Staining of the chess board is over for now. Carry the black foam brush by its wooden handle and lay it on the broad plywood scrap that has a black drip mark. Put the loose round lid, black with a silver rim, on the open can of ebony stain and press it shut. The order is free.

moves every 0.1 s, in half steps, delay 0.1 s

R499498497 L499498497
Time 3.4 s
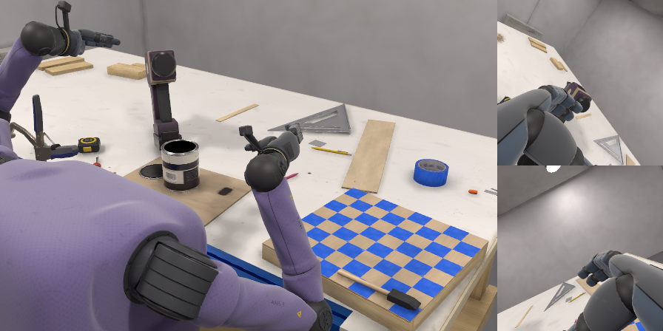C526 R511615519464530588588480543083t517489604i526592607m507592607e528675446 L414576582590522537541482411083t517511604i526408607m507408607e338618562

Lt500502499i500498499m500498499
Lt500508497i500492496m500492496
L501496496t499513492i500485491m500485491
Lt499516489i500484488m500484489
Lt499513489i500487489m500490492
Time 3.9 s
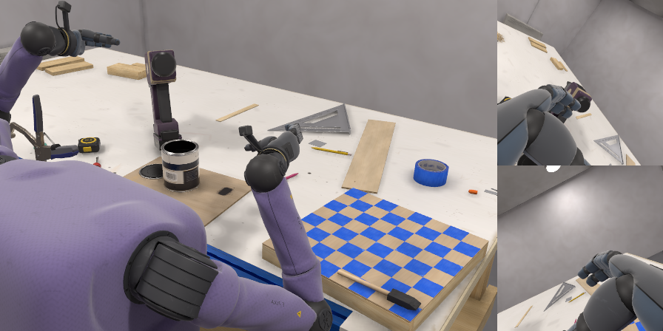C526 R511615519464530588588480543083t517489604i526592607m507592607e528675446 L414576582590522537541482411083t517518601i526400603m507400603e338618562

Lm500492493
hold
Lt501501498
Lt501500500i500500501m500500501
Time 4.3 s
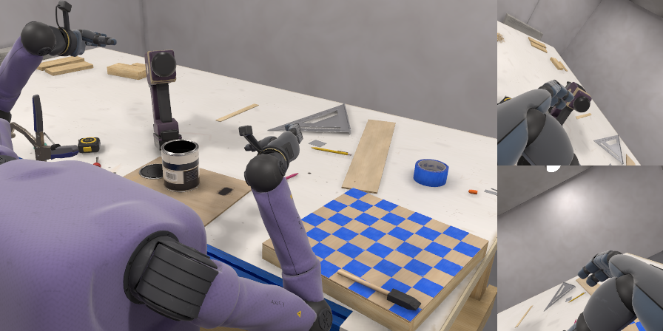C526 R511615519464530588588480543083t517489604i526592607m507592607e528675446 L415576582590522537541482411083t516530591i526388592m507388592e338618562

L498504499503502503500t501498502i500500501m500500501
L499512504505504510500t500494505i500506503m500503502
L500524513506508519500t500498503i500505504m500505504
L504536520508512526500t500495504i500506503m500503502
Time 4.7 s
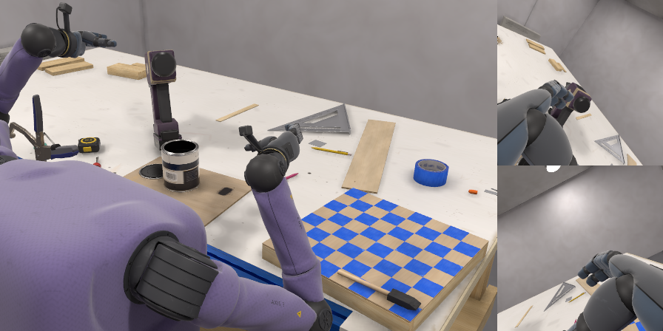C526 R511615519464530588588480543083t517489604i526592607m507592607e528675446 L414578583590525536540485410083t517528592i526388593m507388593e337619562

L503542522509514529500t501485508i500513505m500506503
L502544524510514531500t500499500i500503501m500501500
L504544525512514532500t500492504i500510504m500504502
L507546523512514532500t500508495i500496499m500496499
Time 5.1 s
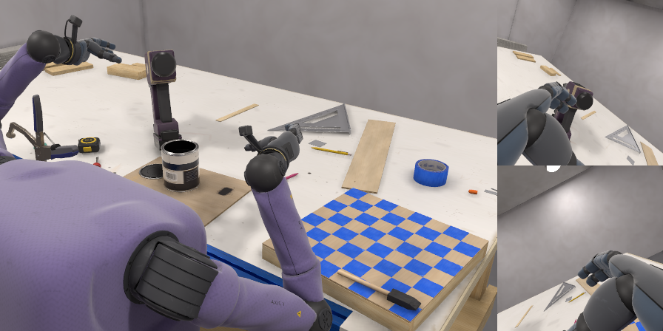C526 R511615519464530588588480543083t517489604i526592607m507592607e528675446 L415588588586541529533499405083t517519599i526396597m507396597e332623560

L505546523512514532500
L504544525512514534500t500507496
L504544525510514533500
L507546523510514531500
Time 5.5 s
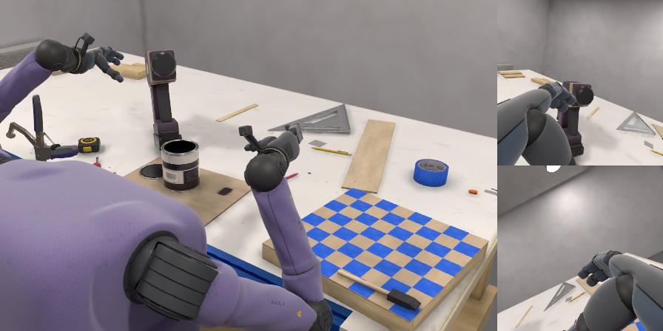C526 R511615519464530588588480543083t517489604i526592607m507592607e528675446 L416599594576560525520515403083t517526595i526393597m507393597e329625558

L507546523512514532500
L507546523512514532500
L505546523510514531500
L505548523510514533500
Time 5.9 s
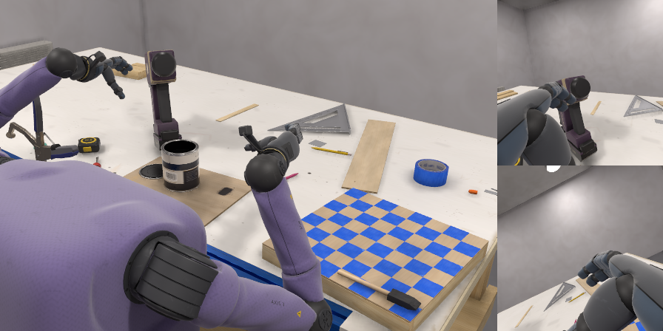C526 R511615519464530588588480543083t517489604i526592607m507592607e528675446 L417610600562575523504527404083t517526595i526393596m507393596e328627558

L507546522512514534500
L509546522512514532500e511502506
L507546522510514531500
L506546519510514531500
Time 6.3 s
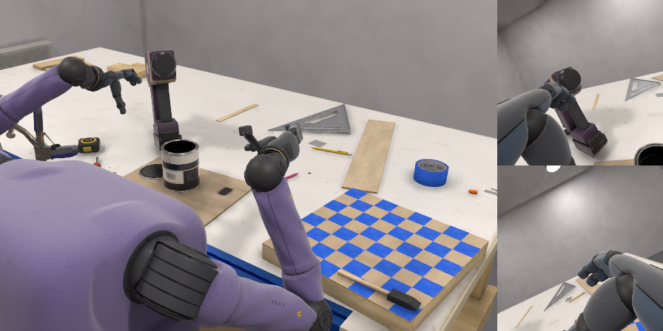C526 R511615519464530588588480543083t517489604i526592607m507592607e528675446 L418622606545586524486533407083t517526595i526393596m507393596e330629559

R501498496 L509550518510514531500
L511550518512514532500
L511550518510514531500
L508554520508514530500
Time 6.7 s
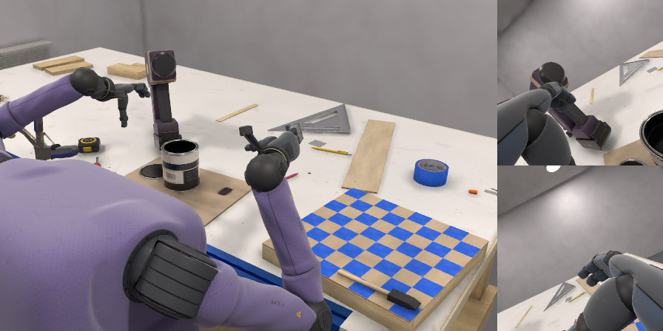C526 R511615519464530588588480543083t517489604i526592607m507592607e528675446 L420633611526593528467536412083t517526595i526393596m507393596e332631560

L510566525500510523500
R499498497 L513584530487504514500
L516596533480500510500
L517598531478500509500e535524514
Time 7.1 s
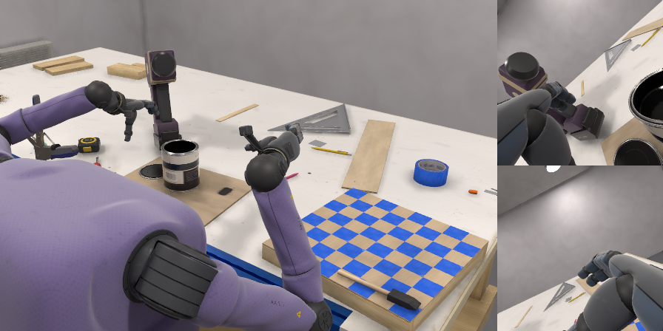C526 R511615519464530588588480543083t517489604i526592607m507592607e528675446 L422649617511596525455527415083t517526595i526393596m507393596e337635562

L515594529478500507500e539520516
L516590527480500508500
L514578520485500507500
L511556512490500505500
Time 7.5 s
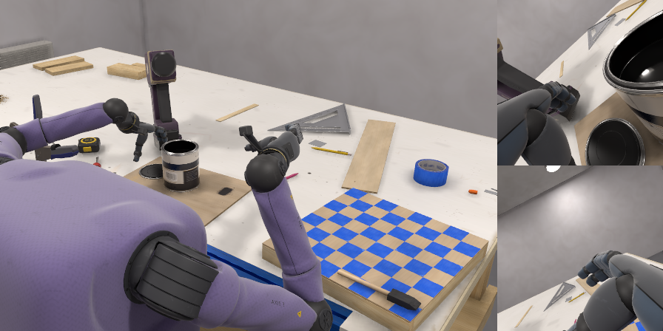C526 R511615519464530588588480543083t517489604i526592607m507592607e528675446 L425672624504600509453509412083t517526595i526393596m507393596e345640565

L506530506493500502500
hold
hold
hold
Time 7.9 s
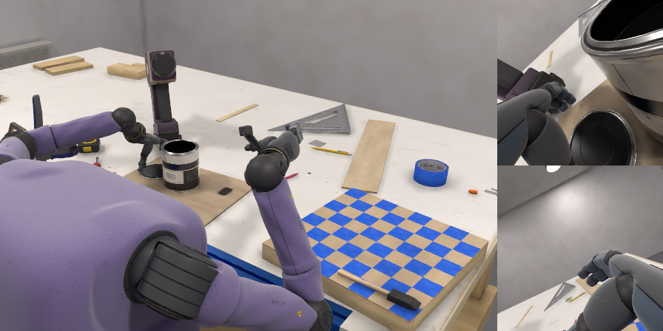C526 R511615519464530588588480543083t517489604i526592607m507592607e528675446 L427680626502600503453503412083t517526595i526393596m507393596e349643566

L499496497
hold
L499494496
hold
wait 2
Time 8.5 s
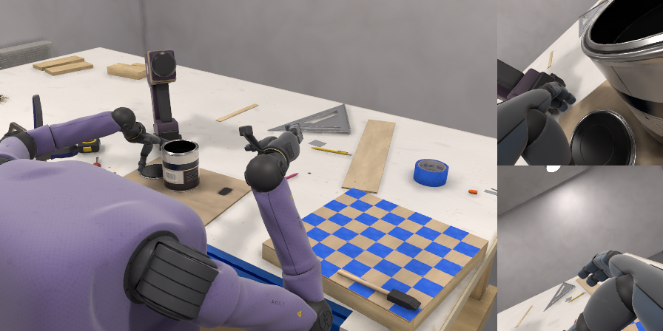C526 R511615519464530588588480543083t517489604i526592607m507592607e528675446 L427680625502600503453503412083t517526595i526393596m507393596e349642566

Le505490504
Le501482503
Le502474505
L499496497e502470505
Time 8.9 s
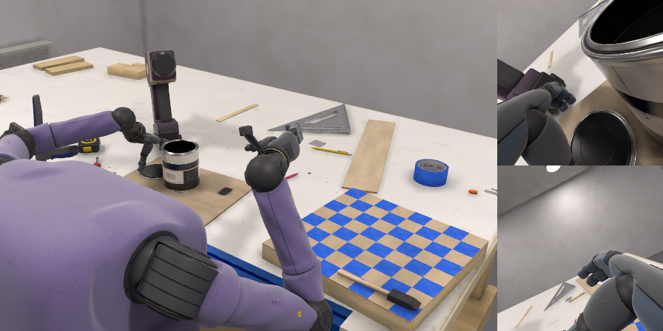C526 R511615519464530588588480543083t517489604i526592607m507592607e528675446 L427680625502600503453503412083t517526595i526393596m507393596e348640567

Le503472503
Le507474505
Le507472505
Le506472502
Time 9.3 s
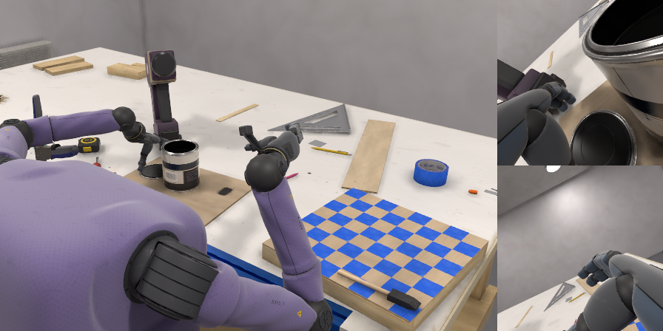C526 R511615519464530588588480543083t517489604i526592607m507592607e528675446 L427679625502600503453503412083t517526595i526393596m507393596e348634567

Le508472503
L501496496e511476504
Le508472501
Le512470502
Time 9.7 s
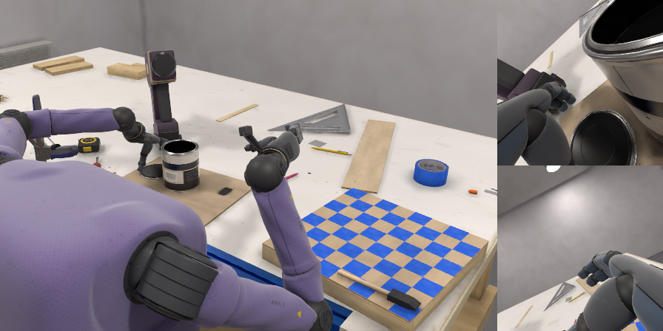C526 R511615519464530588588480543083t517489604i526592607m507592607e528675446 L427680625501600503453503412083t517526595i526393596m507393596e348628567

hold
L499496497
hold
hold
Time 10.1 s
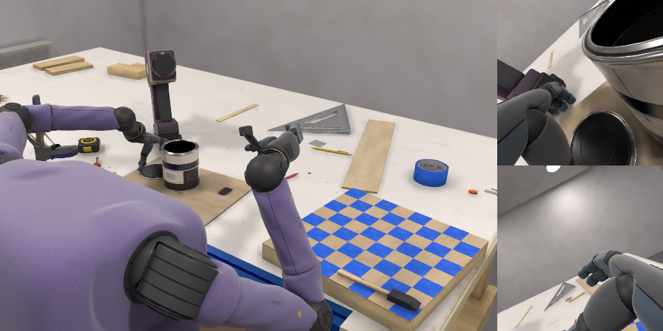C526 R511615519464530588588480543083t517489604i526592607m507592607e528675446 L427679625502600503453503412083t517526595i526393596m507393596e349624567

Lt500498502i500504503m500504503
L501502498t500495504i500505504m500505504
L501506498t500496503i500501500m500501500
L501508498t500490505i500507502m500503501
L500508500t500499501i500501501m500501501
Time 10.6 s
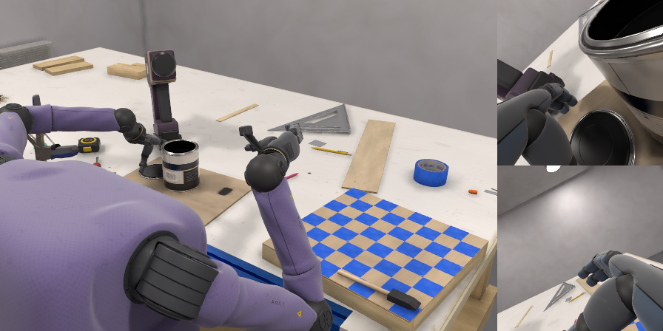C526 R511615519464530588588480543083t517489604i526592607m507592607e528675446 L427681626502600503453503412083t517522598i526396599m507396599e349624567

L500508500t500494502i500508503m500504502e511500504
L501508498t500505498i500499501m500499501e511500504
L501506498t500503498i500499500m500499500e511502504
L501506498
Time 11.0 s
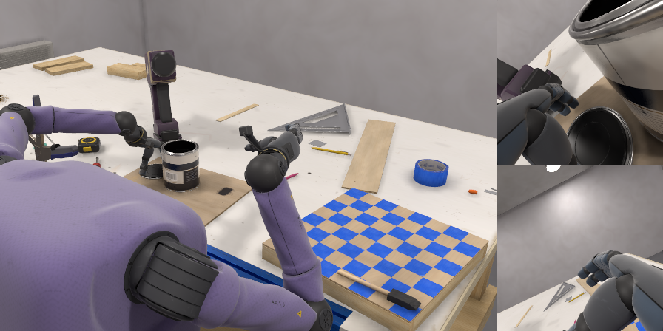C526 R511615519464530588588480543083t517489604i526592607m507592607e528675446 L427683626501600503453503412083t517520599i526399601m507399601e350624568

L499508497
L499508497
L499508497
L501508498
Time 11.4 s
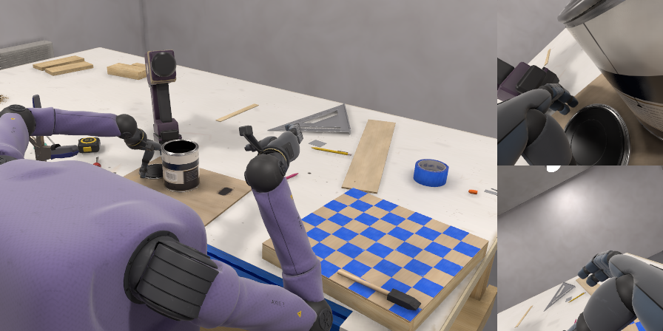C526 R511615519464530588588480543083t517489604i526592607m507592607e528675446 L427686626502600503453503412083t517522598i526398600m507398600e350625568

L501508498
L499508497
L499496497t501500501
Lt502500501
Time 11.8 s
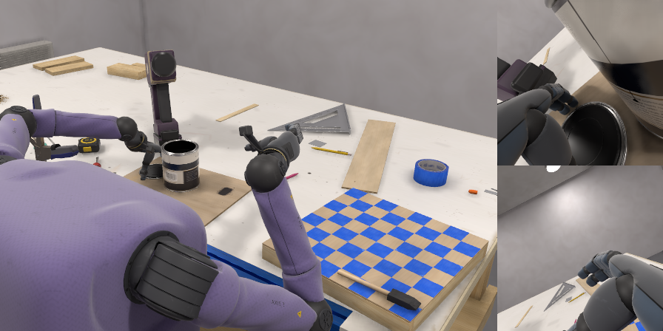C526 R511615519464530588588480543083t517489604i526592607m507592607e528675446 L427687626502600502453503412083t517522598i526398600m507398600e351626568

Lt501500501
Lt500499500
hold
hold
Lt500499501i500502502m500502502
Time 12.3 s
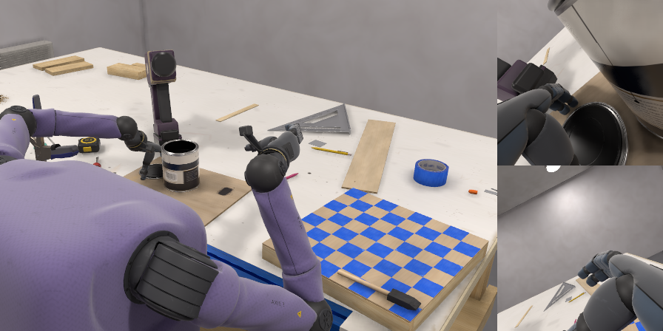C526 R511615519464530588588480543083t517489604i526592607m507592607e528675446 L427687626501600502453503412083t517522598i526398600m507398600e351626568

L499494497t500495503i500505503m500505503
Li500505503m500505503
L499494497i500505503m500505503
Li500504503m500504503
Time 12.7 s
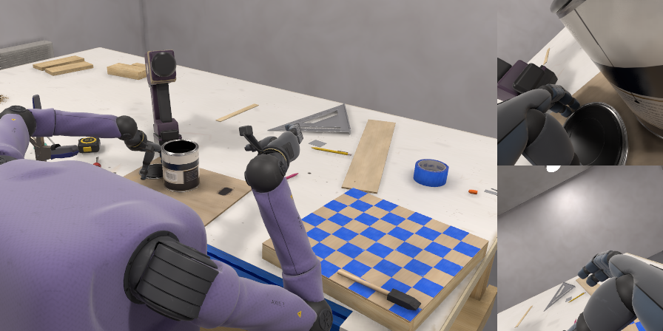C526 R511615519464530588588480543083t517489604i526592607m507592607e528675446 L427687626501600502453503412083t517519600i526402603m507402603e351626568

L501496498t500497501i500503502m500503502
Lt500499500i500501500m500501500
Li500503500m500502500
Lm500501500
Lt500498501i500504501m500502501
Li500503501
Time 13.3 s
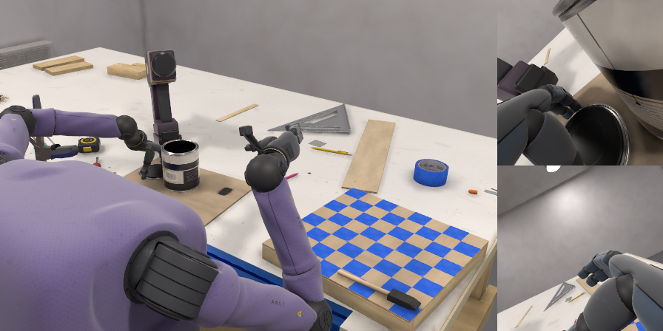C526 R511615519464530588588480543083t517489604i526592607m507592607e528675446 L427686626502600503453503412083t517517601i526406605m507406605e351626568

hold
L499498497
L492498499
L483498500
L473498503
L466498507
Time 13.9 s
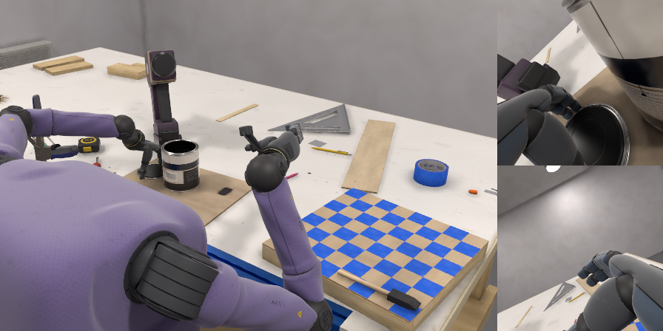C526 R511615519464530588588480543083t517489604i526592607m507592607e528675446 L425686626502600503453503412083t518517601i526406605m507406605e349626567

L459498509
L455498508
L453498507
L455498508
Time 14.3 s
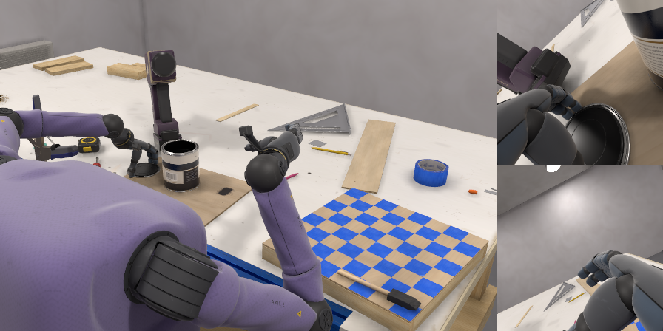C526 R511615519464530588588480543083t517489604i526592607m507592607e528675446 L416686629502600503453503412083t517517601i526406605m507406605e343626566

L459498507
L464498507t499498501i500503501m500502501
L471498505
L480498502
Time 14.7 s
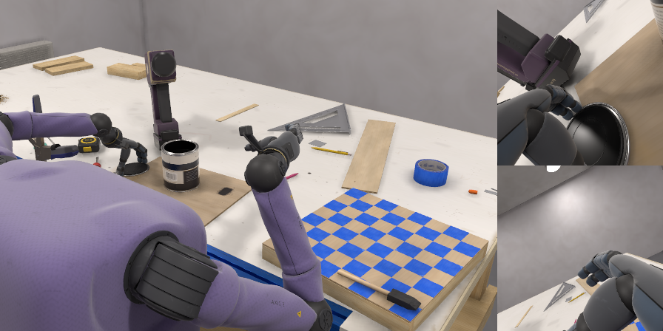C526 R511615519464530588588480543083t517489604i526592607m507592607e528675446 L407686631502600503453503412083t517516601i526407606m507407606e338627563

L489498500t500498500i500501500m500500499
hold
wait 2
Lt500499501
Lt500501500i500498499m500497499
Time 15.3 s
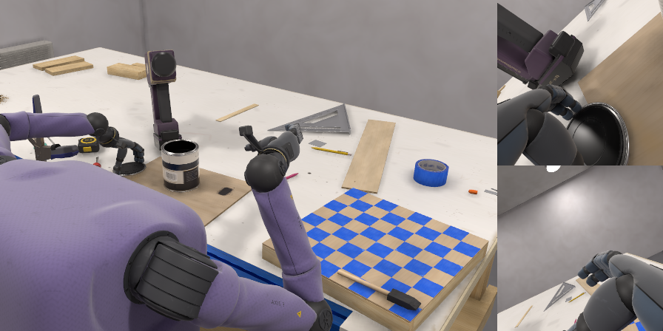C526 R511615519464530588588480543083t517489604i526592607m507592607e528675446 L405686631502600503453503412083t517515601i526407605m507407605e336628562

Lt501505499i500493497m500493497
Lt502507497i500490495m500490495
Lt500506496
Lt497503497i500496497m500496497
Lt498501499
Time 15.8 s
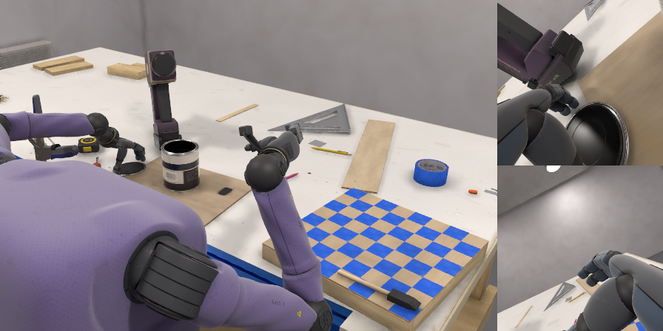C526 R511615519464530588588480543083t517489604i526592607m507592607e528675446 L405686631502600503453503412083t518521599i526398601m507398601e336628563

Lt500500499
Lt501500500
L499496497499500497500
L499496497498498495500
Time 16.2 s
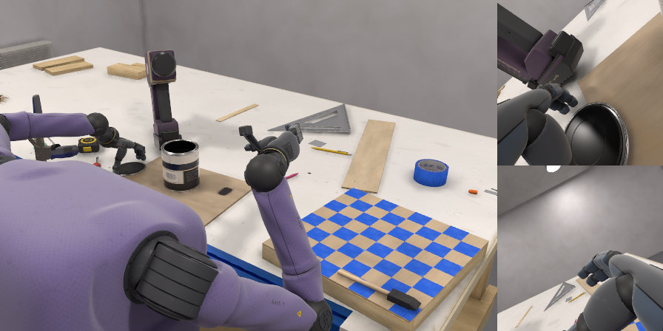C526 R511615519464530588588480543083t517489604i526592607m507592607e528675446 L405686631502600503453503412083t517522598i526397600m507397600e336628563

hold
L499498497500500500500
L499502496
L499504496
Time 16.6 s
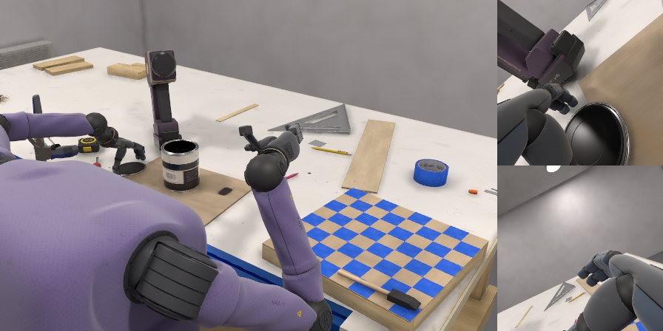C526 R511615519464530588588480543083t517489604i526592607m507592607e528675446 L405686631504600502454503411083t517522598i526397600m507397600e336628562

L499504497
L501506498
L501506498
L501504498
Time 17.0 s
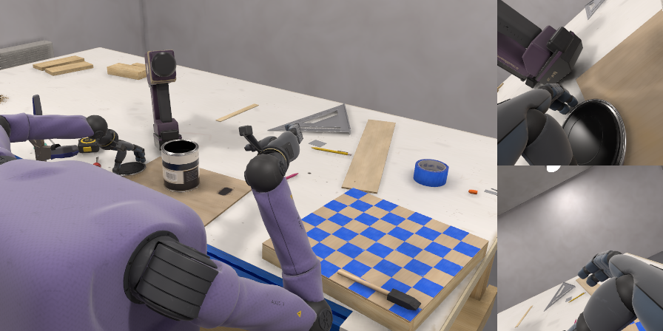C526 R511615519464530588588480543083t517489604i526592607m507592607e528675446 L405688631503600501454503411083t517522598i526397600m507397600e336628562

L501506496e506498502
L499496496e502502501
L499494497e502504501
Lt501500500
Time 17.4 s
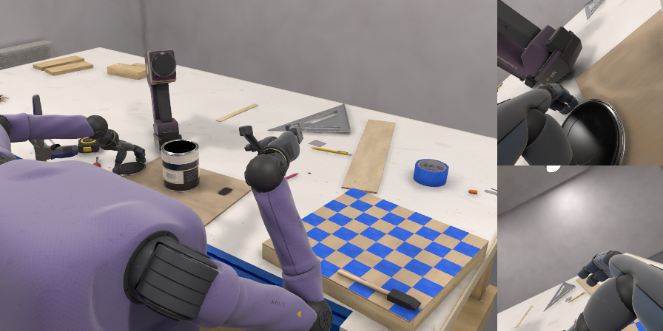C526 R511615519464530588588480543083t517489604i526592607m507592607e528675446 L405688631503600501454502411083t516522598i526397600m507397600e336628563

hold
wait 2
Lt500495503i500504503m500504503
hold
Li500505503m500505503
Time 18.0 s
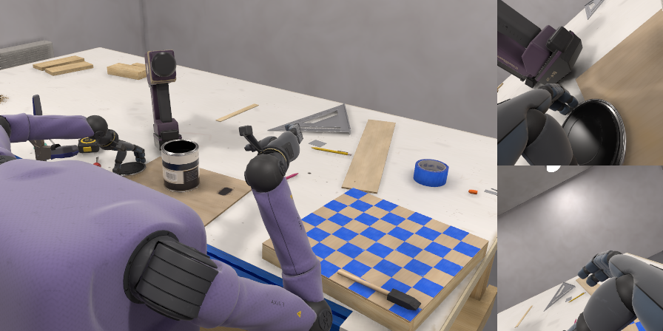C526 R511615519464530588588480543083t517489604i526592607m507592607e528675446 L405688631503600501454503411083t517522598i526399601m507399601e336629562

Lt500496502i500505503m500505503
Li500505503m500505503
Li500505503m500505503
Lt500502499i500501500m500506503
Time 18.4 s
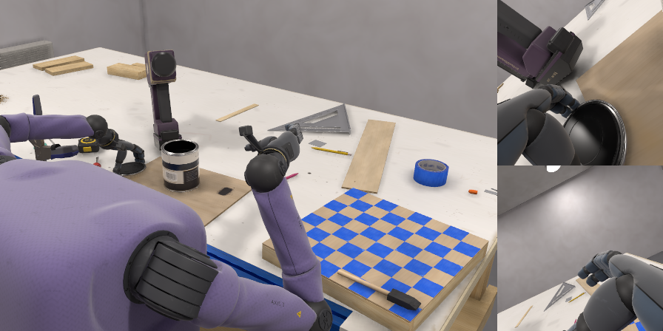C526 R511615519464530588588480543083t517489604i526592607m507592607e528675446 L405688631504600502454503411083t517519600i526403604m507403604e336628562

Li500500499m500507502
hold
hold
Lm500505502
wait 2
Lt500499500i500501500m500499500
Lt500495502i500503501m500501501
hold
Li500504501m500502501
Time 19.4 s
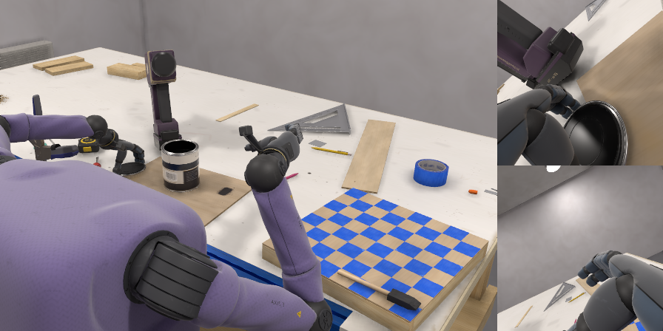C526 R511615519464530588588480543083t517489604i526592607m507592607e528675446 L405688632504600502454504411083t517520599i526405605m507405605e336629562

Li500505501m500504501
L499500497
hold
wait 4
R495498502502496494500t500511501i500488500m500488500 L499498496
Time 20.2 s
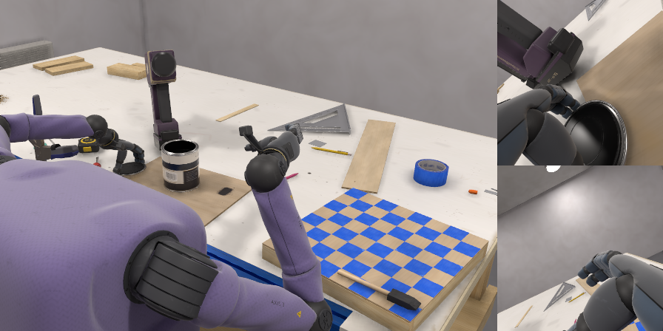C526 R511615519464530588588480543083t517489604i526592607m507592607e528675446 L405688632504600502454503411083t517519600i526405605m507405605e336628562

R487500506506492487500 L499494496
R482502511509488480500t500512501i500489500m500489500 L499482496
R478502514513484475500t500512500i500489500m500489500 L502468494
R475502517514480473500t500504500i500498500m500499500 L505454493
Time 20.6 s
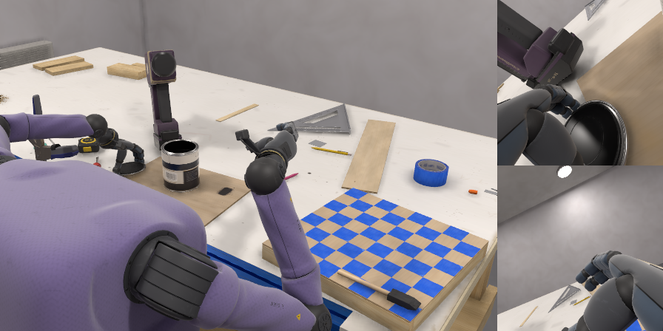C526 R509615521462530587583471547065t517500606i526581607m507581607e527677444 L405687631503600502454503411083t517519600i526405605m507405605e336628562

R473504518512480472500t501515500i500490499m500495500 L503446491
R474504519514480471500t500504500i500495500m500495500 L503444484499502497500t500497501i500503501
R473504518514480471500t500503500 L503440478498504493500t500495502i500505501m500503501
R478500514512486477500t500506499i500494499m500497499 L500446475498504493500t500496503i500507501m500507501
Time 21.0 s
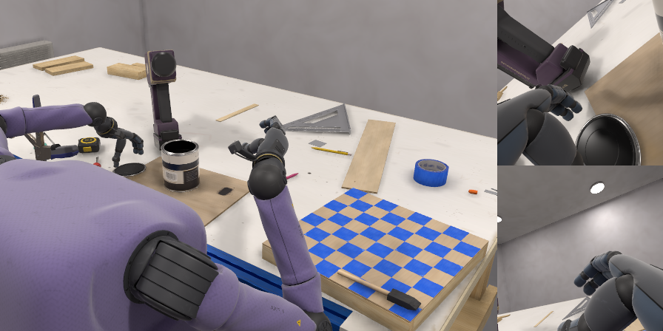C526 R503616525455531584567449554045t517512606i526573607m507573607e527679441 L406676629504600501453503412083t517516601i526409606m507409606e334626561

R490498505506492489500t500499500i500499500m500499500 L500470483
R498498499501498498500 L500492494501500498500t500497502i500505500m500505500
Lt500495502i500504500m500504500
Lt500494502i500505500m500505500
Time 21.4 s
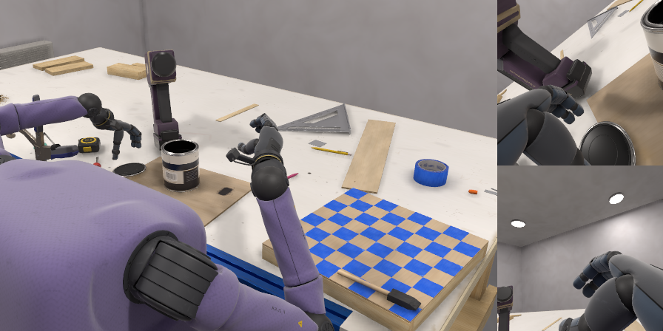C526 R500617528453532582557440556042t517512606i526570607m507570607e528679439 L406670626508600501452504412082t517513604i526415607m507415607e331625560

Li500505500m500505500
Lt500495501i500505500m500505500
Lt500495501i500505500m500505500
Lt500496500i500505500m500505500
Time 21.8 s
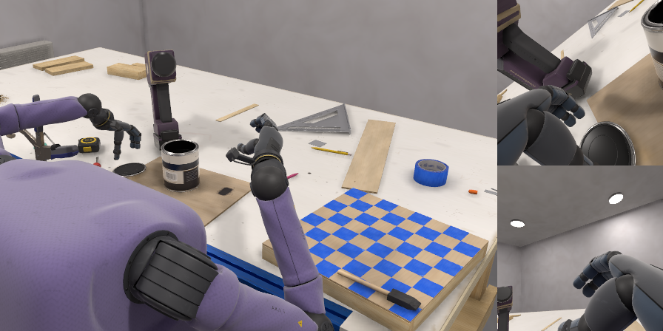C526 R500617528453532582557440556044t517511606i526570607m507570607e528679440 L406670626508600501452504412070t517506606i526421607m507421607e331625560

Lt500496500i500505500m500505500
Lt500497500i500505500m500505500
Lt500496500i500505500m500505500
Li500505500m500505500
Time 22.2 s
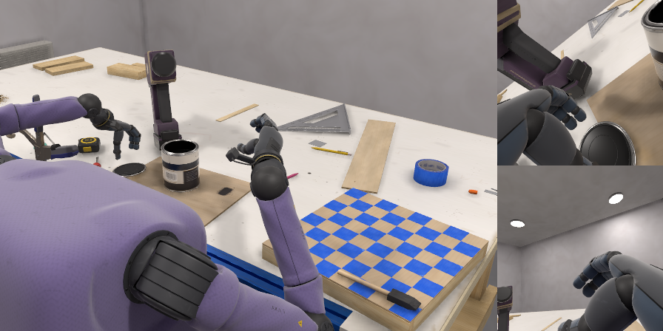C526 R500617528453532582557440556044t517511606i526570607m507570607e528679440 L406670626508600501452504412058t517501606i526427607m507427607e331625560

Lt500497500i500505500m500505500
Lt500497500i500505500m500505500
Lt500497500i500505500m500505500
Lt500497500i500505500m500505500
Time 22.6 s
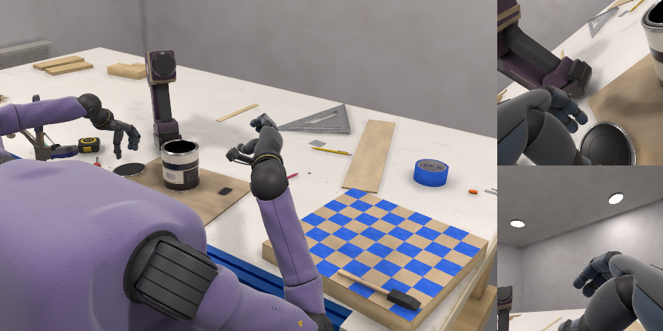C526 R500617528453532582557440556044t517511606i526570607m507570607e528679440 L406670626508600501452504412049t517497606i526433607m507433607e331625560

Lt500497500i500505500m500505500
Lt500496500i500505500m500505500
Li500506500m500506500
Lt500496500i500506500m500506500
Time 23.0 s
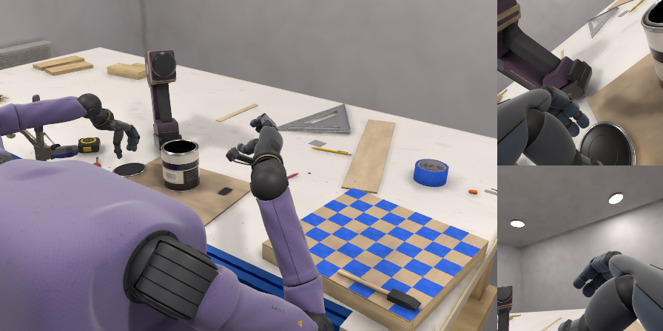C526 R500617528453532582557440556044t517511606i526570607m507570607e528679440 L406670626508600501452504412039t517494606i526439607m507439607e331625560

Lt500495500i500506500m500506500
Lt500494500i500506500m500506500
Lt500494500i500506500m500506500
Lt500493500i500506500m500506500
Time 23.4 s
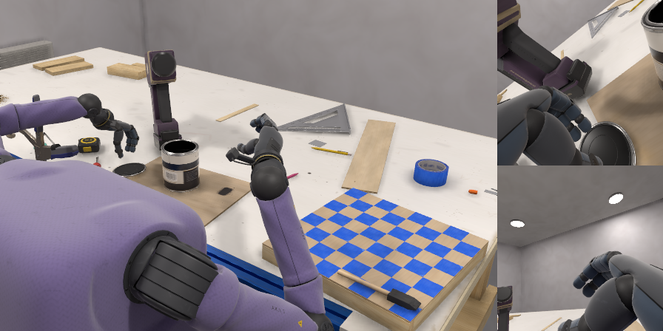C526 R500617528453532582557440556044t517511606i526570607m507570607e528679440 L406670626508600501452504412026t517488606i526447607m507447607e331625560

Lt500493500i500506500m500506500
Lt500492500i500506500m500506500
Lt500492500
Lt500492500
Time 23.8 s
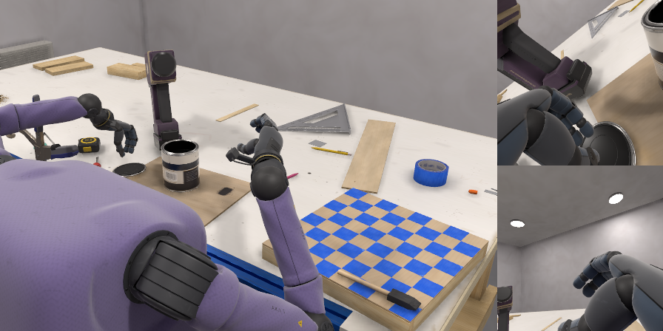C526 R500617528453532582557440556044t517511606i526570607m507570607e528679440 L406670626508600501452504412011t517480606i526454607m507454607e331625560

Lt500492500
L500502500t499504499i500484499m500488499
L498516506501500503500t499518499i500476500m500477500
L499532510502498505500t500531500i500463500m500464500
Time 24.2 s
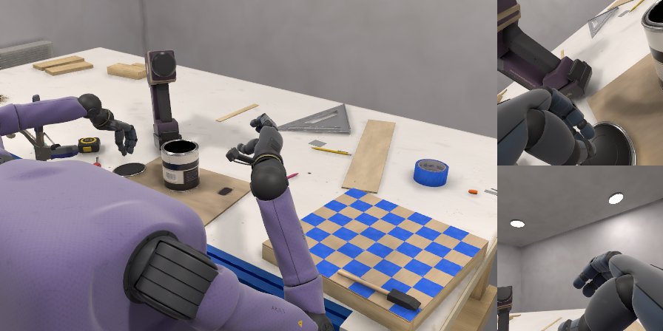C526 R500617528453532582557440556044t517511606i526570607m507570607e528679440 L406670627508600501452504412004t517473606i526453607m507453607e331625560

L499546510502498507500t500533498i500463499m500463499
L500546506502498507500t501530494i500466494m500466494
L499538502502498507500t500520492i500476492
L501524498t499513493m500487494
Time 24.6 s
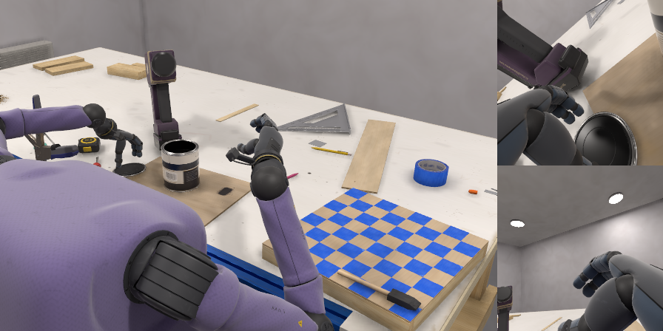C526 R500617528453532582557440556044t517511606i526570607m507570607e528679440 L406680629503600502453503412083t517509605i526410606m507410606e334627561

L501510498502500501500t499507496
L499500497502500501500t500504498
hold
hold
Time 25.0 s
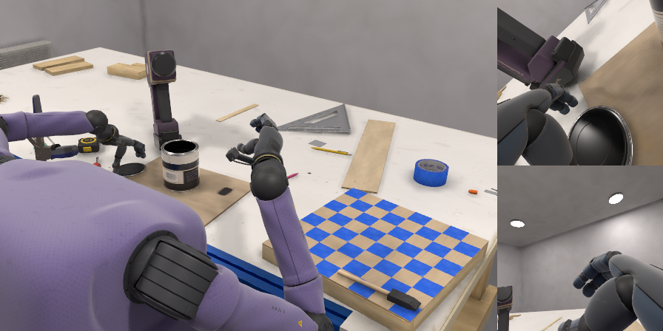C526 R500617528453532582557440556044t517511606i526570607m507570607e528679440 L406683630502600503453503412083t516522598i526397600m507397600e335628562

hold
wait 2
L501496498497500497500
L501496498498500495500
L501496498
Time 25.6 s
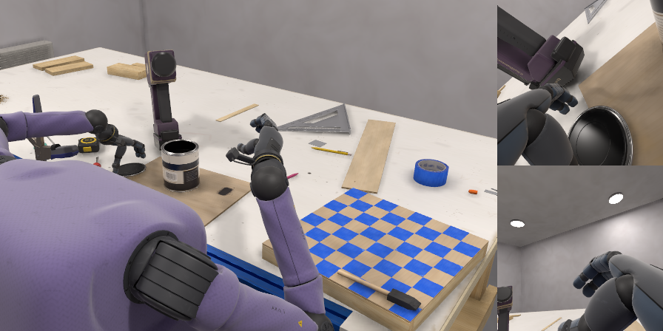C526 R500617528453532582557440556044t517511606i526570607m507570607e528679439 L406683630503600502454503411083t517522598i526397600m507397600e335628562

L501498498
L501502498
L499504497
L499504497
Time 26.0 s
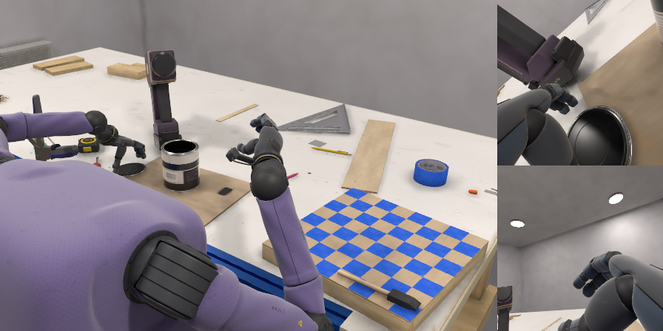C526 R500617528453532582557440556044t517511606i526570607m507570607e528679439 L406684630504600502453503412083t517522598i526397600m507397600e335628562

L499506497
L501506498
L501506498
L501506498
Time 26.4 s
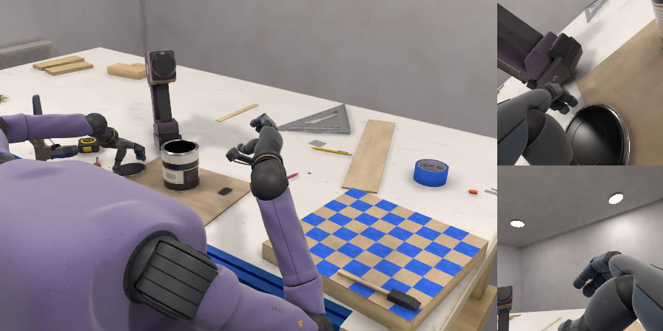C526 R500617528453532582557440556044t517511606i526570607m507570607e528679440 L406686630504600502453503412083t517522598i526397600m507397600e335629562

L499506496
L499504496
L499504497
L501506498
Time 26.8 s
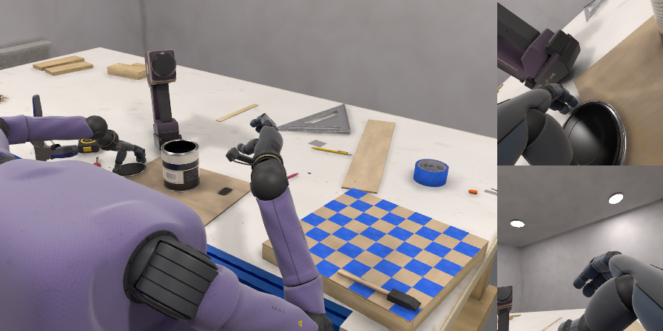C526 R500617528453532582557440556044t517511606i526570607m507570607e528679440 L406688630504600502453503412083t517522598i526397600m507397600e335630562

L501506498
L499496497
hold
Lt500499500
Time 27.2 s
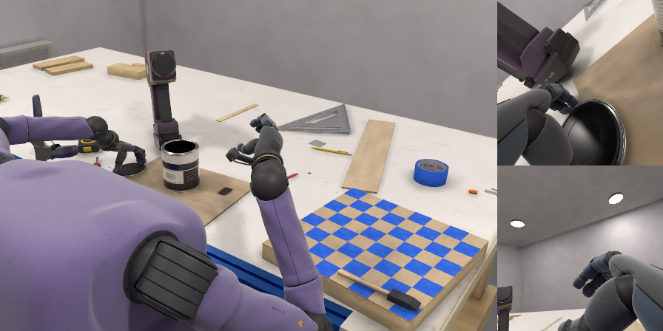C526 R500617528453532582557440556044t517511606i526570607m507570607e528679440 L406688630503600501453503412083t517523598i526397600m507397600e335630562

hold
Lt500499500
hold
Lt500498501i500505503m500505503
Lt500495503
L501496496i500505503m500505503
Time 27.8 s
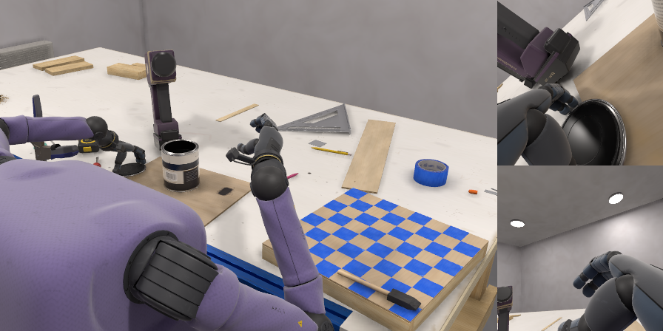C526 R500617528453532582557440556044t517511606i526570607m507570607e528679440 L406688630504600502453503412083t517522598i526399601m507399601e335630562

Li500505503m500505503
L501498498i500505503m500505503
Lt500497502i500505503m500505503
Lt500501500i500500499m500506503
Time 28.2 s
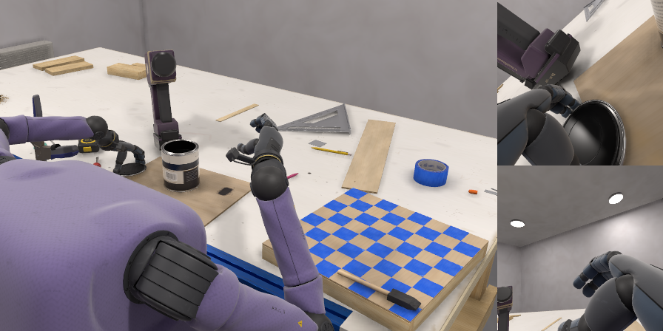C526 R500617528453532582557440556044t517511606i526570607m507570607e528679440 L406688630504600502453503412083t517520599i526403604m507403604e335630562

Lt500501499i500499499m500506502
Lt500501499m500507502
Lm500506502
hold
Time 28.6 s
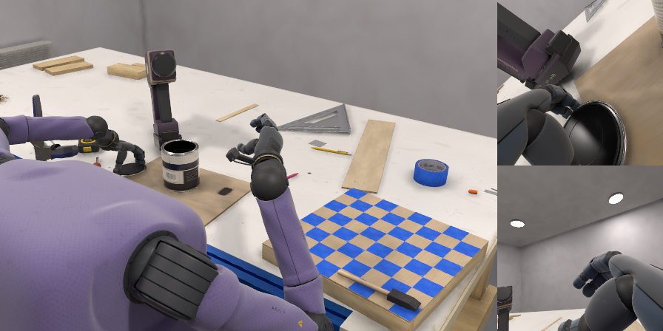C526 R500617528453532582557440556044t517511606i526570607m507570607e528679440 L406688630504600502454504412083t517521599i526405605m507405605e335630562

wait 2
Li500501500m500501500
Lt500496502i500504501m500502501
hold
Lm500503501
Li500506501m500504501
L499500497t500497501i500506502
hold
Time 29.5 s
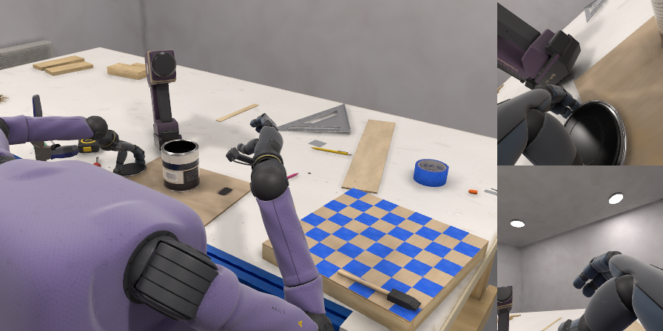C526 R500617528453532582557440556044t517511606i526570607m507570607e528679440 L406688630504600502453504412083t517519600i526405605m507405605e335630562

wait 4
L499498497
L499492497
L499482496
L502470494
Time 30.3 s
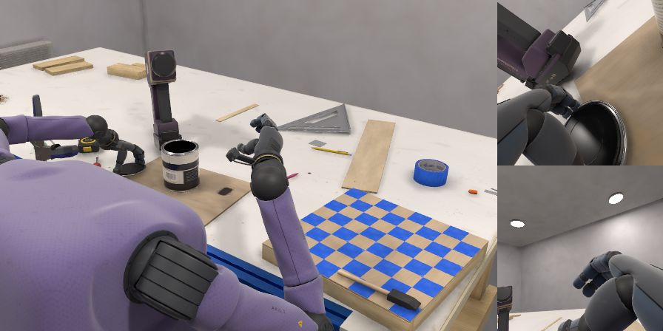C526 R500617528453532582557440556044t517511606i526570607m507570607e528679440 L406687630504600502454503412083t517519600i526405605m507405605e335630562

L505456493
L504448489
R496498501502496494500 L503444484499500497500
R490500505506492489500 L503440478498502495500
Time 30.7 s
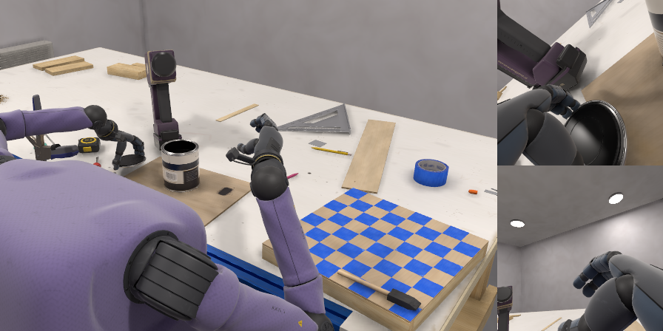C526 R500617528453532582557439556044t517511606i526570607m507570607e528679440 L407678628504600502454503412083t517519600i526405605m507405605e334628561

R484500509508488482500 L503432467497506490500
R478502514510486476500 L501424456498506487500
R475502517513484475500 L501420448499506485500
R474502519514482473500 L504422444497508484500
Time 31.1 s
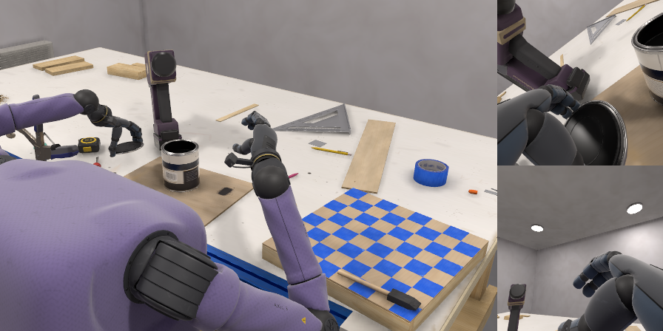C526 R496618531450534580541428556044t517511606i526570607m507570607e530677439 L407663621512599500451506413083t517519600i526405605m507405605e329626558

R475502517512480472500 L514428441495508483500
R475504517512482472500 L528434438496508482500
R475504517514482473500 L542448434496510482500
R475504517514480473500 L553462434496510482500e503490503
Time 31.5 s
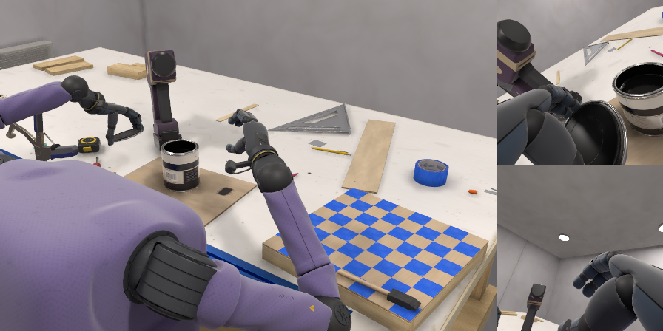C526 R490619535446537576517417553044t517511606i526570607m507570607e535670438 L412648608525597496447510416083t517519600i526405605m507405605e323625554

R477504517512480472500 L565478436497508484500e512488508
R478506516511482474500 L568488439497508484500
R482506511510486478500e527422501 L559494451496506486500
R488504511508490482500e514448507 L548496459498504489500
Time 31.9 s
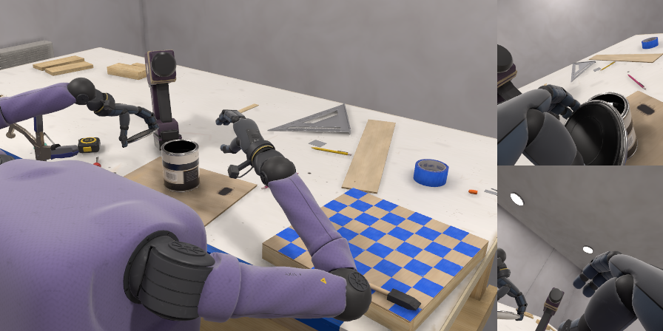C526 R485621540443542571492411546044t517511606i526570607m507570607e543655438 L426644594536593492443515419083t517519600i526405605m507405605e325623555

R488506511508490484500e499486516 L545496463499504491500
R483508511508488482500e480530533 L550498460498506489500
R479508512510484476500e465554545 L564496450498508487500
R480514514512482472500e460550549 L571498442496506486500
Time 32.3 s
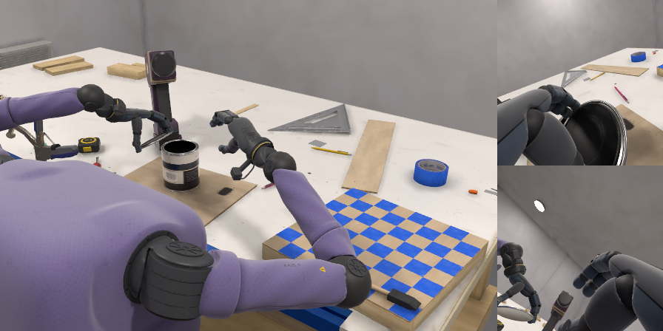C526 R482623543444545569476411539044t517511606i526570607m507570607e543651442 L437644586544589488441518421083t517519600i526405605m507405605e329622558

R480514514514480473500e462534548 L573496441497506484500t499498501m500504502
R480514514514482473500 L568496443499508485500
R482514515513484475500 L562496450498506487500
R487512512510486478500 L550496458498504489500
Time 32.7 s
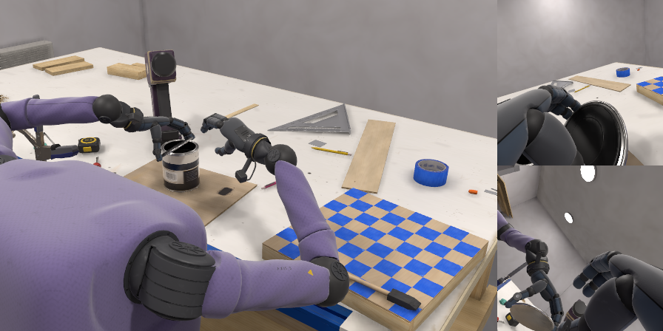C526 R478627547444550566453415525044t517511606i526570607m507570607e535658452 L453644573552584484439523424083t516519600i526406606m507406606e339621563

R491508507507490486500 L536498468499504491500
R495502502505494491500 L522496480
R496500499
L501498496
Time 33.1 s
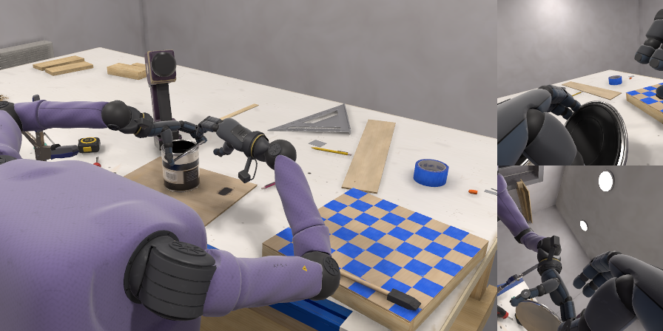C526 R476629549444553564444419517044t517511606i526570607m507570607e532659457 L460644567556581482439526425083t516520600i526406606m507406606e346622566

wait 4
R499496496
hold
R499496496
hold
Lt501497501m500503500
R498500499t500504500i500495500m500495500
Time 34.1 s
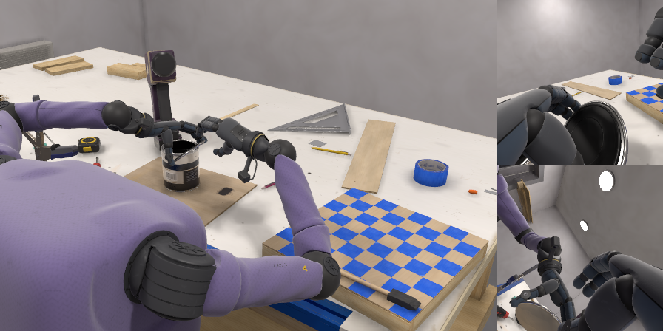C526 R476629548445553564444419518044t517511606i526570607m507570607e532659457 L460644568556581482439526425083t516520600i526406606m507406606e346622566

R488508511
R478516522t500505500i500495500m500495500
R474520527t500504500i500495500m500495500
R473522529t500504500i500495500m500495500
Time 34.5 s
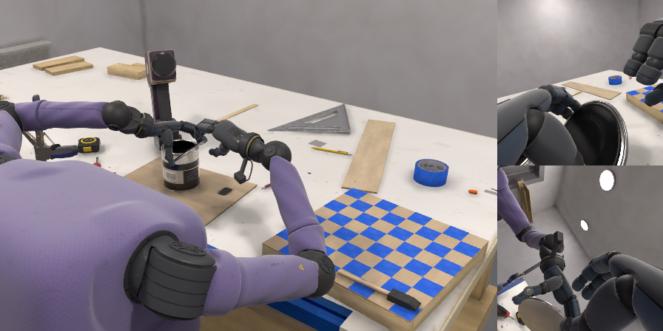C526 R473632552444553564444419518035t517515606i526565607m507565607e530659459 L460644568556581482439526425083t517519600i526406606m507406606e346622566

R471522528t500504500i500494500m500494500
R471522528t500504500i500495500m500495500
R475520523t500505500i500494500m500494500
R481514517t499505500i500494500m500494500
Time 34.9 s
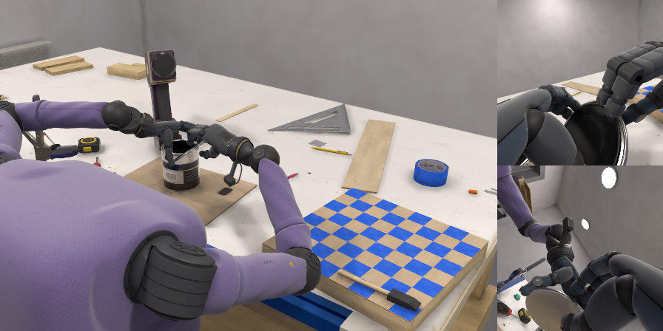C526 R467637559444553564444419518024t517519606i526558607m507558607e524662464 L460644568556581482439526425083t517519600i526406606m507406606e346622566

R491506507t499505500i500494500m500494500
Rt500505500i500494500m500494500e501494503
Rt500506500i500494500m500494500
R501496496498500499500t500506500i500494500m500494500
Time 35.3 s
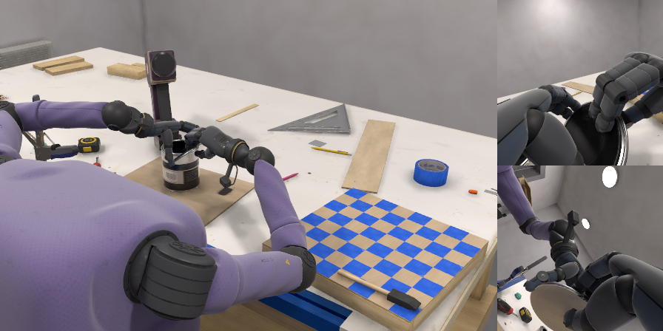C526 R465639561445553564444419518010t517525606i526551607m507551607e522662466 L460644568556581482439526425083t517519600i526406606m507406606e346622566

Rt500506500i500494500m500494500
Rt500506500i500499500
Rt500506498i500497498m500498499
Rt501513495i500492495m500496497
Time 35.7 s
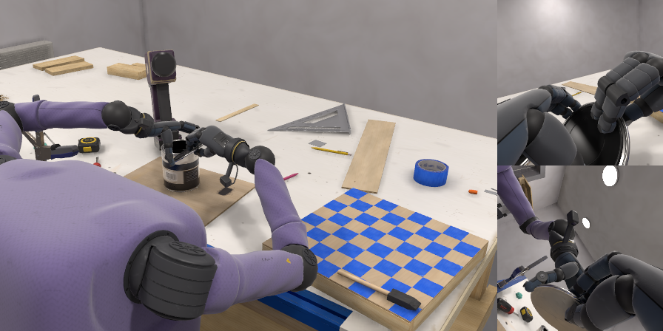C526 R465639561445554564443420518003t517529607i526547608m507547608e522661466 L460644568556581482439526425083t517519600i526406606m507406606e346622566

Rt502518492i500487493m500493496
Rt502518492i500487493m500493496
Rt502518493i500487493m500492497
hold
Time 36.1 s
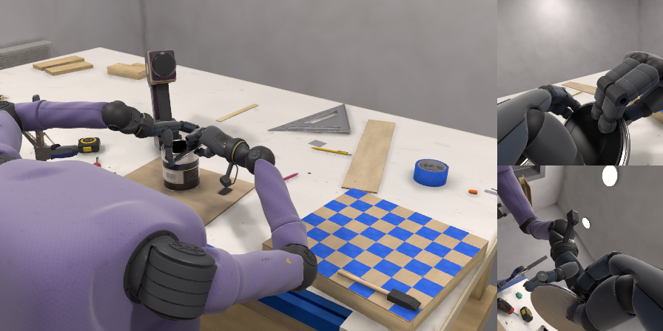C526 R465639561445553564444420518000t517530605i526546606m507546606e522661466 L460644568556581482439526425083t517519600i526406606m507406606e346622566

hold
Rm500493497e486514504
Re477524507
Lt498497501
Re488510504
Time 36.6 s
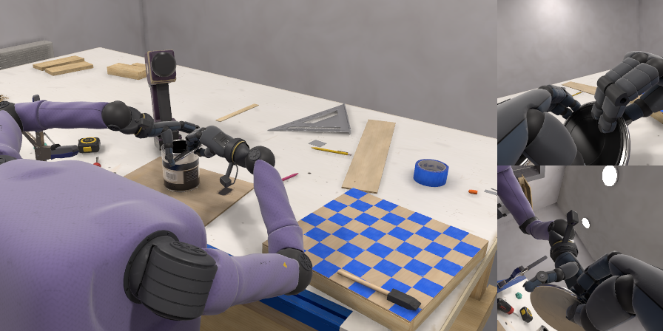C526 R465639561444553564444419518000t517530605i526546606m507546606e520664467 L460644568556581482439526425083t517519600i526406606m507406606e346622566

hold
hold
Lt499498501i500504501
L499494497t500499500i500502500m500501500
L489484500t500501500i500499500m500499500
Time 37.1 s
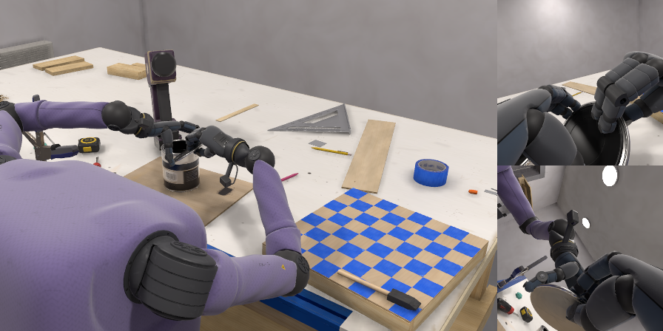C526 R465639561444553564444419518000t517530605i526546606m507546606e519665467 L460644568556581482439526425083t516519600i526406606m507406606e346622566

R501498496499504504500 L480472502t499503498i500497498m500497498e486488493
R501496498486516516500 L473458503t500506496i500490494m500490494e478484490
R499498497472526531500e531490477 L468452506t499506496i500488492m500488492e473484486
R499496496475524529500 L475464504t500504497i500491494m500491494
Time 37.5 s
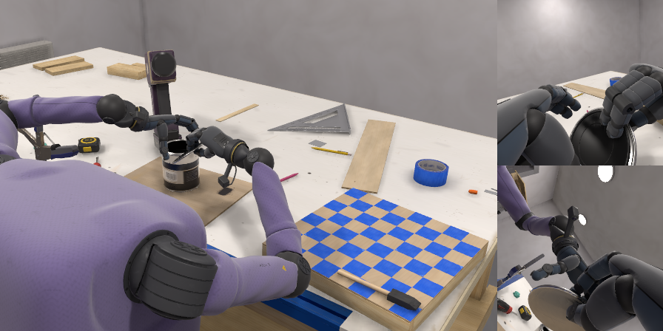C526 R466639561445554564449418525000t517530605i526546606m507546606e520666466 L456638569556581482439526425083t516522598i526402603m507402603e342620564

R501496496482518521500 L489480502t501501499
R501496498485516518500e525474490 L494488500
R499496497485514518500e527466490 L494488500
R498496495485514518500 L494486498
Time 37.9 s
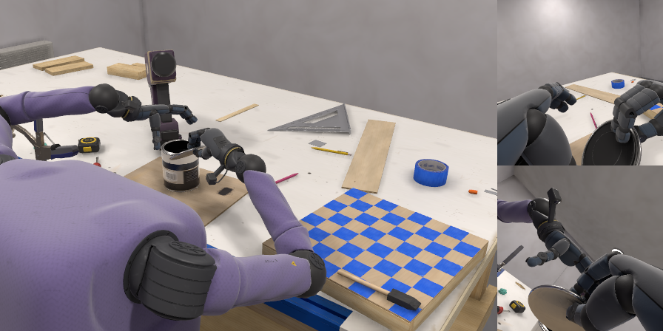C526 R466639561445554564470416545000t517530605i526546606m507546606e527660462 L453633570556581482439526425083t517526596i526393598m507393598e339618563

R496496492485514518500 L494488498
R498496495485514518500e476540502 L494488500
R499498497481518523500 L494488500
R497498497472526531500
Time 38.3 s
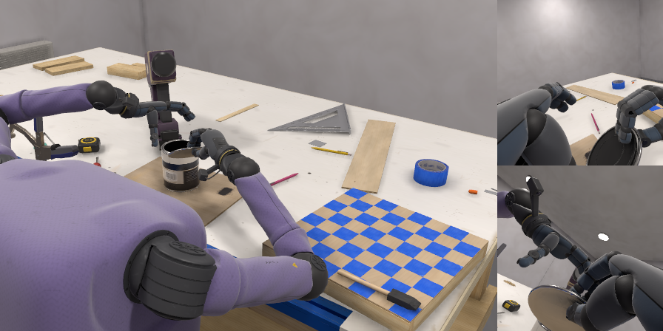C526 R465639561445554564487419557000t517530605i526546606m507546606e526663461 L451631570556581482439526425083t517525596i526393597m507393597e338618562

R499498497465532539500
R503496499461538546500
R503498497456544553500e416538528
R501498496451548555500e448504533
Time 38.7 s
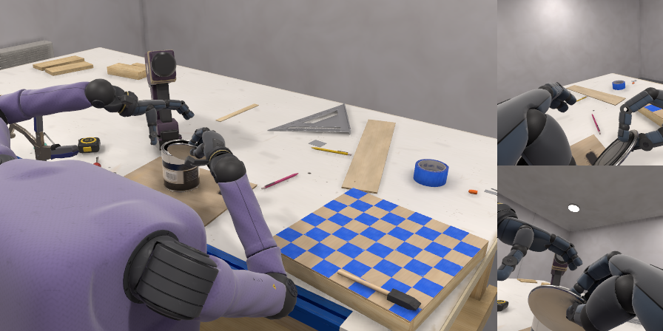C526 R465639561444554563524437574000t517530605i526546606m507546606e510678464 L451631571556581482439526425083t517525596i526393597m507393597e337618562

R499498497450550559500e486466540
R499496497449552561500e508440545
R499496497447552562500e513422549
R501496496444554565500e512410551
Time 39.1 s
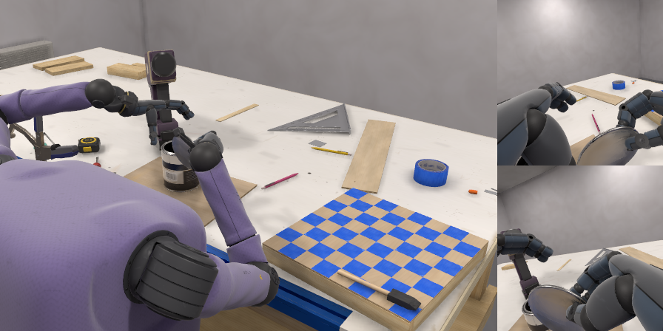C526 R465639561444553564570488571000t517530605i526546606m507546606e504673472 L451631571556581482439526425083t517525596i526393597m507393597e338618562

R501496496441556566500e507404547
R501498496441556566500e503406539
R499496496444552563500e501414528
R499496496450548559500e502424520
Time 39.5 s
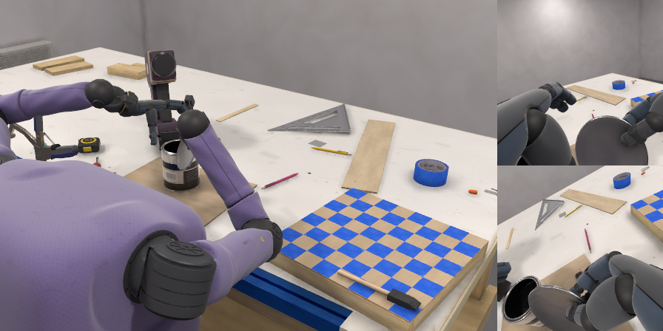C526 R465639561445553564582550528000t517530605i526546606m507546606e506653482 L451631571556581482439526425083t517525596i526393597m507393597e338618562

R501496496460540548500e504440512
R501498496471528534500e504456506
R501496496483516519500
hold
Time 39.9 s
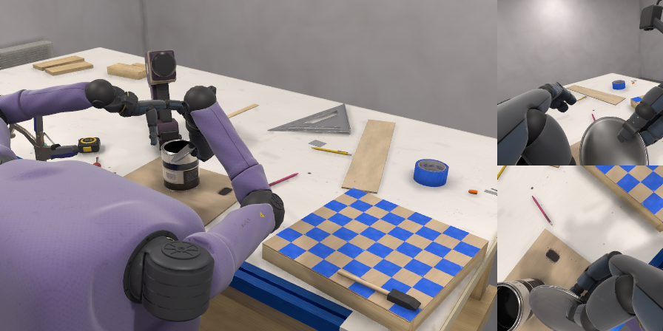C526 R465639561445553564559579485000t517530605i526546606m507546606e506639485 L451631571556581482439526425083t517525596i526393597m507393597e338618562

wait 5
L501498496
hold
hold
L512512489503500499500i500501501m500501501
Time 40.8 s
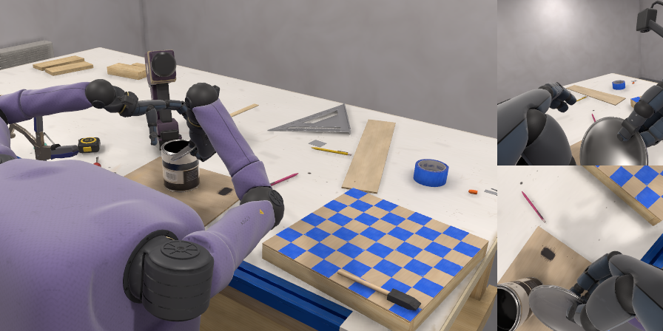C526 R465639561445554564557580482000t517530605i526546606m507546606e506639485 L451631571556581482439526425083t517525596i526393597m507393597e338618562

L525528483504498499500
L533538480506496500500t500499500
L532540481506496500500
L526536486
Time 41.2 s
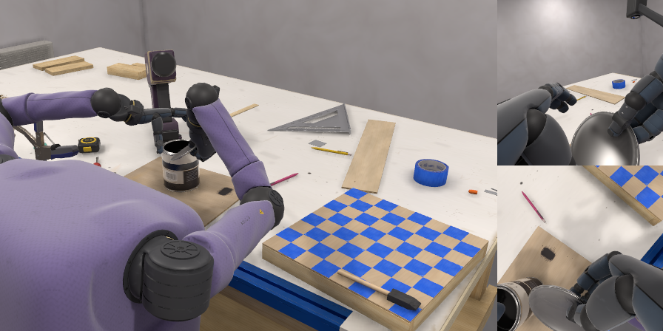C526 R465639561445554564557580482000t517530605i526546606m507546606e506639485 L455637568556581485440528425083t517525596i526394598m507394598e342619564

L521528488t499500500
L511514493t500501500
L503502497t500501500
Lt500500501
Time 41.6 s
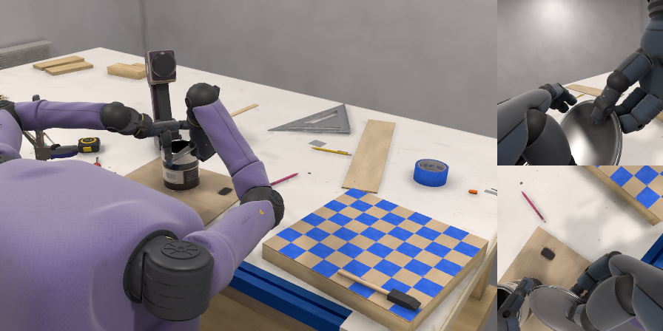C526 R465639561445554564557580482000t517530605i526546606m507546606e506639485 L460643566557581487441529425083t517525596i526394598m507394598e346622566

Lt500499500
Lt500497502i500506504m500506504
Lt500496503
Lt500497502i500506504m500506504
Lt500498501i500506503m500506503
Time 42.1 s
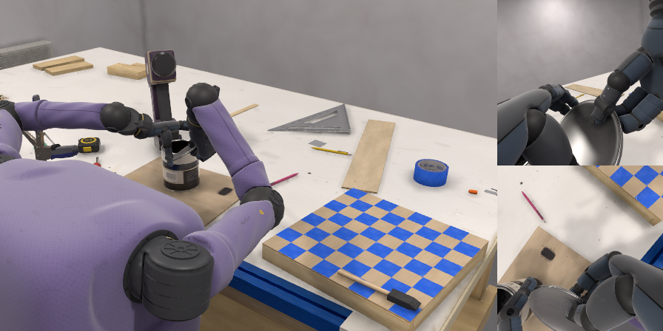C526 R465639561445554564557580482000t517530605i526546606m507546606e506639485 L460643567557581487441529425083t517522598i526399602m507399602e346622566

Lt500498501i500506503m500506503
Lt500497502i500504502m500501501
Li500501500m500501500
Lt500497501i500504501m500502500
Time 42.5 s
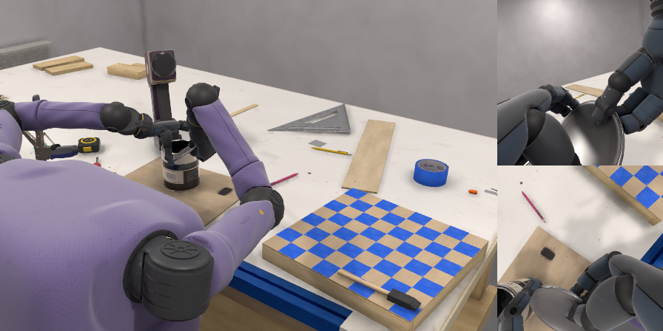C526 R465639561445554564557580482000t517531605i526546606m507546606e506639485 L460643567557581487441529425083t517520600i526403604m507403604e346622566

Lt500494502i500507502m500504501
Lt500493502i500509502m500505501
Li500509502m500505501
Lt499492503i500511503m500507502
hold
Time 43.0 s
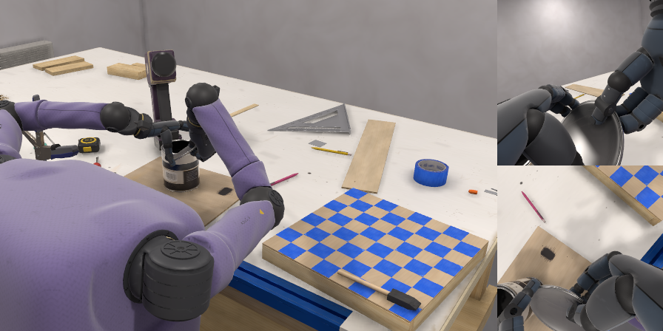C526 R465639561445554564557580482000t517530605i526546606m507546606e506639485 L460643567557581487441529425083t517517601i526403604m507403604e346622566

hold
Rt501509498i500493497m500496499
Rt501500500i500499500m500499500
Rt500498500i500502500m500502500
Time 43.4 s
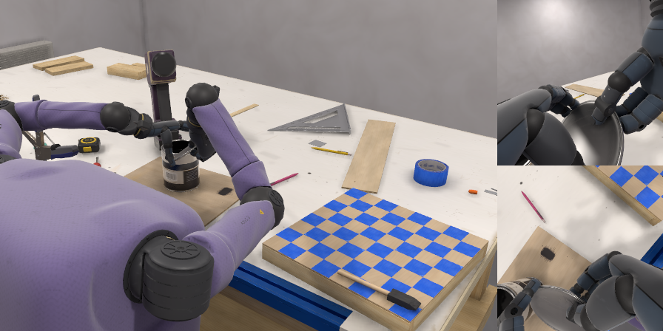C526 R465639561445554564557580482001t516530606i526547607m507547607e506639485 L460643567557581487441529425083t517517601i526404604m507404604e346622566

Rt500496500i500504500m500504500
Rt500491499i500513499m500513499
Rt500489499i500514499m500514499
Rt500493500i500510500m500510500
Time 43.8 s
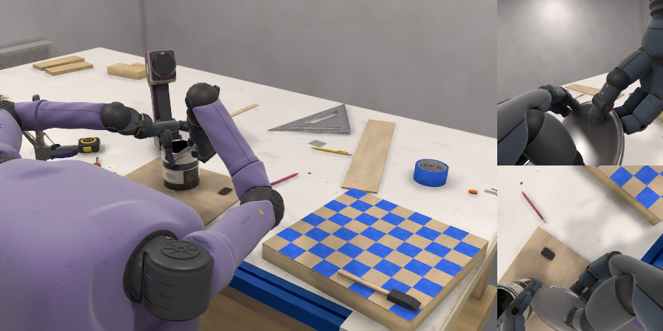C526 R465639561445554564557580482016t516524605i526555607m507555607e506639485 L460643566557581487441529425083t517517601i526404604m507404604e346622566

Rt500498500i500504500m500503500
hold
hold
R509490486e520488492
R526474469e545472480
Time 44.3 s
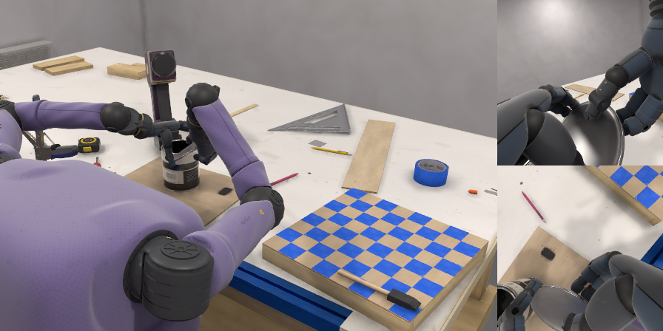C526 R465639561445554564557580482026t517519605i526561606m507561606e506639485 L460643567557581487441529425083t517517601i526404604m507404604e346622566

R547464451e565460465 Lt499494502i500511503m500507502
R561464439501498496500e579454449
R570476438502492488500e580450439 L499498504501498504500
R572494445502486477500e574452433 L496498518503498510500
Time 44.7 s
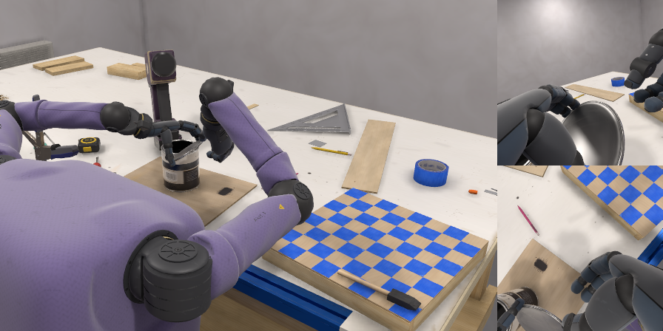C526 R477632550446554564559579483026t517519605i526561606m507561606e520630477 L460643567556582487441529425083t517517601i526404605m507404605e346622566

R574506452504484472500e560470436 L492496535505498517500e506480500
R577514455504484470500 L486496552505496523500e513476500
R580518454503482467500 L484494564507494528500e516474501
R580520454503482467500 L483496574508494532500
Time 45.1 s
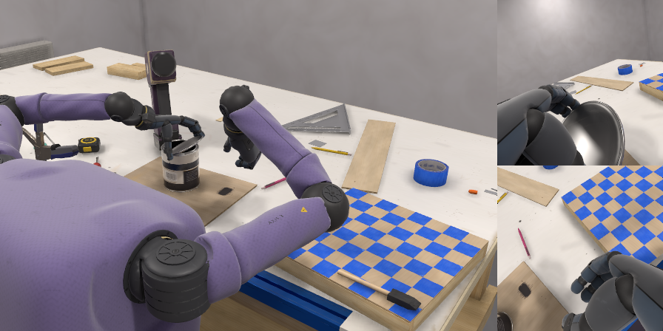C526 R494635540451564559576564493026t517519605i526561606m507561606e534624463 L457643577544589491439523424083t517518601i526404605m507404605e347618566

R577518455503484467500 L481500578507494536500
R577518455505484468500 L481506578508494537500
R577518455504482470500 L481510574510494533500
R577520455502484469500 L484512564508496530500
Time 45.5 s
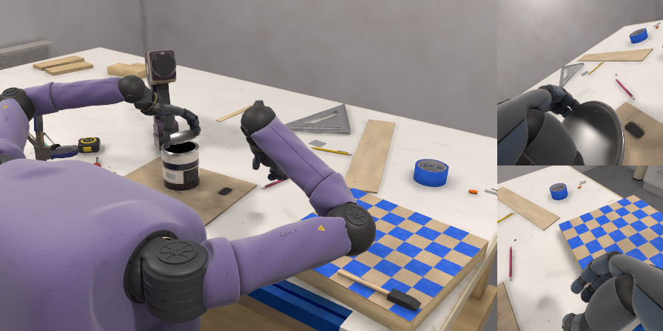C526 R511640530461573555590544506026t517519605i526561606m507561606e543627448 L453645595519598498438511422083t517518601i526404605m507404605e353613567

R575518456505484468500e525508422 L487514550506496525500
R572518457504484470500e521512421 L490510535505496517500
R562514462502486475500e513522437 L493504521503498510500
R544510471502490482500e508520454
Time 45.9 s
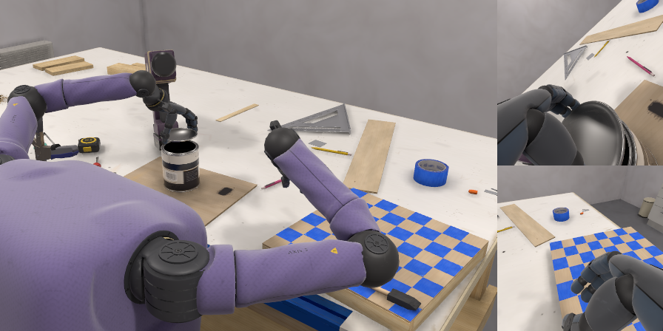C526 R528645520472580553596522519026t517519605i526561606m507561606e549629430 L450648605503600502439504421083t517518601i526404605m507404605e360612568

R525506483502494488500e504508472
R509500493
hold
hold
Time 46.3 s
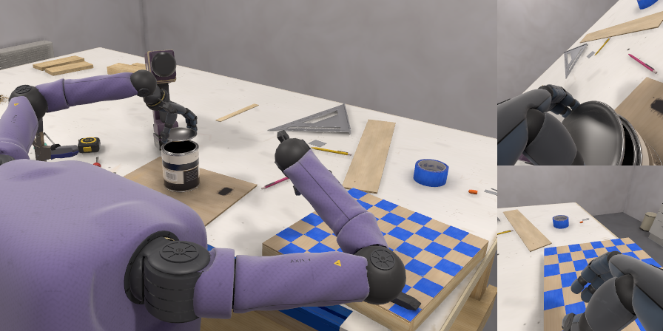C526 R533646517475581553596514523026t517519605i526561606m507561606e550632423 L450648606502600503439503421083t517518601i526404605m507404605e360612568

hold
hold
hold
R498496499 L498498499
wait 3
L499500497
L499504497502500501500
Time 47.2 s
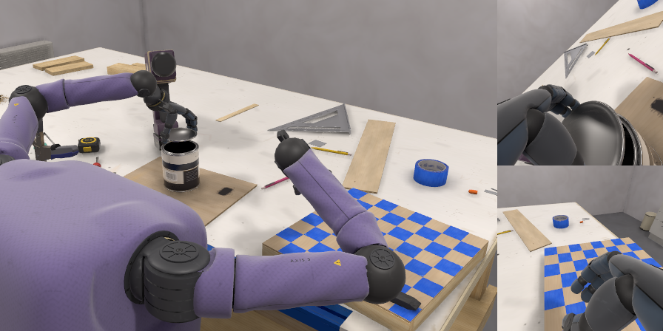C526 R533646518475581553596515523026t517519605i526561606m507561606e550632423 L450648606502600503439503421083t517518601i526404605m507404605e360612568

L499506497
L499508497
L499508497499500502500
L499508497501500503500
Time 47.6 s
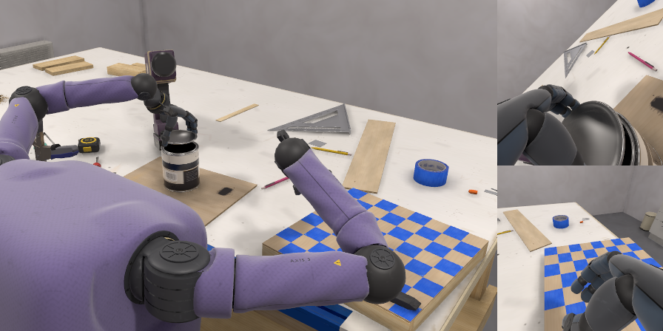C526 R533646518475581553596515523026t517519605i526561606m507561606e550632423 L450651606502600503439504421083t517518601i526404605m507404605e360613568

L499508497
L499508497e508496501
L499508497e506496500
L501506498e504504501
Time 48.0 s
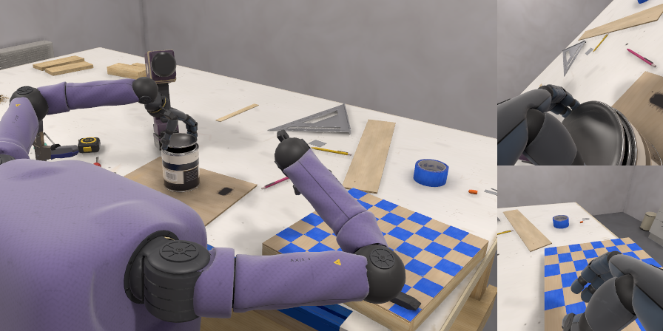C526 R533646518475581553596515523026t517519605i526561606m507561606e550631423 L450653606500600504439503421083t517518601i526404605m507404605e361613568

R498498499 L499508497
L499506497
L499504497502500501500
L499508497
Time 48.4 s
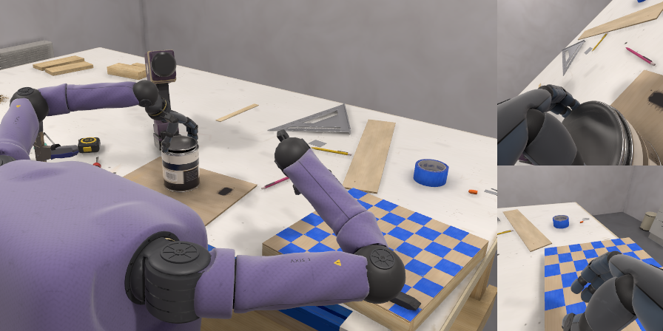C526 R533646518475581553596515523026t517519605i526561606m507561606e550632423 L450655606501600504439504421083t517518601i526404605m507404605e361614568

R499498497 L499510497
L498508499
L498508499
L498508499
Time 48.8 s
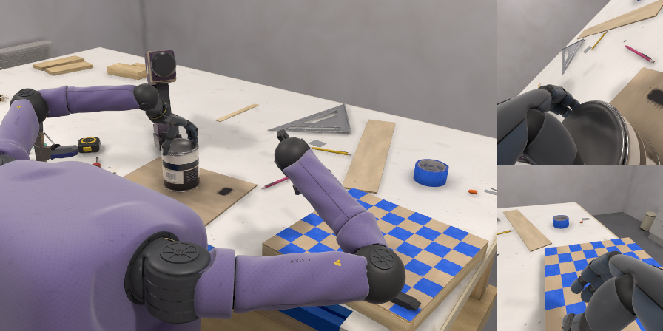C526 R533646518475581553596515523026t517519605i526561606m507561606e550632423 L450657606500600505439504421083t517518601i526404605m507404605e361615568

L499512497
L498498499500500500500
hold
hold
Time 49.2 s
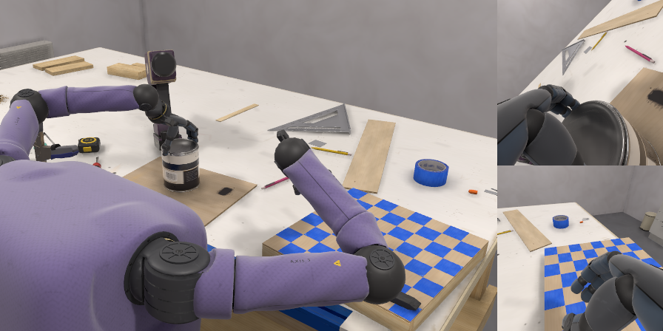C526 R533646518475581553596515523026t517519605i526561606m507561606e550632423 L450657606501600505439504421083t517518601i526404605m507404605e361615568

hold
hold
hold
Lt498495501i500510502
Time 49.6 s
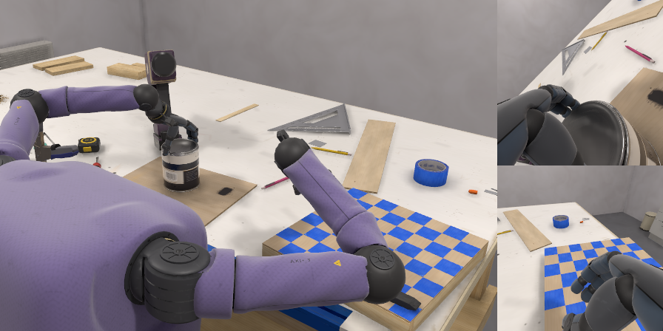C526 R533646518475581553596515523026t517519605i526561606m507561606e550632423 L450657606501600505439504421083t517518601i526404605m507404605e361615568

L497498497499500502500t500498501i500504501m500503501
Lt500501500i500499500m500499500
Lt500503498i500497498m500497498
Lt502504497i500496497m500496497
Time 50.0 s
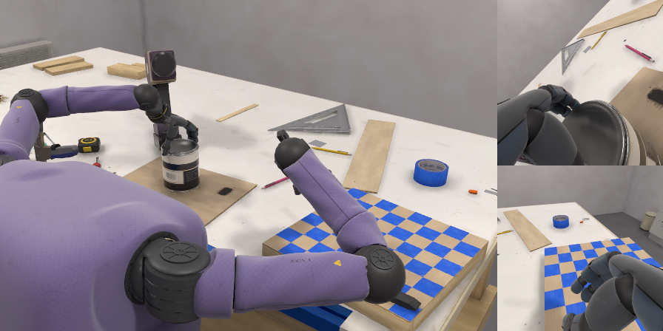C526 R533646518475581553596515523026t517519605i526561606m507561606e550632423 L450657606500600505439504421083t517519600i526403604m507403604e361615568

Lt503507495i500492494m500492494
Lt498503498i500494496m500494496
Lt498500499i500497497m500497497
Li500500499m500500499
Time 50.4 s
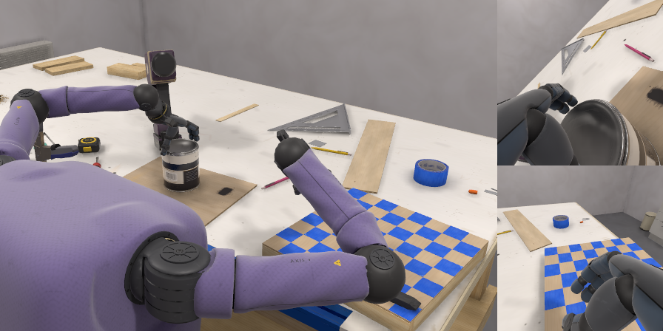C526 R533646518475581553596515523026t517519605i526561606m507561606e550632423 L450657606500600505439503421083t518525597i526395599m507395599e361615568

L501494498i500501500m500501500
L499490497
L499482497496500499500
L497474497492500497500
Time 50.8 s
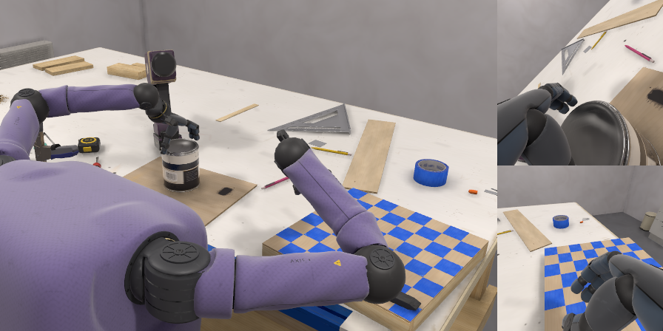C526 R533646518475581553596515523026t517519605i526561606m507561606e550632423 L450656606500600504439503421083t517523597i526396599m507396599e361615568

L497472497494500498500
L497478497
L499486497
hold
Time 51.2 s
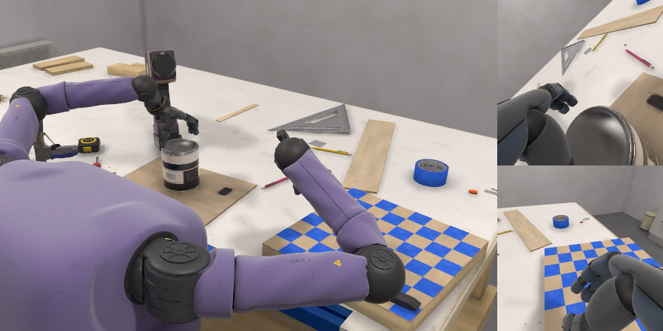C526 R533646518475581553596515523026t517519605i526561606m507561606e550632423 L450652606501600501439501421083t517523597i526396599m507396599e361613568

hold
Lt500499501i500503502m500503502
Lt500489507i500511507m500511507
Lt500488507i500511507m500511507
Li500511505m500511505
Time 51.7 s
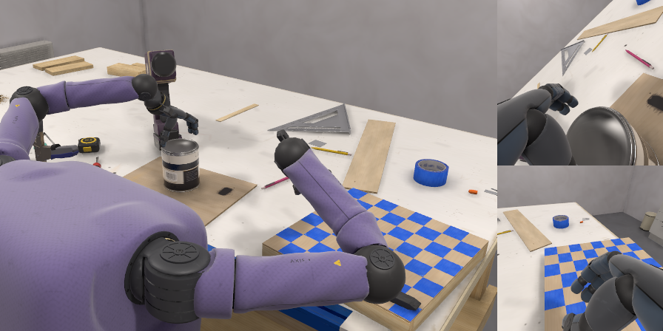C526 R533646518475581553596515523026t517519605i526561606m507561606e550632423 L450651606501600501439501421083t517521599i526400602m507400602e361613568

Lt500492503i500512502m500512502
Lt500496502i500501500m500499500
Lt500487504i500507502m500502501
Lt500496501i500505500m500505500
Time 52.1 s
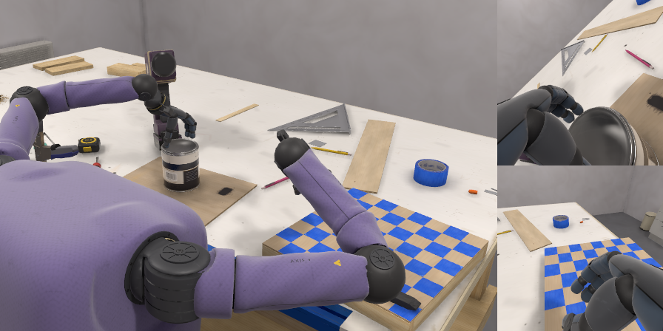C526 R533646518475581553596515523026t517519605i526561606m507561606e550632423 L450651606501600501439501421081t517509605i526413607m507413607e361613568

Lt500495500i500505500m500505500
Li500503499m500503499
hold
Li500501500m500501500
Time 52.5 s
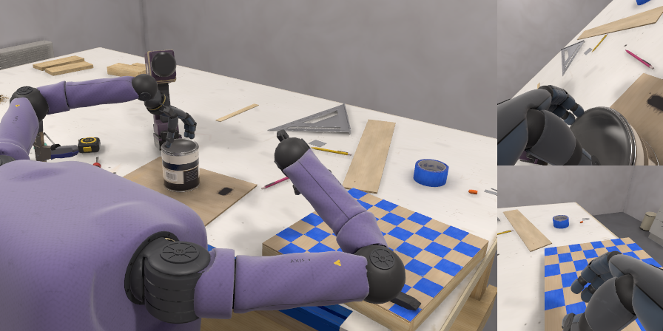C526 R533646518475581553596515523026t517519605i526561606m507561606e550632423 L450651606501600501439501421071t517503606i526417607m507417607e361613568

Lt500501500i500503500m500502500
Lt500501500i500501500m500501500
hold
Li500499500m500499500
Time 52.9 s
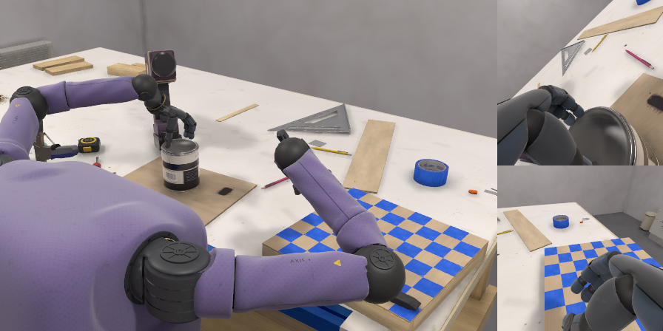C526 R533646518475581553596515523026t517519605i526561606m507561606e550632423 L450651606501600501439501421069t517502606i526418606m507418606e361613568

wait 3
L499500497
L499504497
L498506499
L498506499
L499506497
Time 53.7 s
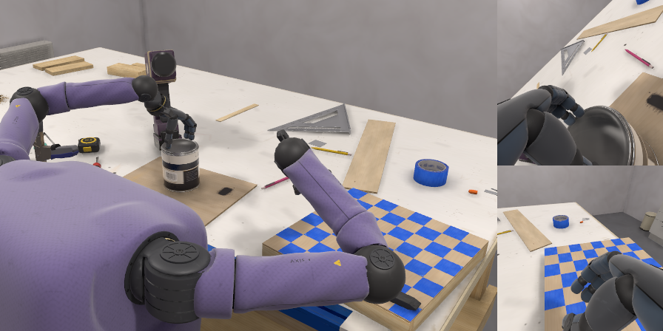C526 R533646518475581553596515523026t517519605i526561606m507561606e550632423 L450653606501600501439501421069t517503606i526418606m507418606e361614568

L499508497
L499508497
L499510497t500499500
L499514497
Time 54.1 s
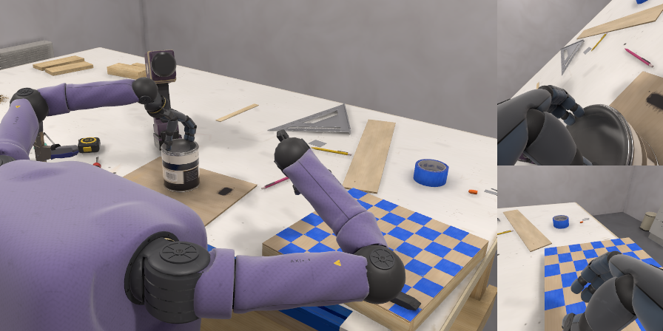C526 R533646518475581553596515523026t517519605i526561606m507561606e550632423 L450654606501600501439502421069t517503606i526418606m507418606e361614568

L499518497
L499522497
L498524499
L496528499t501497500
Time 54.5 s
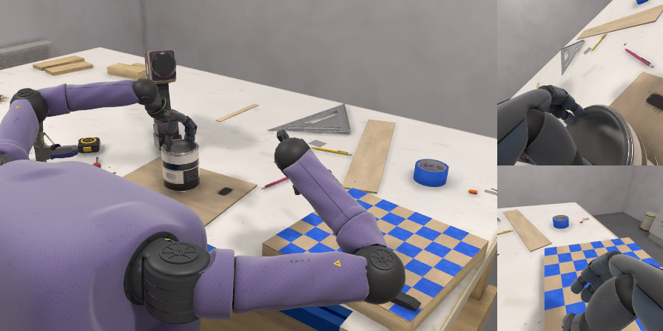C526 R533646517475581553596515523026t517519605i526561606m507561606e550632423 L450654606501600501439502421070t516504605i526418606m507418606e361614568

L494532498
L494536498t501496500
L496540499t501495500
L498500499500500500500t501495501m500499501
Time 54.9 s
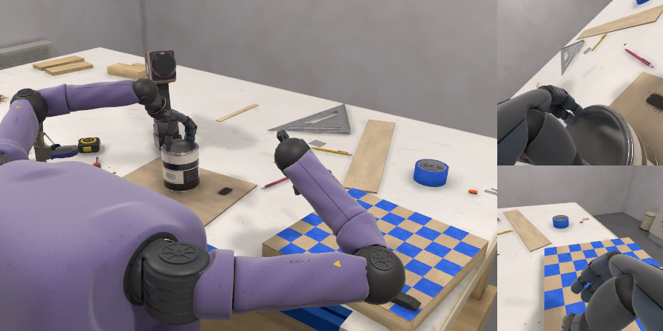C526 R533646517475581553596515523026t517519605i526561606m507561606e550632423 L450654606502600501439502421071t516504605i526418606m507418606e361615569

hold
L498500499503500499500
Lt501499500
hold
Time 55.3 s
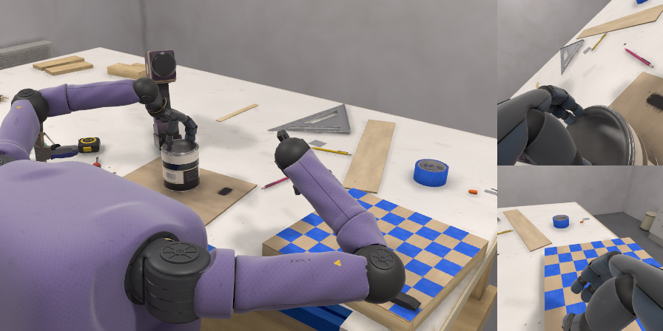C526 R533646518475581553596515523026t517519605i526561606m507561606e550632423 L450654606501600501439501421068t517501606i526417607m507417607e361615569

hold
R506498489498496495500t500497500i500502500m500502500 L496482494500500500500
R514500479495492490500 L491458490t500501501
R523498470493486483500i500502500m500502500 L481430487
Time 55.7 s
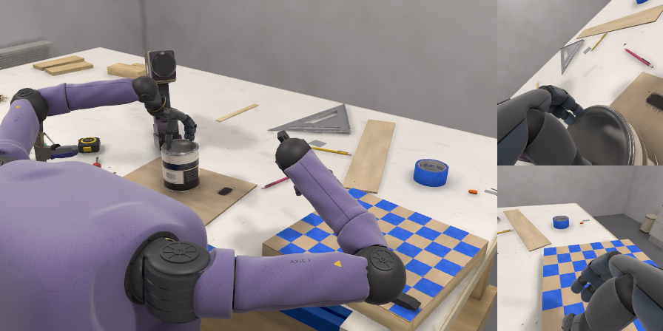C526 R534646516476583551596512524028t516518605i526562606m507562606e550632422 L450652605501600500439501421068t517501605i526417607m507417607e361614568

R530498462491482478500 L468418483503500499500t499501500
R536498457487482476500 L447422475511500493500e448480484
R537500456488480475500 L428434469520500486500e413494476
R535500455488478475500 L412450467525500483500
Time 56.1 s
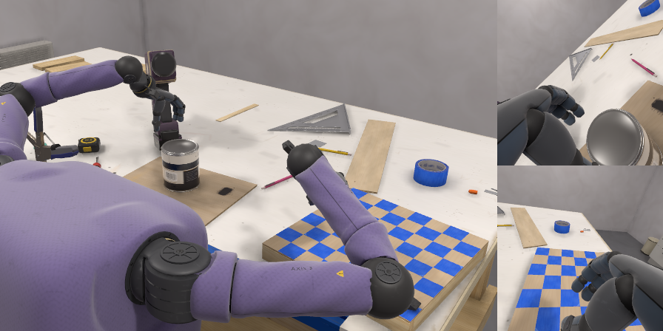C526 R542646508484590542593499537031t516517605i526564606m507564606e551631413 L441636601505600507439508421069t517502606i526417607m507417607e353610566

R535500455488480475500 L406460465524500485500
R537502456488480475500 L410468467522500486500
R537504456488480475500 L418470469519500488500
R532506456488480475500 L435476475516500491500
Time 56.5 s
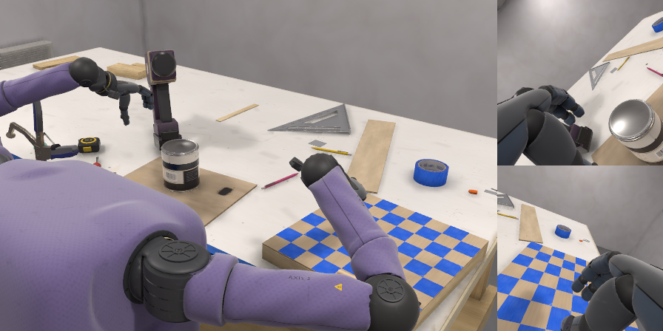C526 R550647498497595531584486552031t516517605i526564606m507564606e549630401 L421627595517596524441530425069t517502606i526417607m507417607e331615558

R528510457488480475500 L453484482511500493500
R527514459488480475500 L475490491
R528518457487480476500
R531530447482484490500 L501498498500500500500
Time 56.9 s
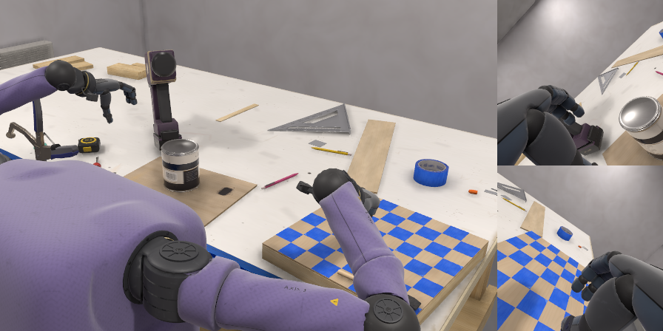C526 R557650488511597523571476566031t516517605i526564606m507564606e546630390 L413624592521593531443537427069t517502606i526417607m507417607e320620551

R534544438477488505500 L501498498
R531554436475492512500
R522558442476496513500
R515550457483496511500
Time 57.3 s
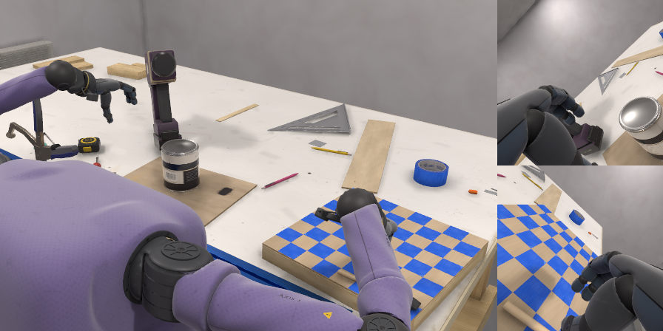C526 R564661475507600507566491575031t516517605i526564606m507564606e542629380 L413624592521593531443537427069t517502606i526417607m507417607e320620551

R508534471489498509500
R501516485492500504500
R500504494497500501500
hold
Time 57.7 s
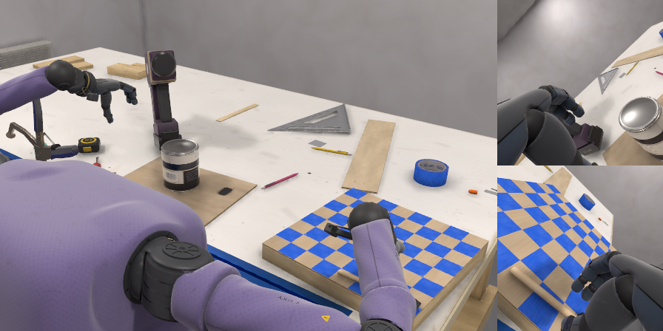C526 R565668470502600499565500576031t516517605i526564606m507564606e540630377 L413624592521593531443537427069t517502606i526417607m507417607e320620551

hold
hold
R497500501t501508499i500494499m500497499
R497506503500498500500t500502500i500498500m500498500
R499508504t501512498i500492498m500496499
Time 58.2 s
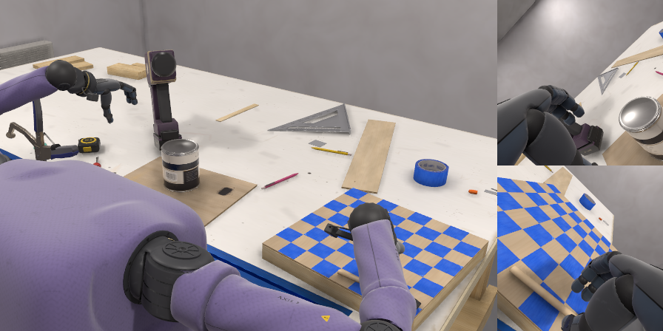C526 R565668470501600499565500576026t517520605i526562606m507562606e540630377 L413624592521593531443537427069t517502606i526417607m507417607e320620551

R499508502500498500500t500500501i500499500m500500501
R497508501500496500500t500497501i500501501
R497508501i500502501m500502501
R497508501501498498500
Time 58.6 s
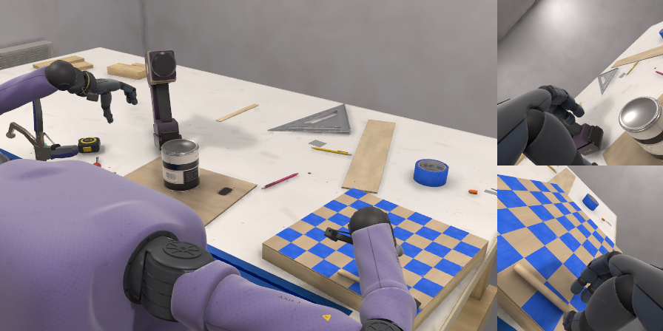C526 R565671471501600499563500578024t517521605i526560607m507560607e541630377 L413624592521593531443537427069t517502606i526417607m507417607e320620551

R499508502t500499500
R497508501500498500500
R497508501
R498508499
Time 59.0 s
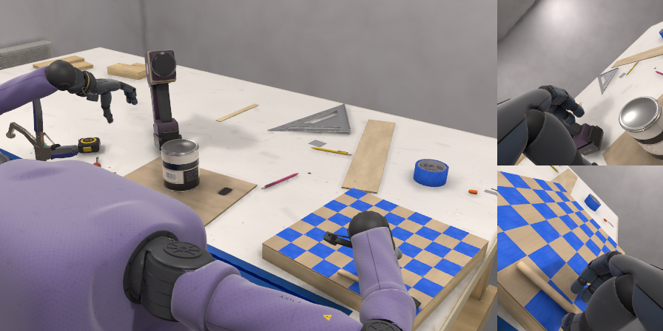C526 R565673471502600499562500579026t517519606i526561607m507561607e541630378 L413624592521593531443537427069t517502606i526417607m507417607e320620551

R498508499
R499508497
R498508499
R498508499
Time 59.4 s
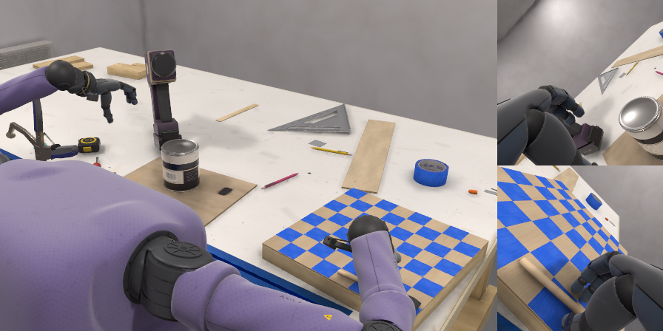C526 R565675471502600499562500579026t517519606i526561607m507561607e541631378 L413624592521593531443537427069t517502606i526417607m507417607e320620551

R499498497
hold
hold
hold
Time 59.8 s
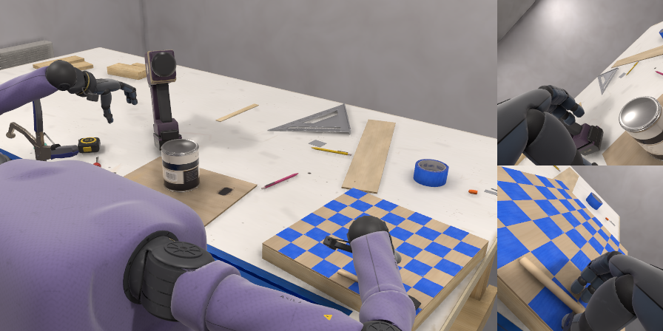C526 R565675471501600499562500579026t517519606i526561607m507561607e541631378 L413624592521593531443537427069t517502606i526417607m507417607e320620551

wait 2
Rt500505500i500495500m500495500
hold
Rt500505500i500495500m500495500
Rt500505500i500495500m500495500
Ri500495500m500495500
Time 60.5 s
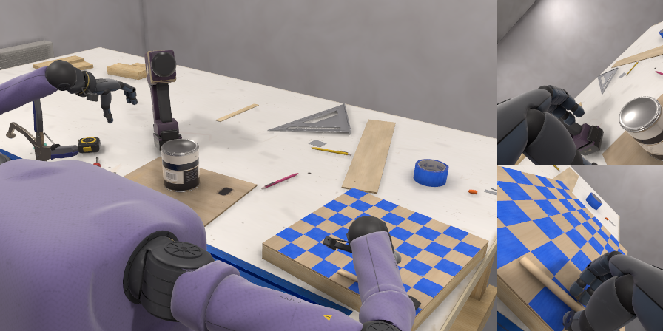C526 R565675471501600499562500579018t517523606i526556607m507556607e541631378 L413624592521593531443537427069t517502606i526417607m507417607e320620551

Rt500505500i500495500m500495500
Rt500505500i500495500m500495500
Rt500505500m500495500
Rt500502500i500501500m500494500
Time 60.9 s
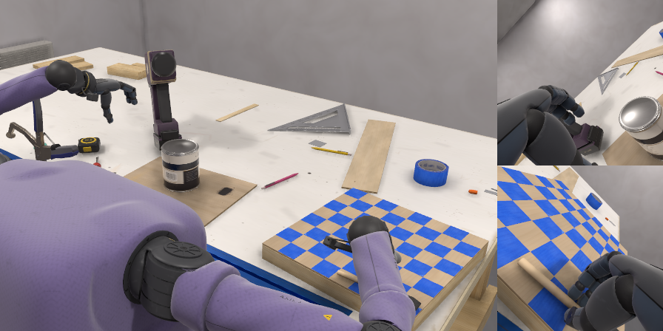C526 R565675471501600499562500579008t517527606i526550607m507550607e541631378 L413624592521593531443537427069t517502606i526417607m507417607e320620551

Rt500504499i500498499m500499499
Rt500505498i500498498m500499499
Rt500506498i500496498m500497499
R500500500i500496499
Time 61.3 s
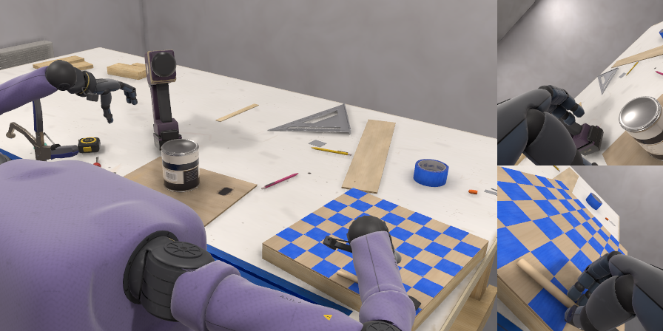C526 R565675471501600499562500579006t517528606i526549607m507549607e541631378 L413624592521593531443537427069t517502606i526417607m507417607e320620551

hold
hold
hold
R499502497
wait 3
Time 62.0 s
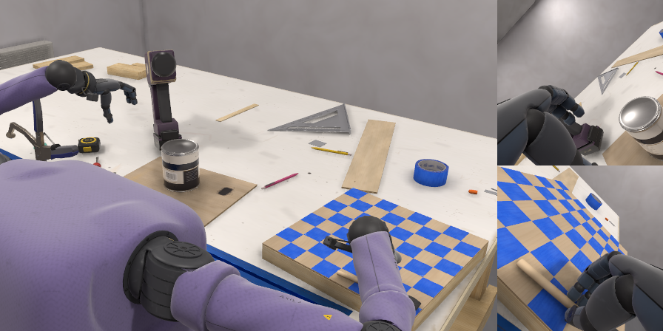C526 R565675471502600499562500579005t517527606i526548607m507548607e541631378 L413624592521593531443537427069t517502606i526417607m507417607e320620551

R499500497
R499498497
R499494497
R498490499
R495484502
R490478505
R483468511
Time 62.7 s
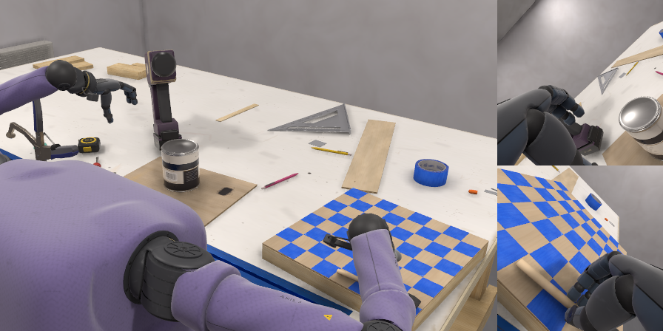C526 R565674472502600499562500579005t517527606i526548607m507548607e541631378 L413624592521593531443537427069t517502606i526417607m507417607e320620551

R476458519
R471454524
R466458526
R457462532504498499500
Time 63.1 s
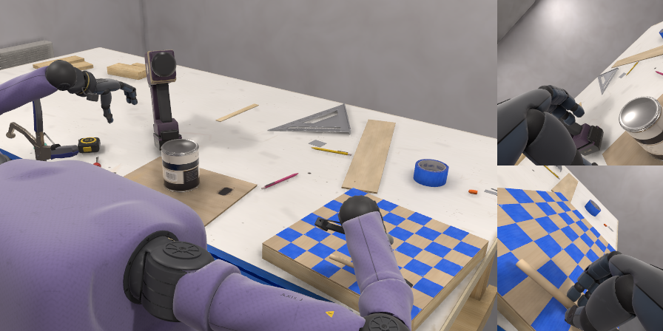C526 R560666476502600499562500579005t517527606i526548607m507548607e543631382 L413624592521593531443537427069t517502606i526417607m507417607e320620551

R448466541510496497500
R437474552512494496500
R427482559513492494500
R421488564515492494500e518506565
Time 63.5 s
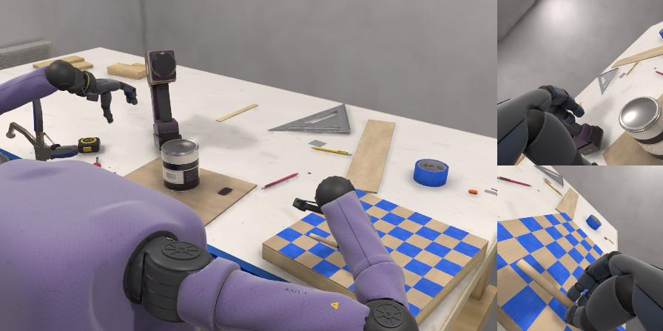C526 R549659485503600505559494580005t517527606i526548607m507548607e546631391 L413624592521593531443537427069t517502606i526417607m507417607e320620551

R420490565515492494500
R420490565515492494500
R421492564517492495500
R421492564517492495500
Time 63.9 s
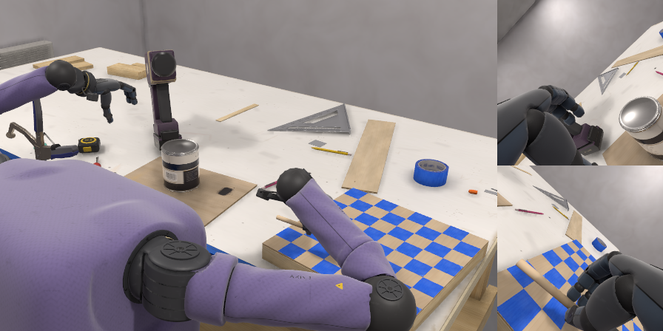C526 R532657501507598516554483582005t517527606i526548607m507548607e550634407 L413624592521593531443537427069t517502606i526417607m507417607e320620551

R419492563515492494500e496510598
R420494565515492494500e489510600
R420498565514492496500e480514599
R421502564507492498500e472510600
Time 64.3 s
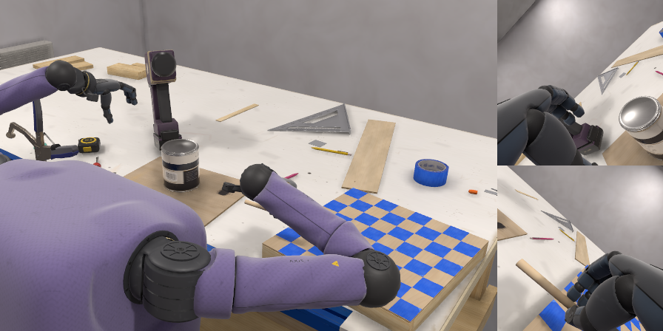C526 R515656516510596528548471583005t517527606i526548607m507548607e549636428 L413624592521593531443537427069t517502606i526417607m507417607e320620551

R422504566499494497500e464504604
R422506566496494499500e454502603
R422508566494494500500e448502596
R423510564493494502500e444500588
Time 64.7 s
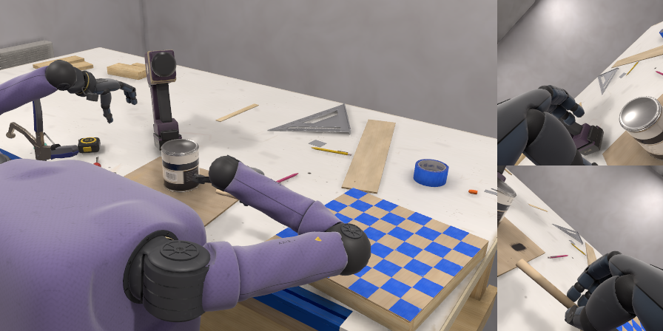C526 R497657531510595529543469585005t517527606i526548607m507548607e541638451 L413624592521593531443537427069t517502606i526417607m507417607e320620551

R423512564493494502500e438500582
R422514566494494500500e433500576
R423514564494494500500e429498571
R425516565493494502500e428502562
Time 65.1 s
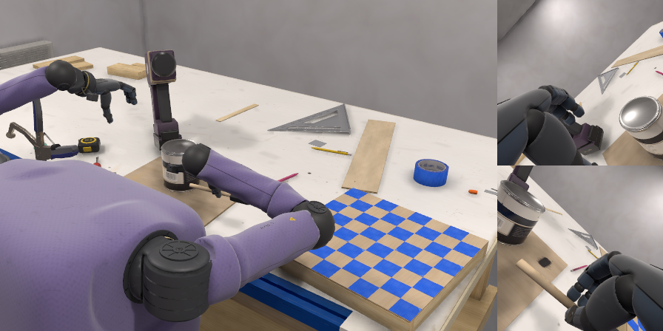C526 R480661546508597524540475588005t517527606i526548607m507548607e527637470 L413624593521593531443537427069t517502606i526417607m507417607e320620551

R427518564493494502500e423498556
R432524555494494500500e431484546
R441530547496494501500e441476537
R455536539496494501500e445492530
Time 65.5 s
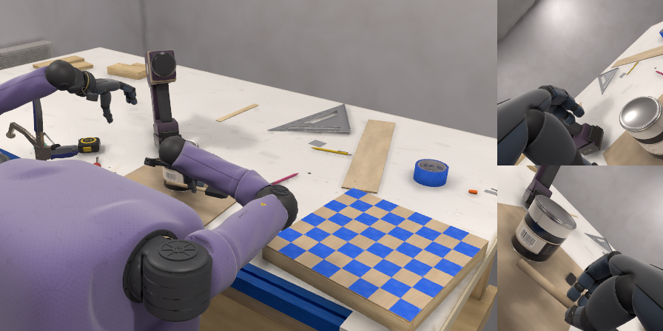C526 R463666561507598518536481591005t517527606i526548607m507548607e511635483 L413624593521593531443537427069t517502606i526417607m507417607e320620551

R460538535496496501500e448510522
R465542528496496501500
R468544525497496501500
R476536519497496501500
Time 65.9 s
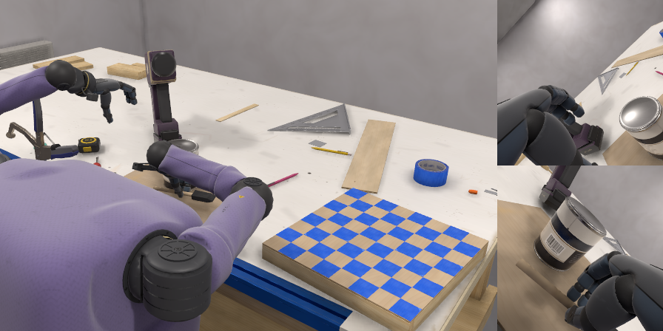C526 R454675569507599514532485593005t517527606i526548607m507548607e499636488 L413624593521593531443537427069t517502606i526417607m507417607e320620551

R483526511
R492512504
hold
hold
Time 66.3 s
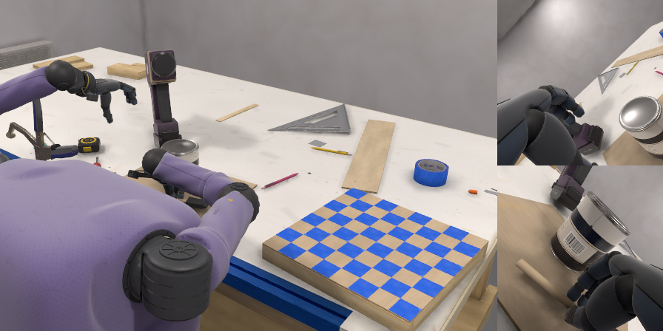C526 R450681573506599512531486594005t517527606i526548607m507548607e494639490 L413624593521593531443537427069t517502606i526417607m507417607e320620551

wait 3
R503498497
R504498495
hold
hold
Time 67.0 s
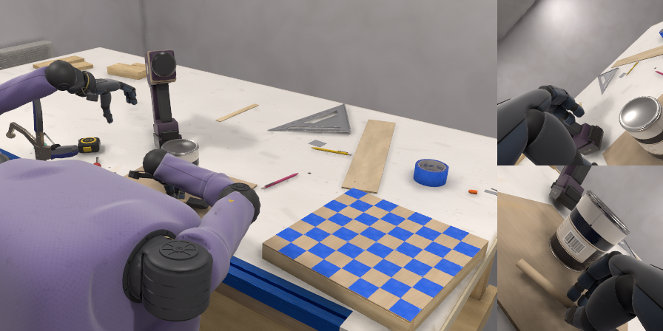C526 R450682572506599513531486594005t517527606i526548607m507548607e494639490 L413624593521593531443537427069t517502606i526417607m507417607e320620551

R499496497
hold
R501500498
R501504496
R499508496
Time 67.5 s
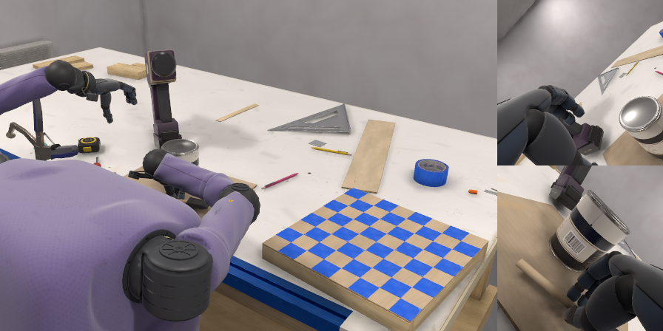C526 R450682573506599513531486594005t517527606i526548607m507548607e494640490 L413624593521593531443537427069t517502606i526417607m507417607e320620551

R501506496
R501506498
R501506498
R499506496
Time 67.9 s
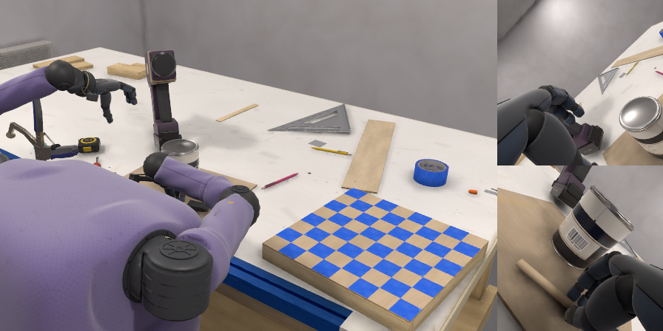C526 R450684573506599513531486594005t517527606i526548607m507548607e494641489 L413624593521593531443537427069t517502606i526417607m507417607e320620551

R499506496
R501496496
hold
hold
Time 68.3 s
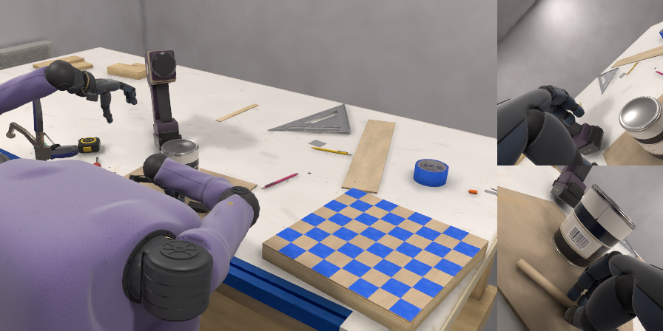C526 R450684572506599513531486594005t516528606i526549607m507549607e494641489 L413624592521593531443537427069t517502606i526417607m507417607e320620551

hold
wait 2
Rt501504500
Rt500502500i500499500m500499500
Rt500499500i500501500m500501500
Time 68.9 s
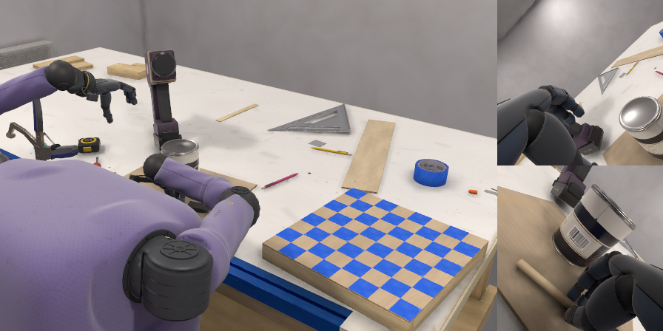C526 R450685572506599513531486594006t517527606i526549607m507549607e494641489 L413624593521593531443537427069t517502606i526417607m507417607e320620551

Rt500497500i500503500m500503500
Rt500495500i500505500m500505500
Rt500486499i500515499m500514499
Rt500480498i500517499m500514499
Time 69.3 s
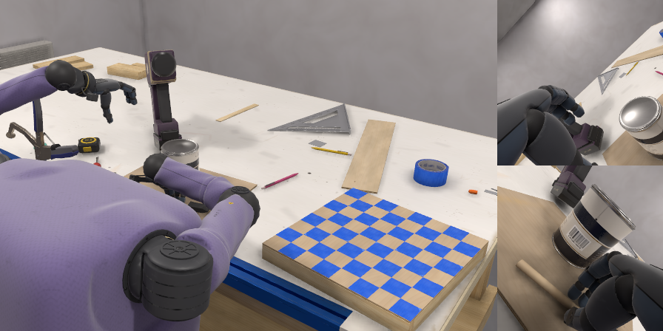C526 R450684572506599513531486594013t516524606i526553607m507553607e494641489 L413624593521593531443537427069t517502606i526417607m507417607e320620551

Rt500481498m500513499
Rt500485499i500506500m500506500
Rt500490499
Rt501494500
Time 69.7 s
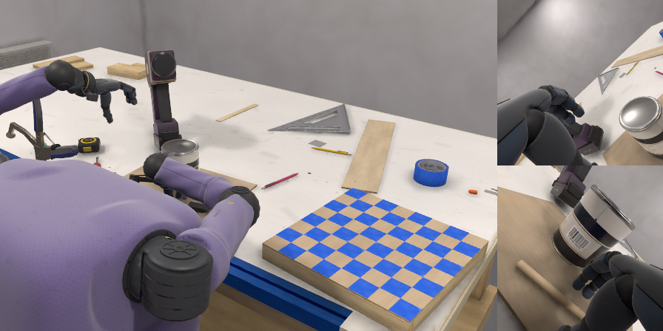C526 R450684572506599513531486594046t517506604i526568607m507568607e494641489 L413624593521593531443537427069t517502606i526417607m507417607e320620551

Rt501498500
hold
Rt500502501
Rt500503501
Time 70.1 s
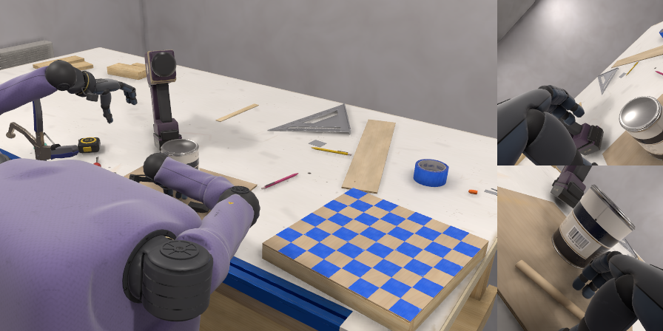C526 R450684572506599513531486594048t517504604i526568607m507568607e494641489 L413624592521593531443537427069t517502606i526417607m507417607e320620551

Rt500504501
Rt500504500
R501500498t500505500
Rt500505500
Rt500505500
Rt500505500
hold
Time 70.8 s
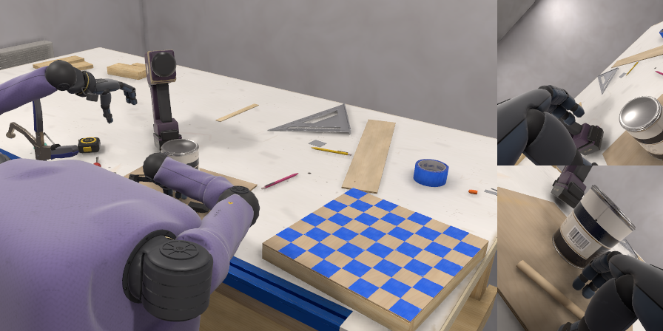C526 R450684572506599512531486594043t517509605i526568607m507568607e494641489 L413624593521593531443537427069t517502606i526417607m507417607e320620551

R501498498t500504500
hold
R501496498
R502484494
R503468492500500500500t500500501
R507444486
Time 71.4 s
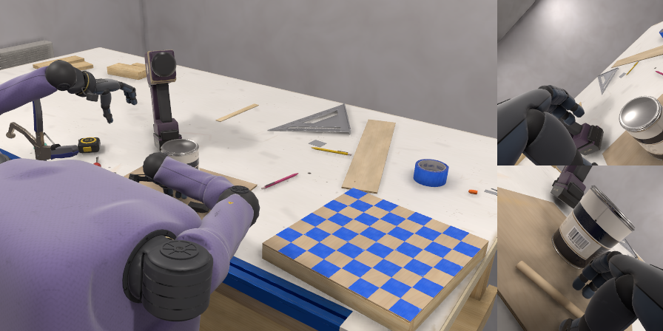C526 R450683572506599513531486594039t517513605i526568607m507568607e494641489 L413624593521593531443537427069t517502606i526417607m507417607e320620551

R512424477
R524416466506500500500e547442487
R539418454510500501500e565438476
R551426446512500502500e576458465
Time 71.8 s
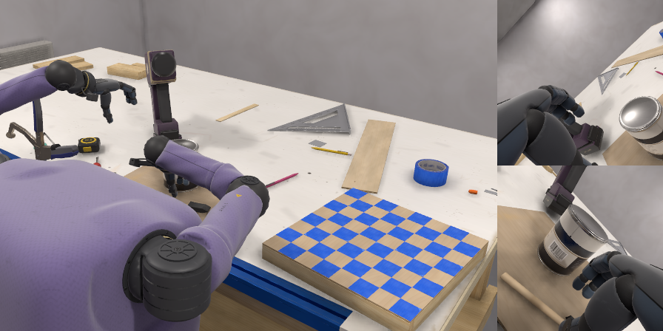C526 R453669568506599514531485594040t517513606i526568607m507568607e501632488 L413624593521593531443537427069t517502606i526417607m507417607e320620551

R554434441512500502500e576474459
R557434439512498502500e573480453
R559436440512498502500e572480446
R556438443514500503500
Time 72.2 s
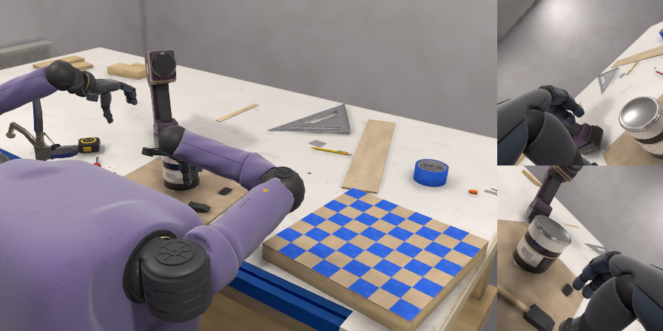C526 R465654556504597524531476592040t517513606i526568607m507568607e518625479 L413624593521593531443537427069t517502606i526417607m507417607e320620551

R553442446511500504500e553498451
R543454456508500503500
R530468468506500500500
R515480482
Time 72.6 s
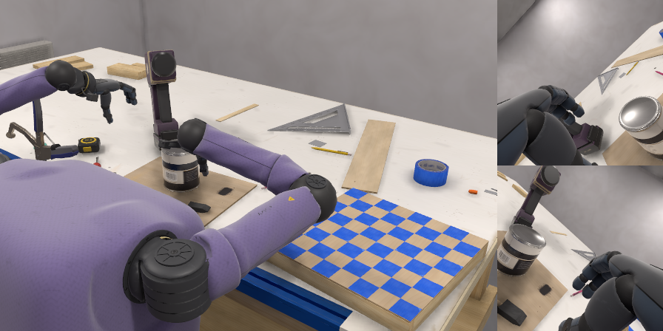C526 R476642545502595532531469590040t517513606i526568607m507568607e530623467 L413624592521593531443537427069t517502606i526417607m507417607e320620551

R505490491
R501496496
hold
hold
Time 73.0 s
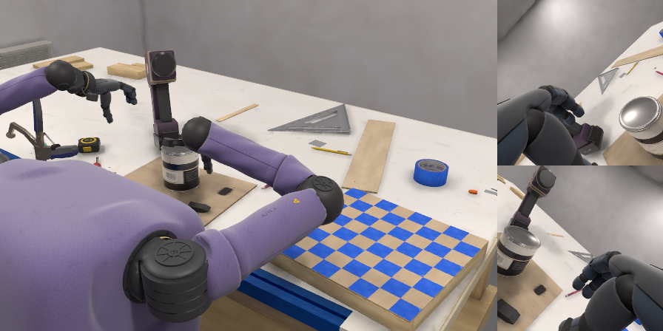C526 R478639543502594534531467589040t517513606i526568607m507568607e532622465 L413624593521593531443537427069t517502606i526417607m507417607e320620551

hold
hold
hold
hold
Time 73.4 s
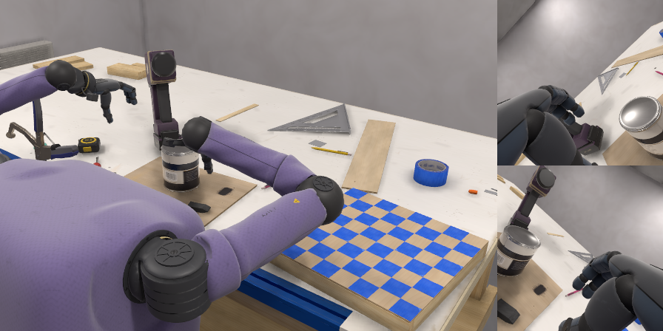C526 R478639543502594534531467589040t517513606i526568607m507568607e532622465 L413624593521593531443537427069t517502606i526417607m507417607e320620551

hold
hold
hold
hold
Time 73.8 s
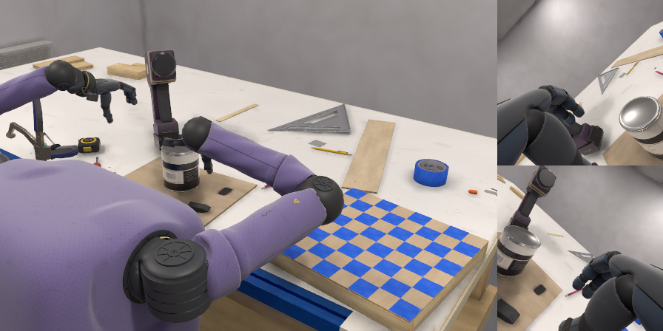C526 R478639543502594534531467589040t517513606i526568607m507568607e532622465 L413624593521593531443537427069t517502606i526417607m507417607e320620551

done
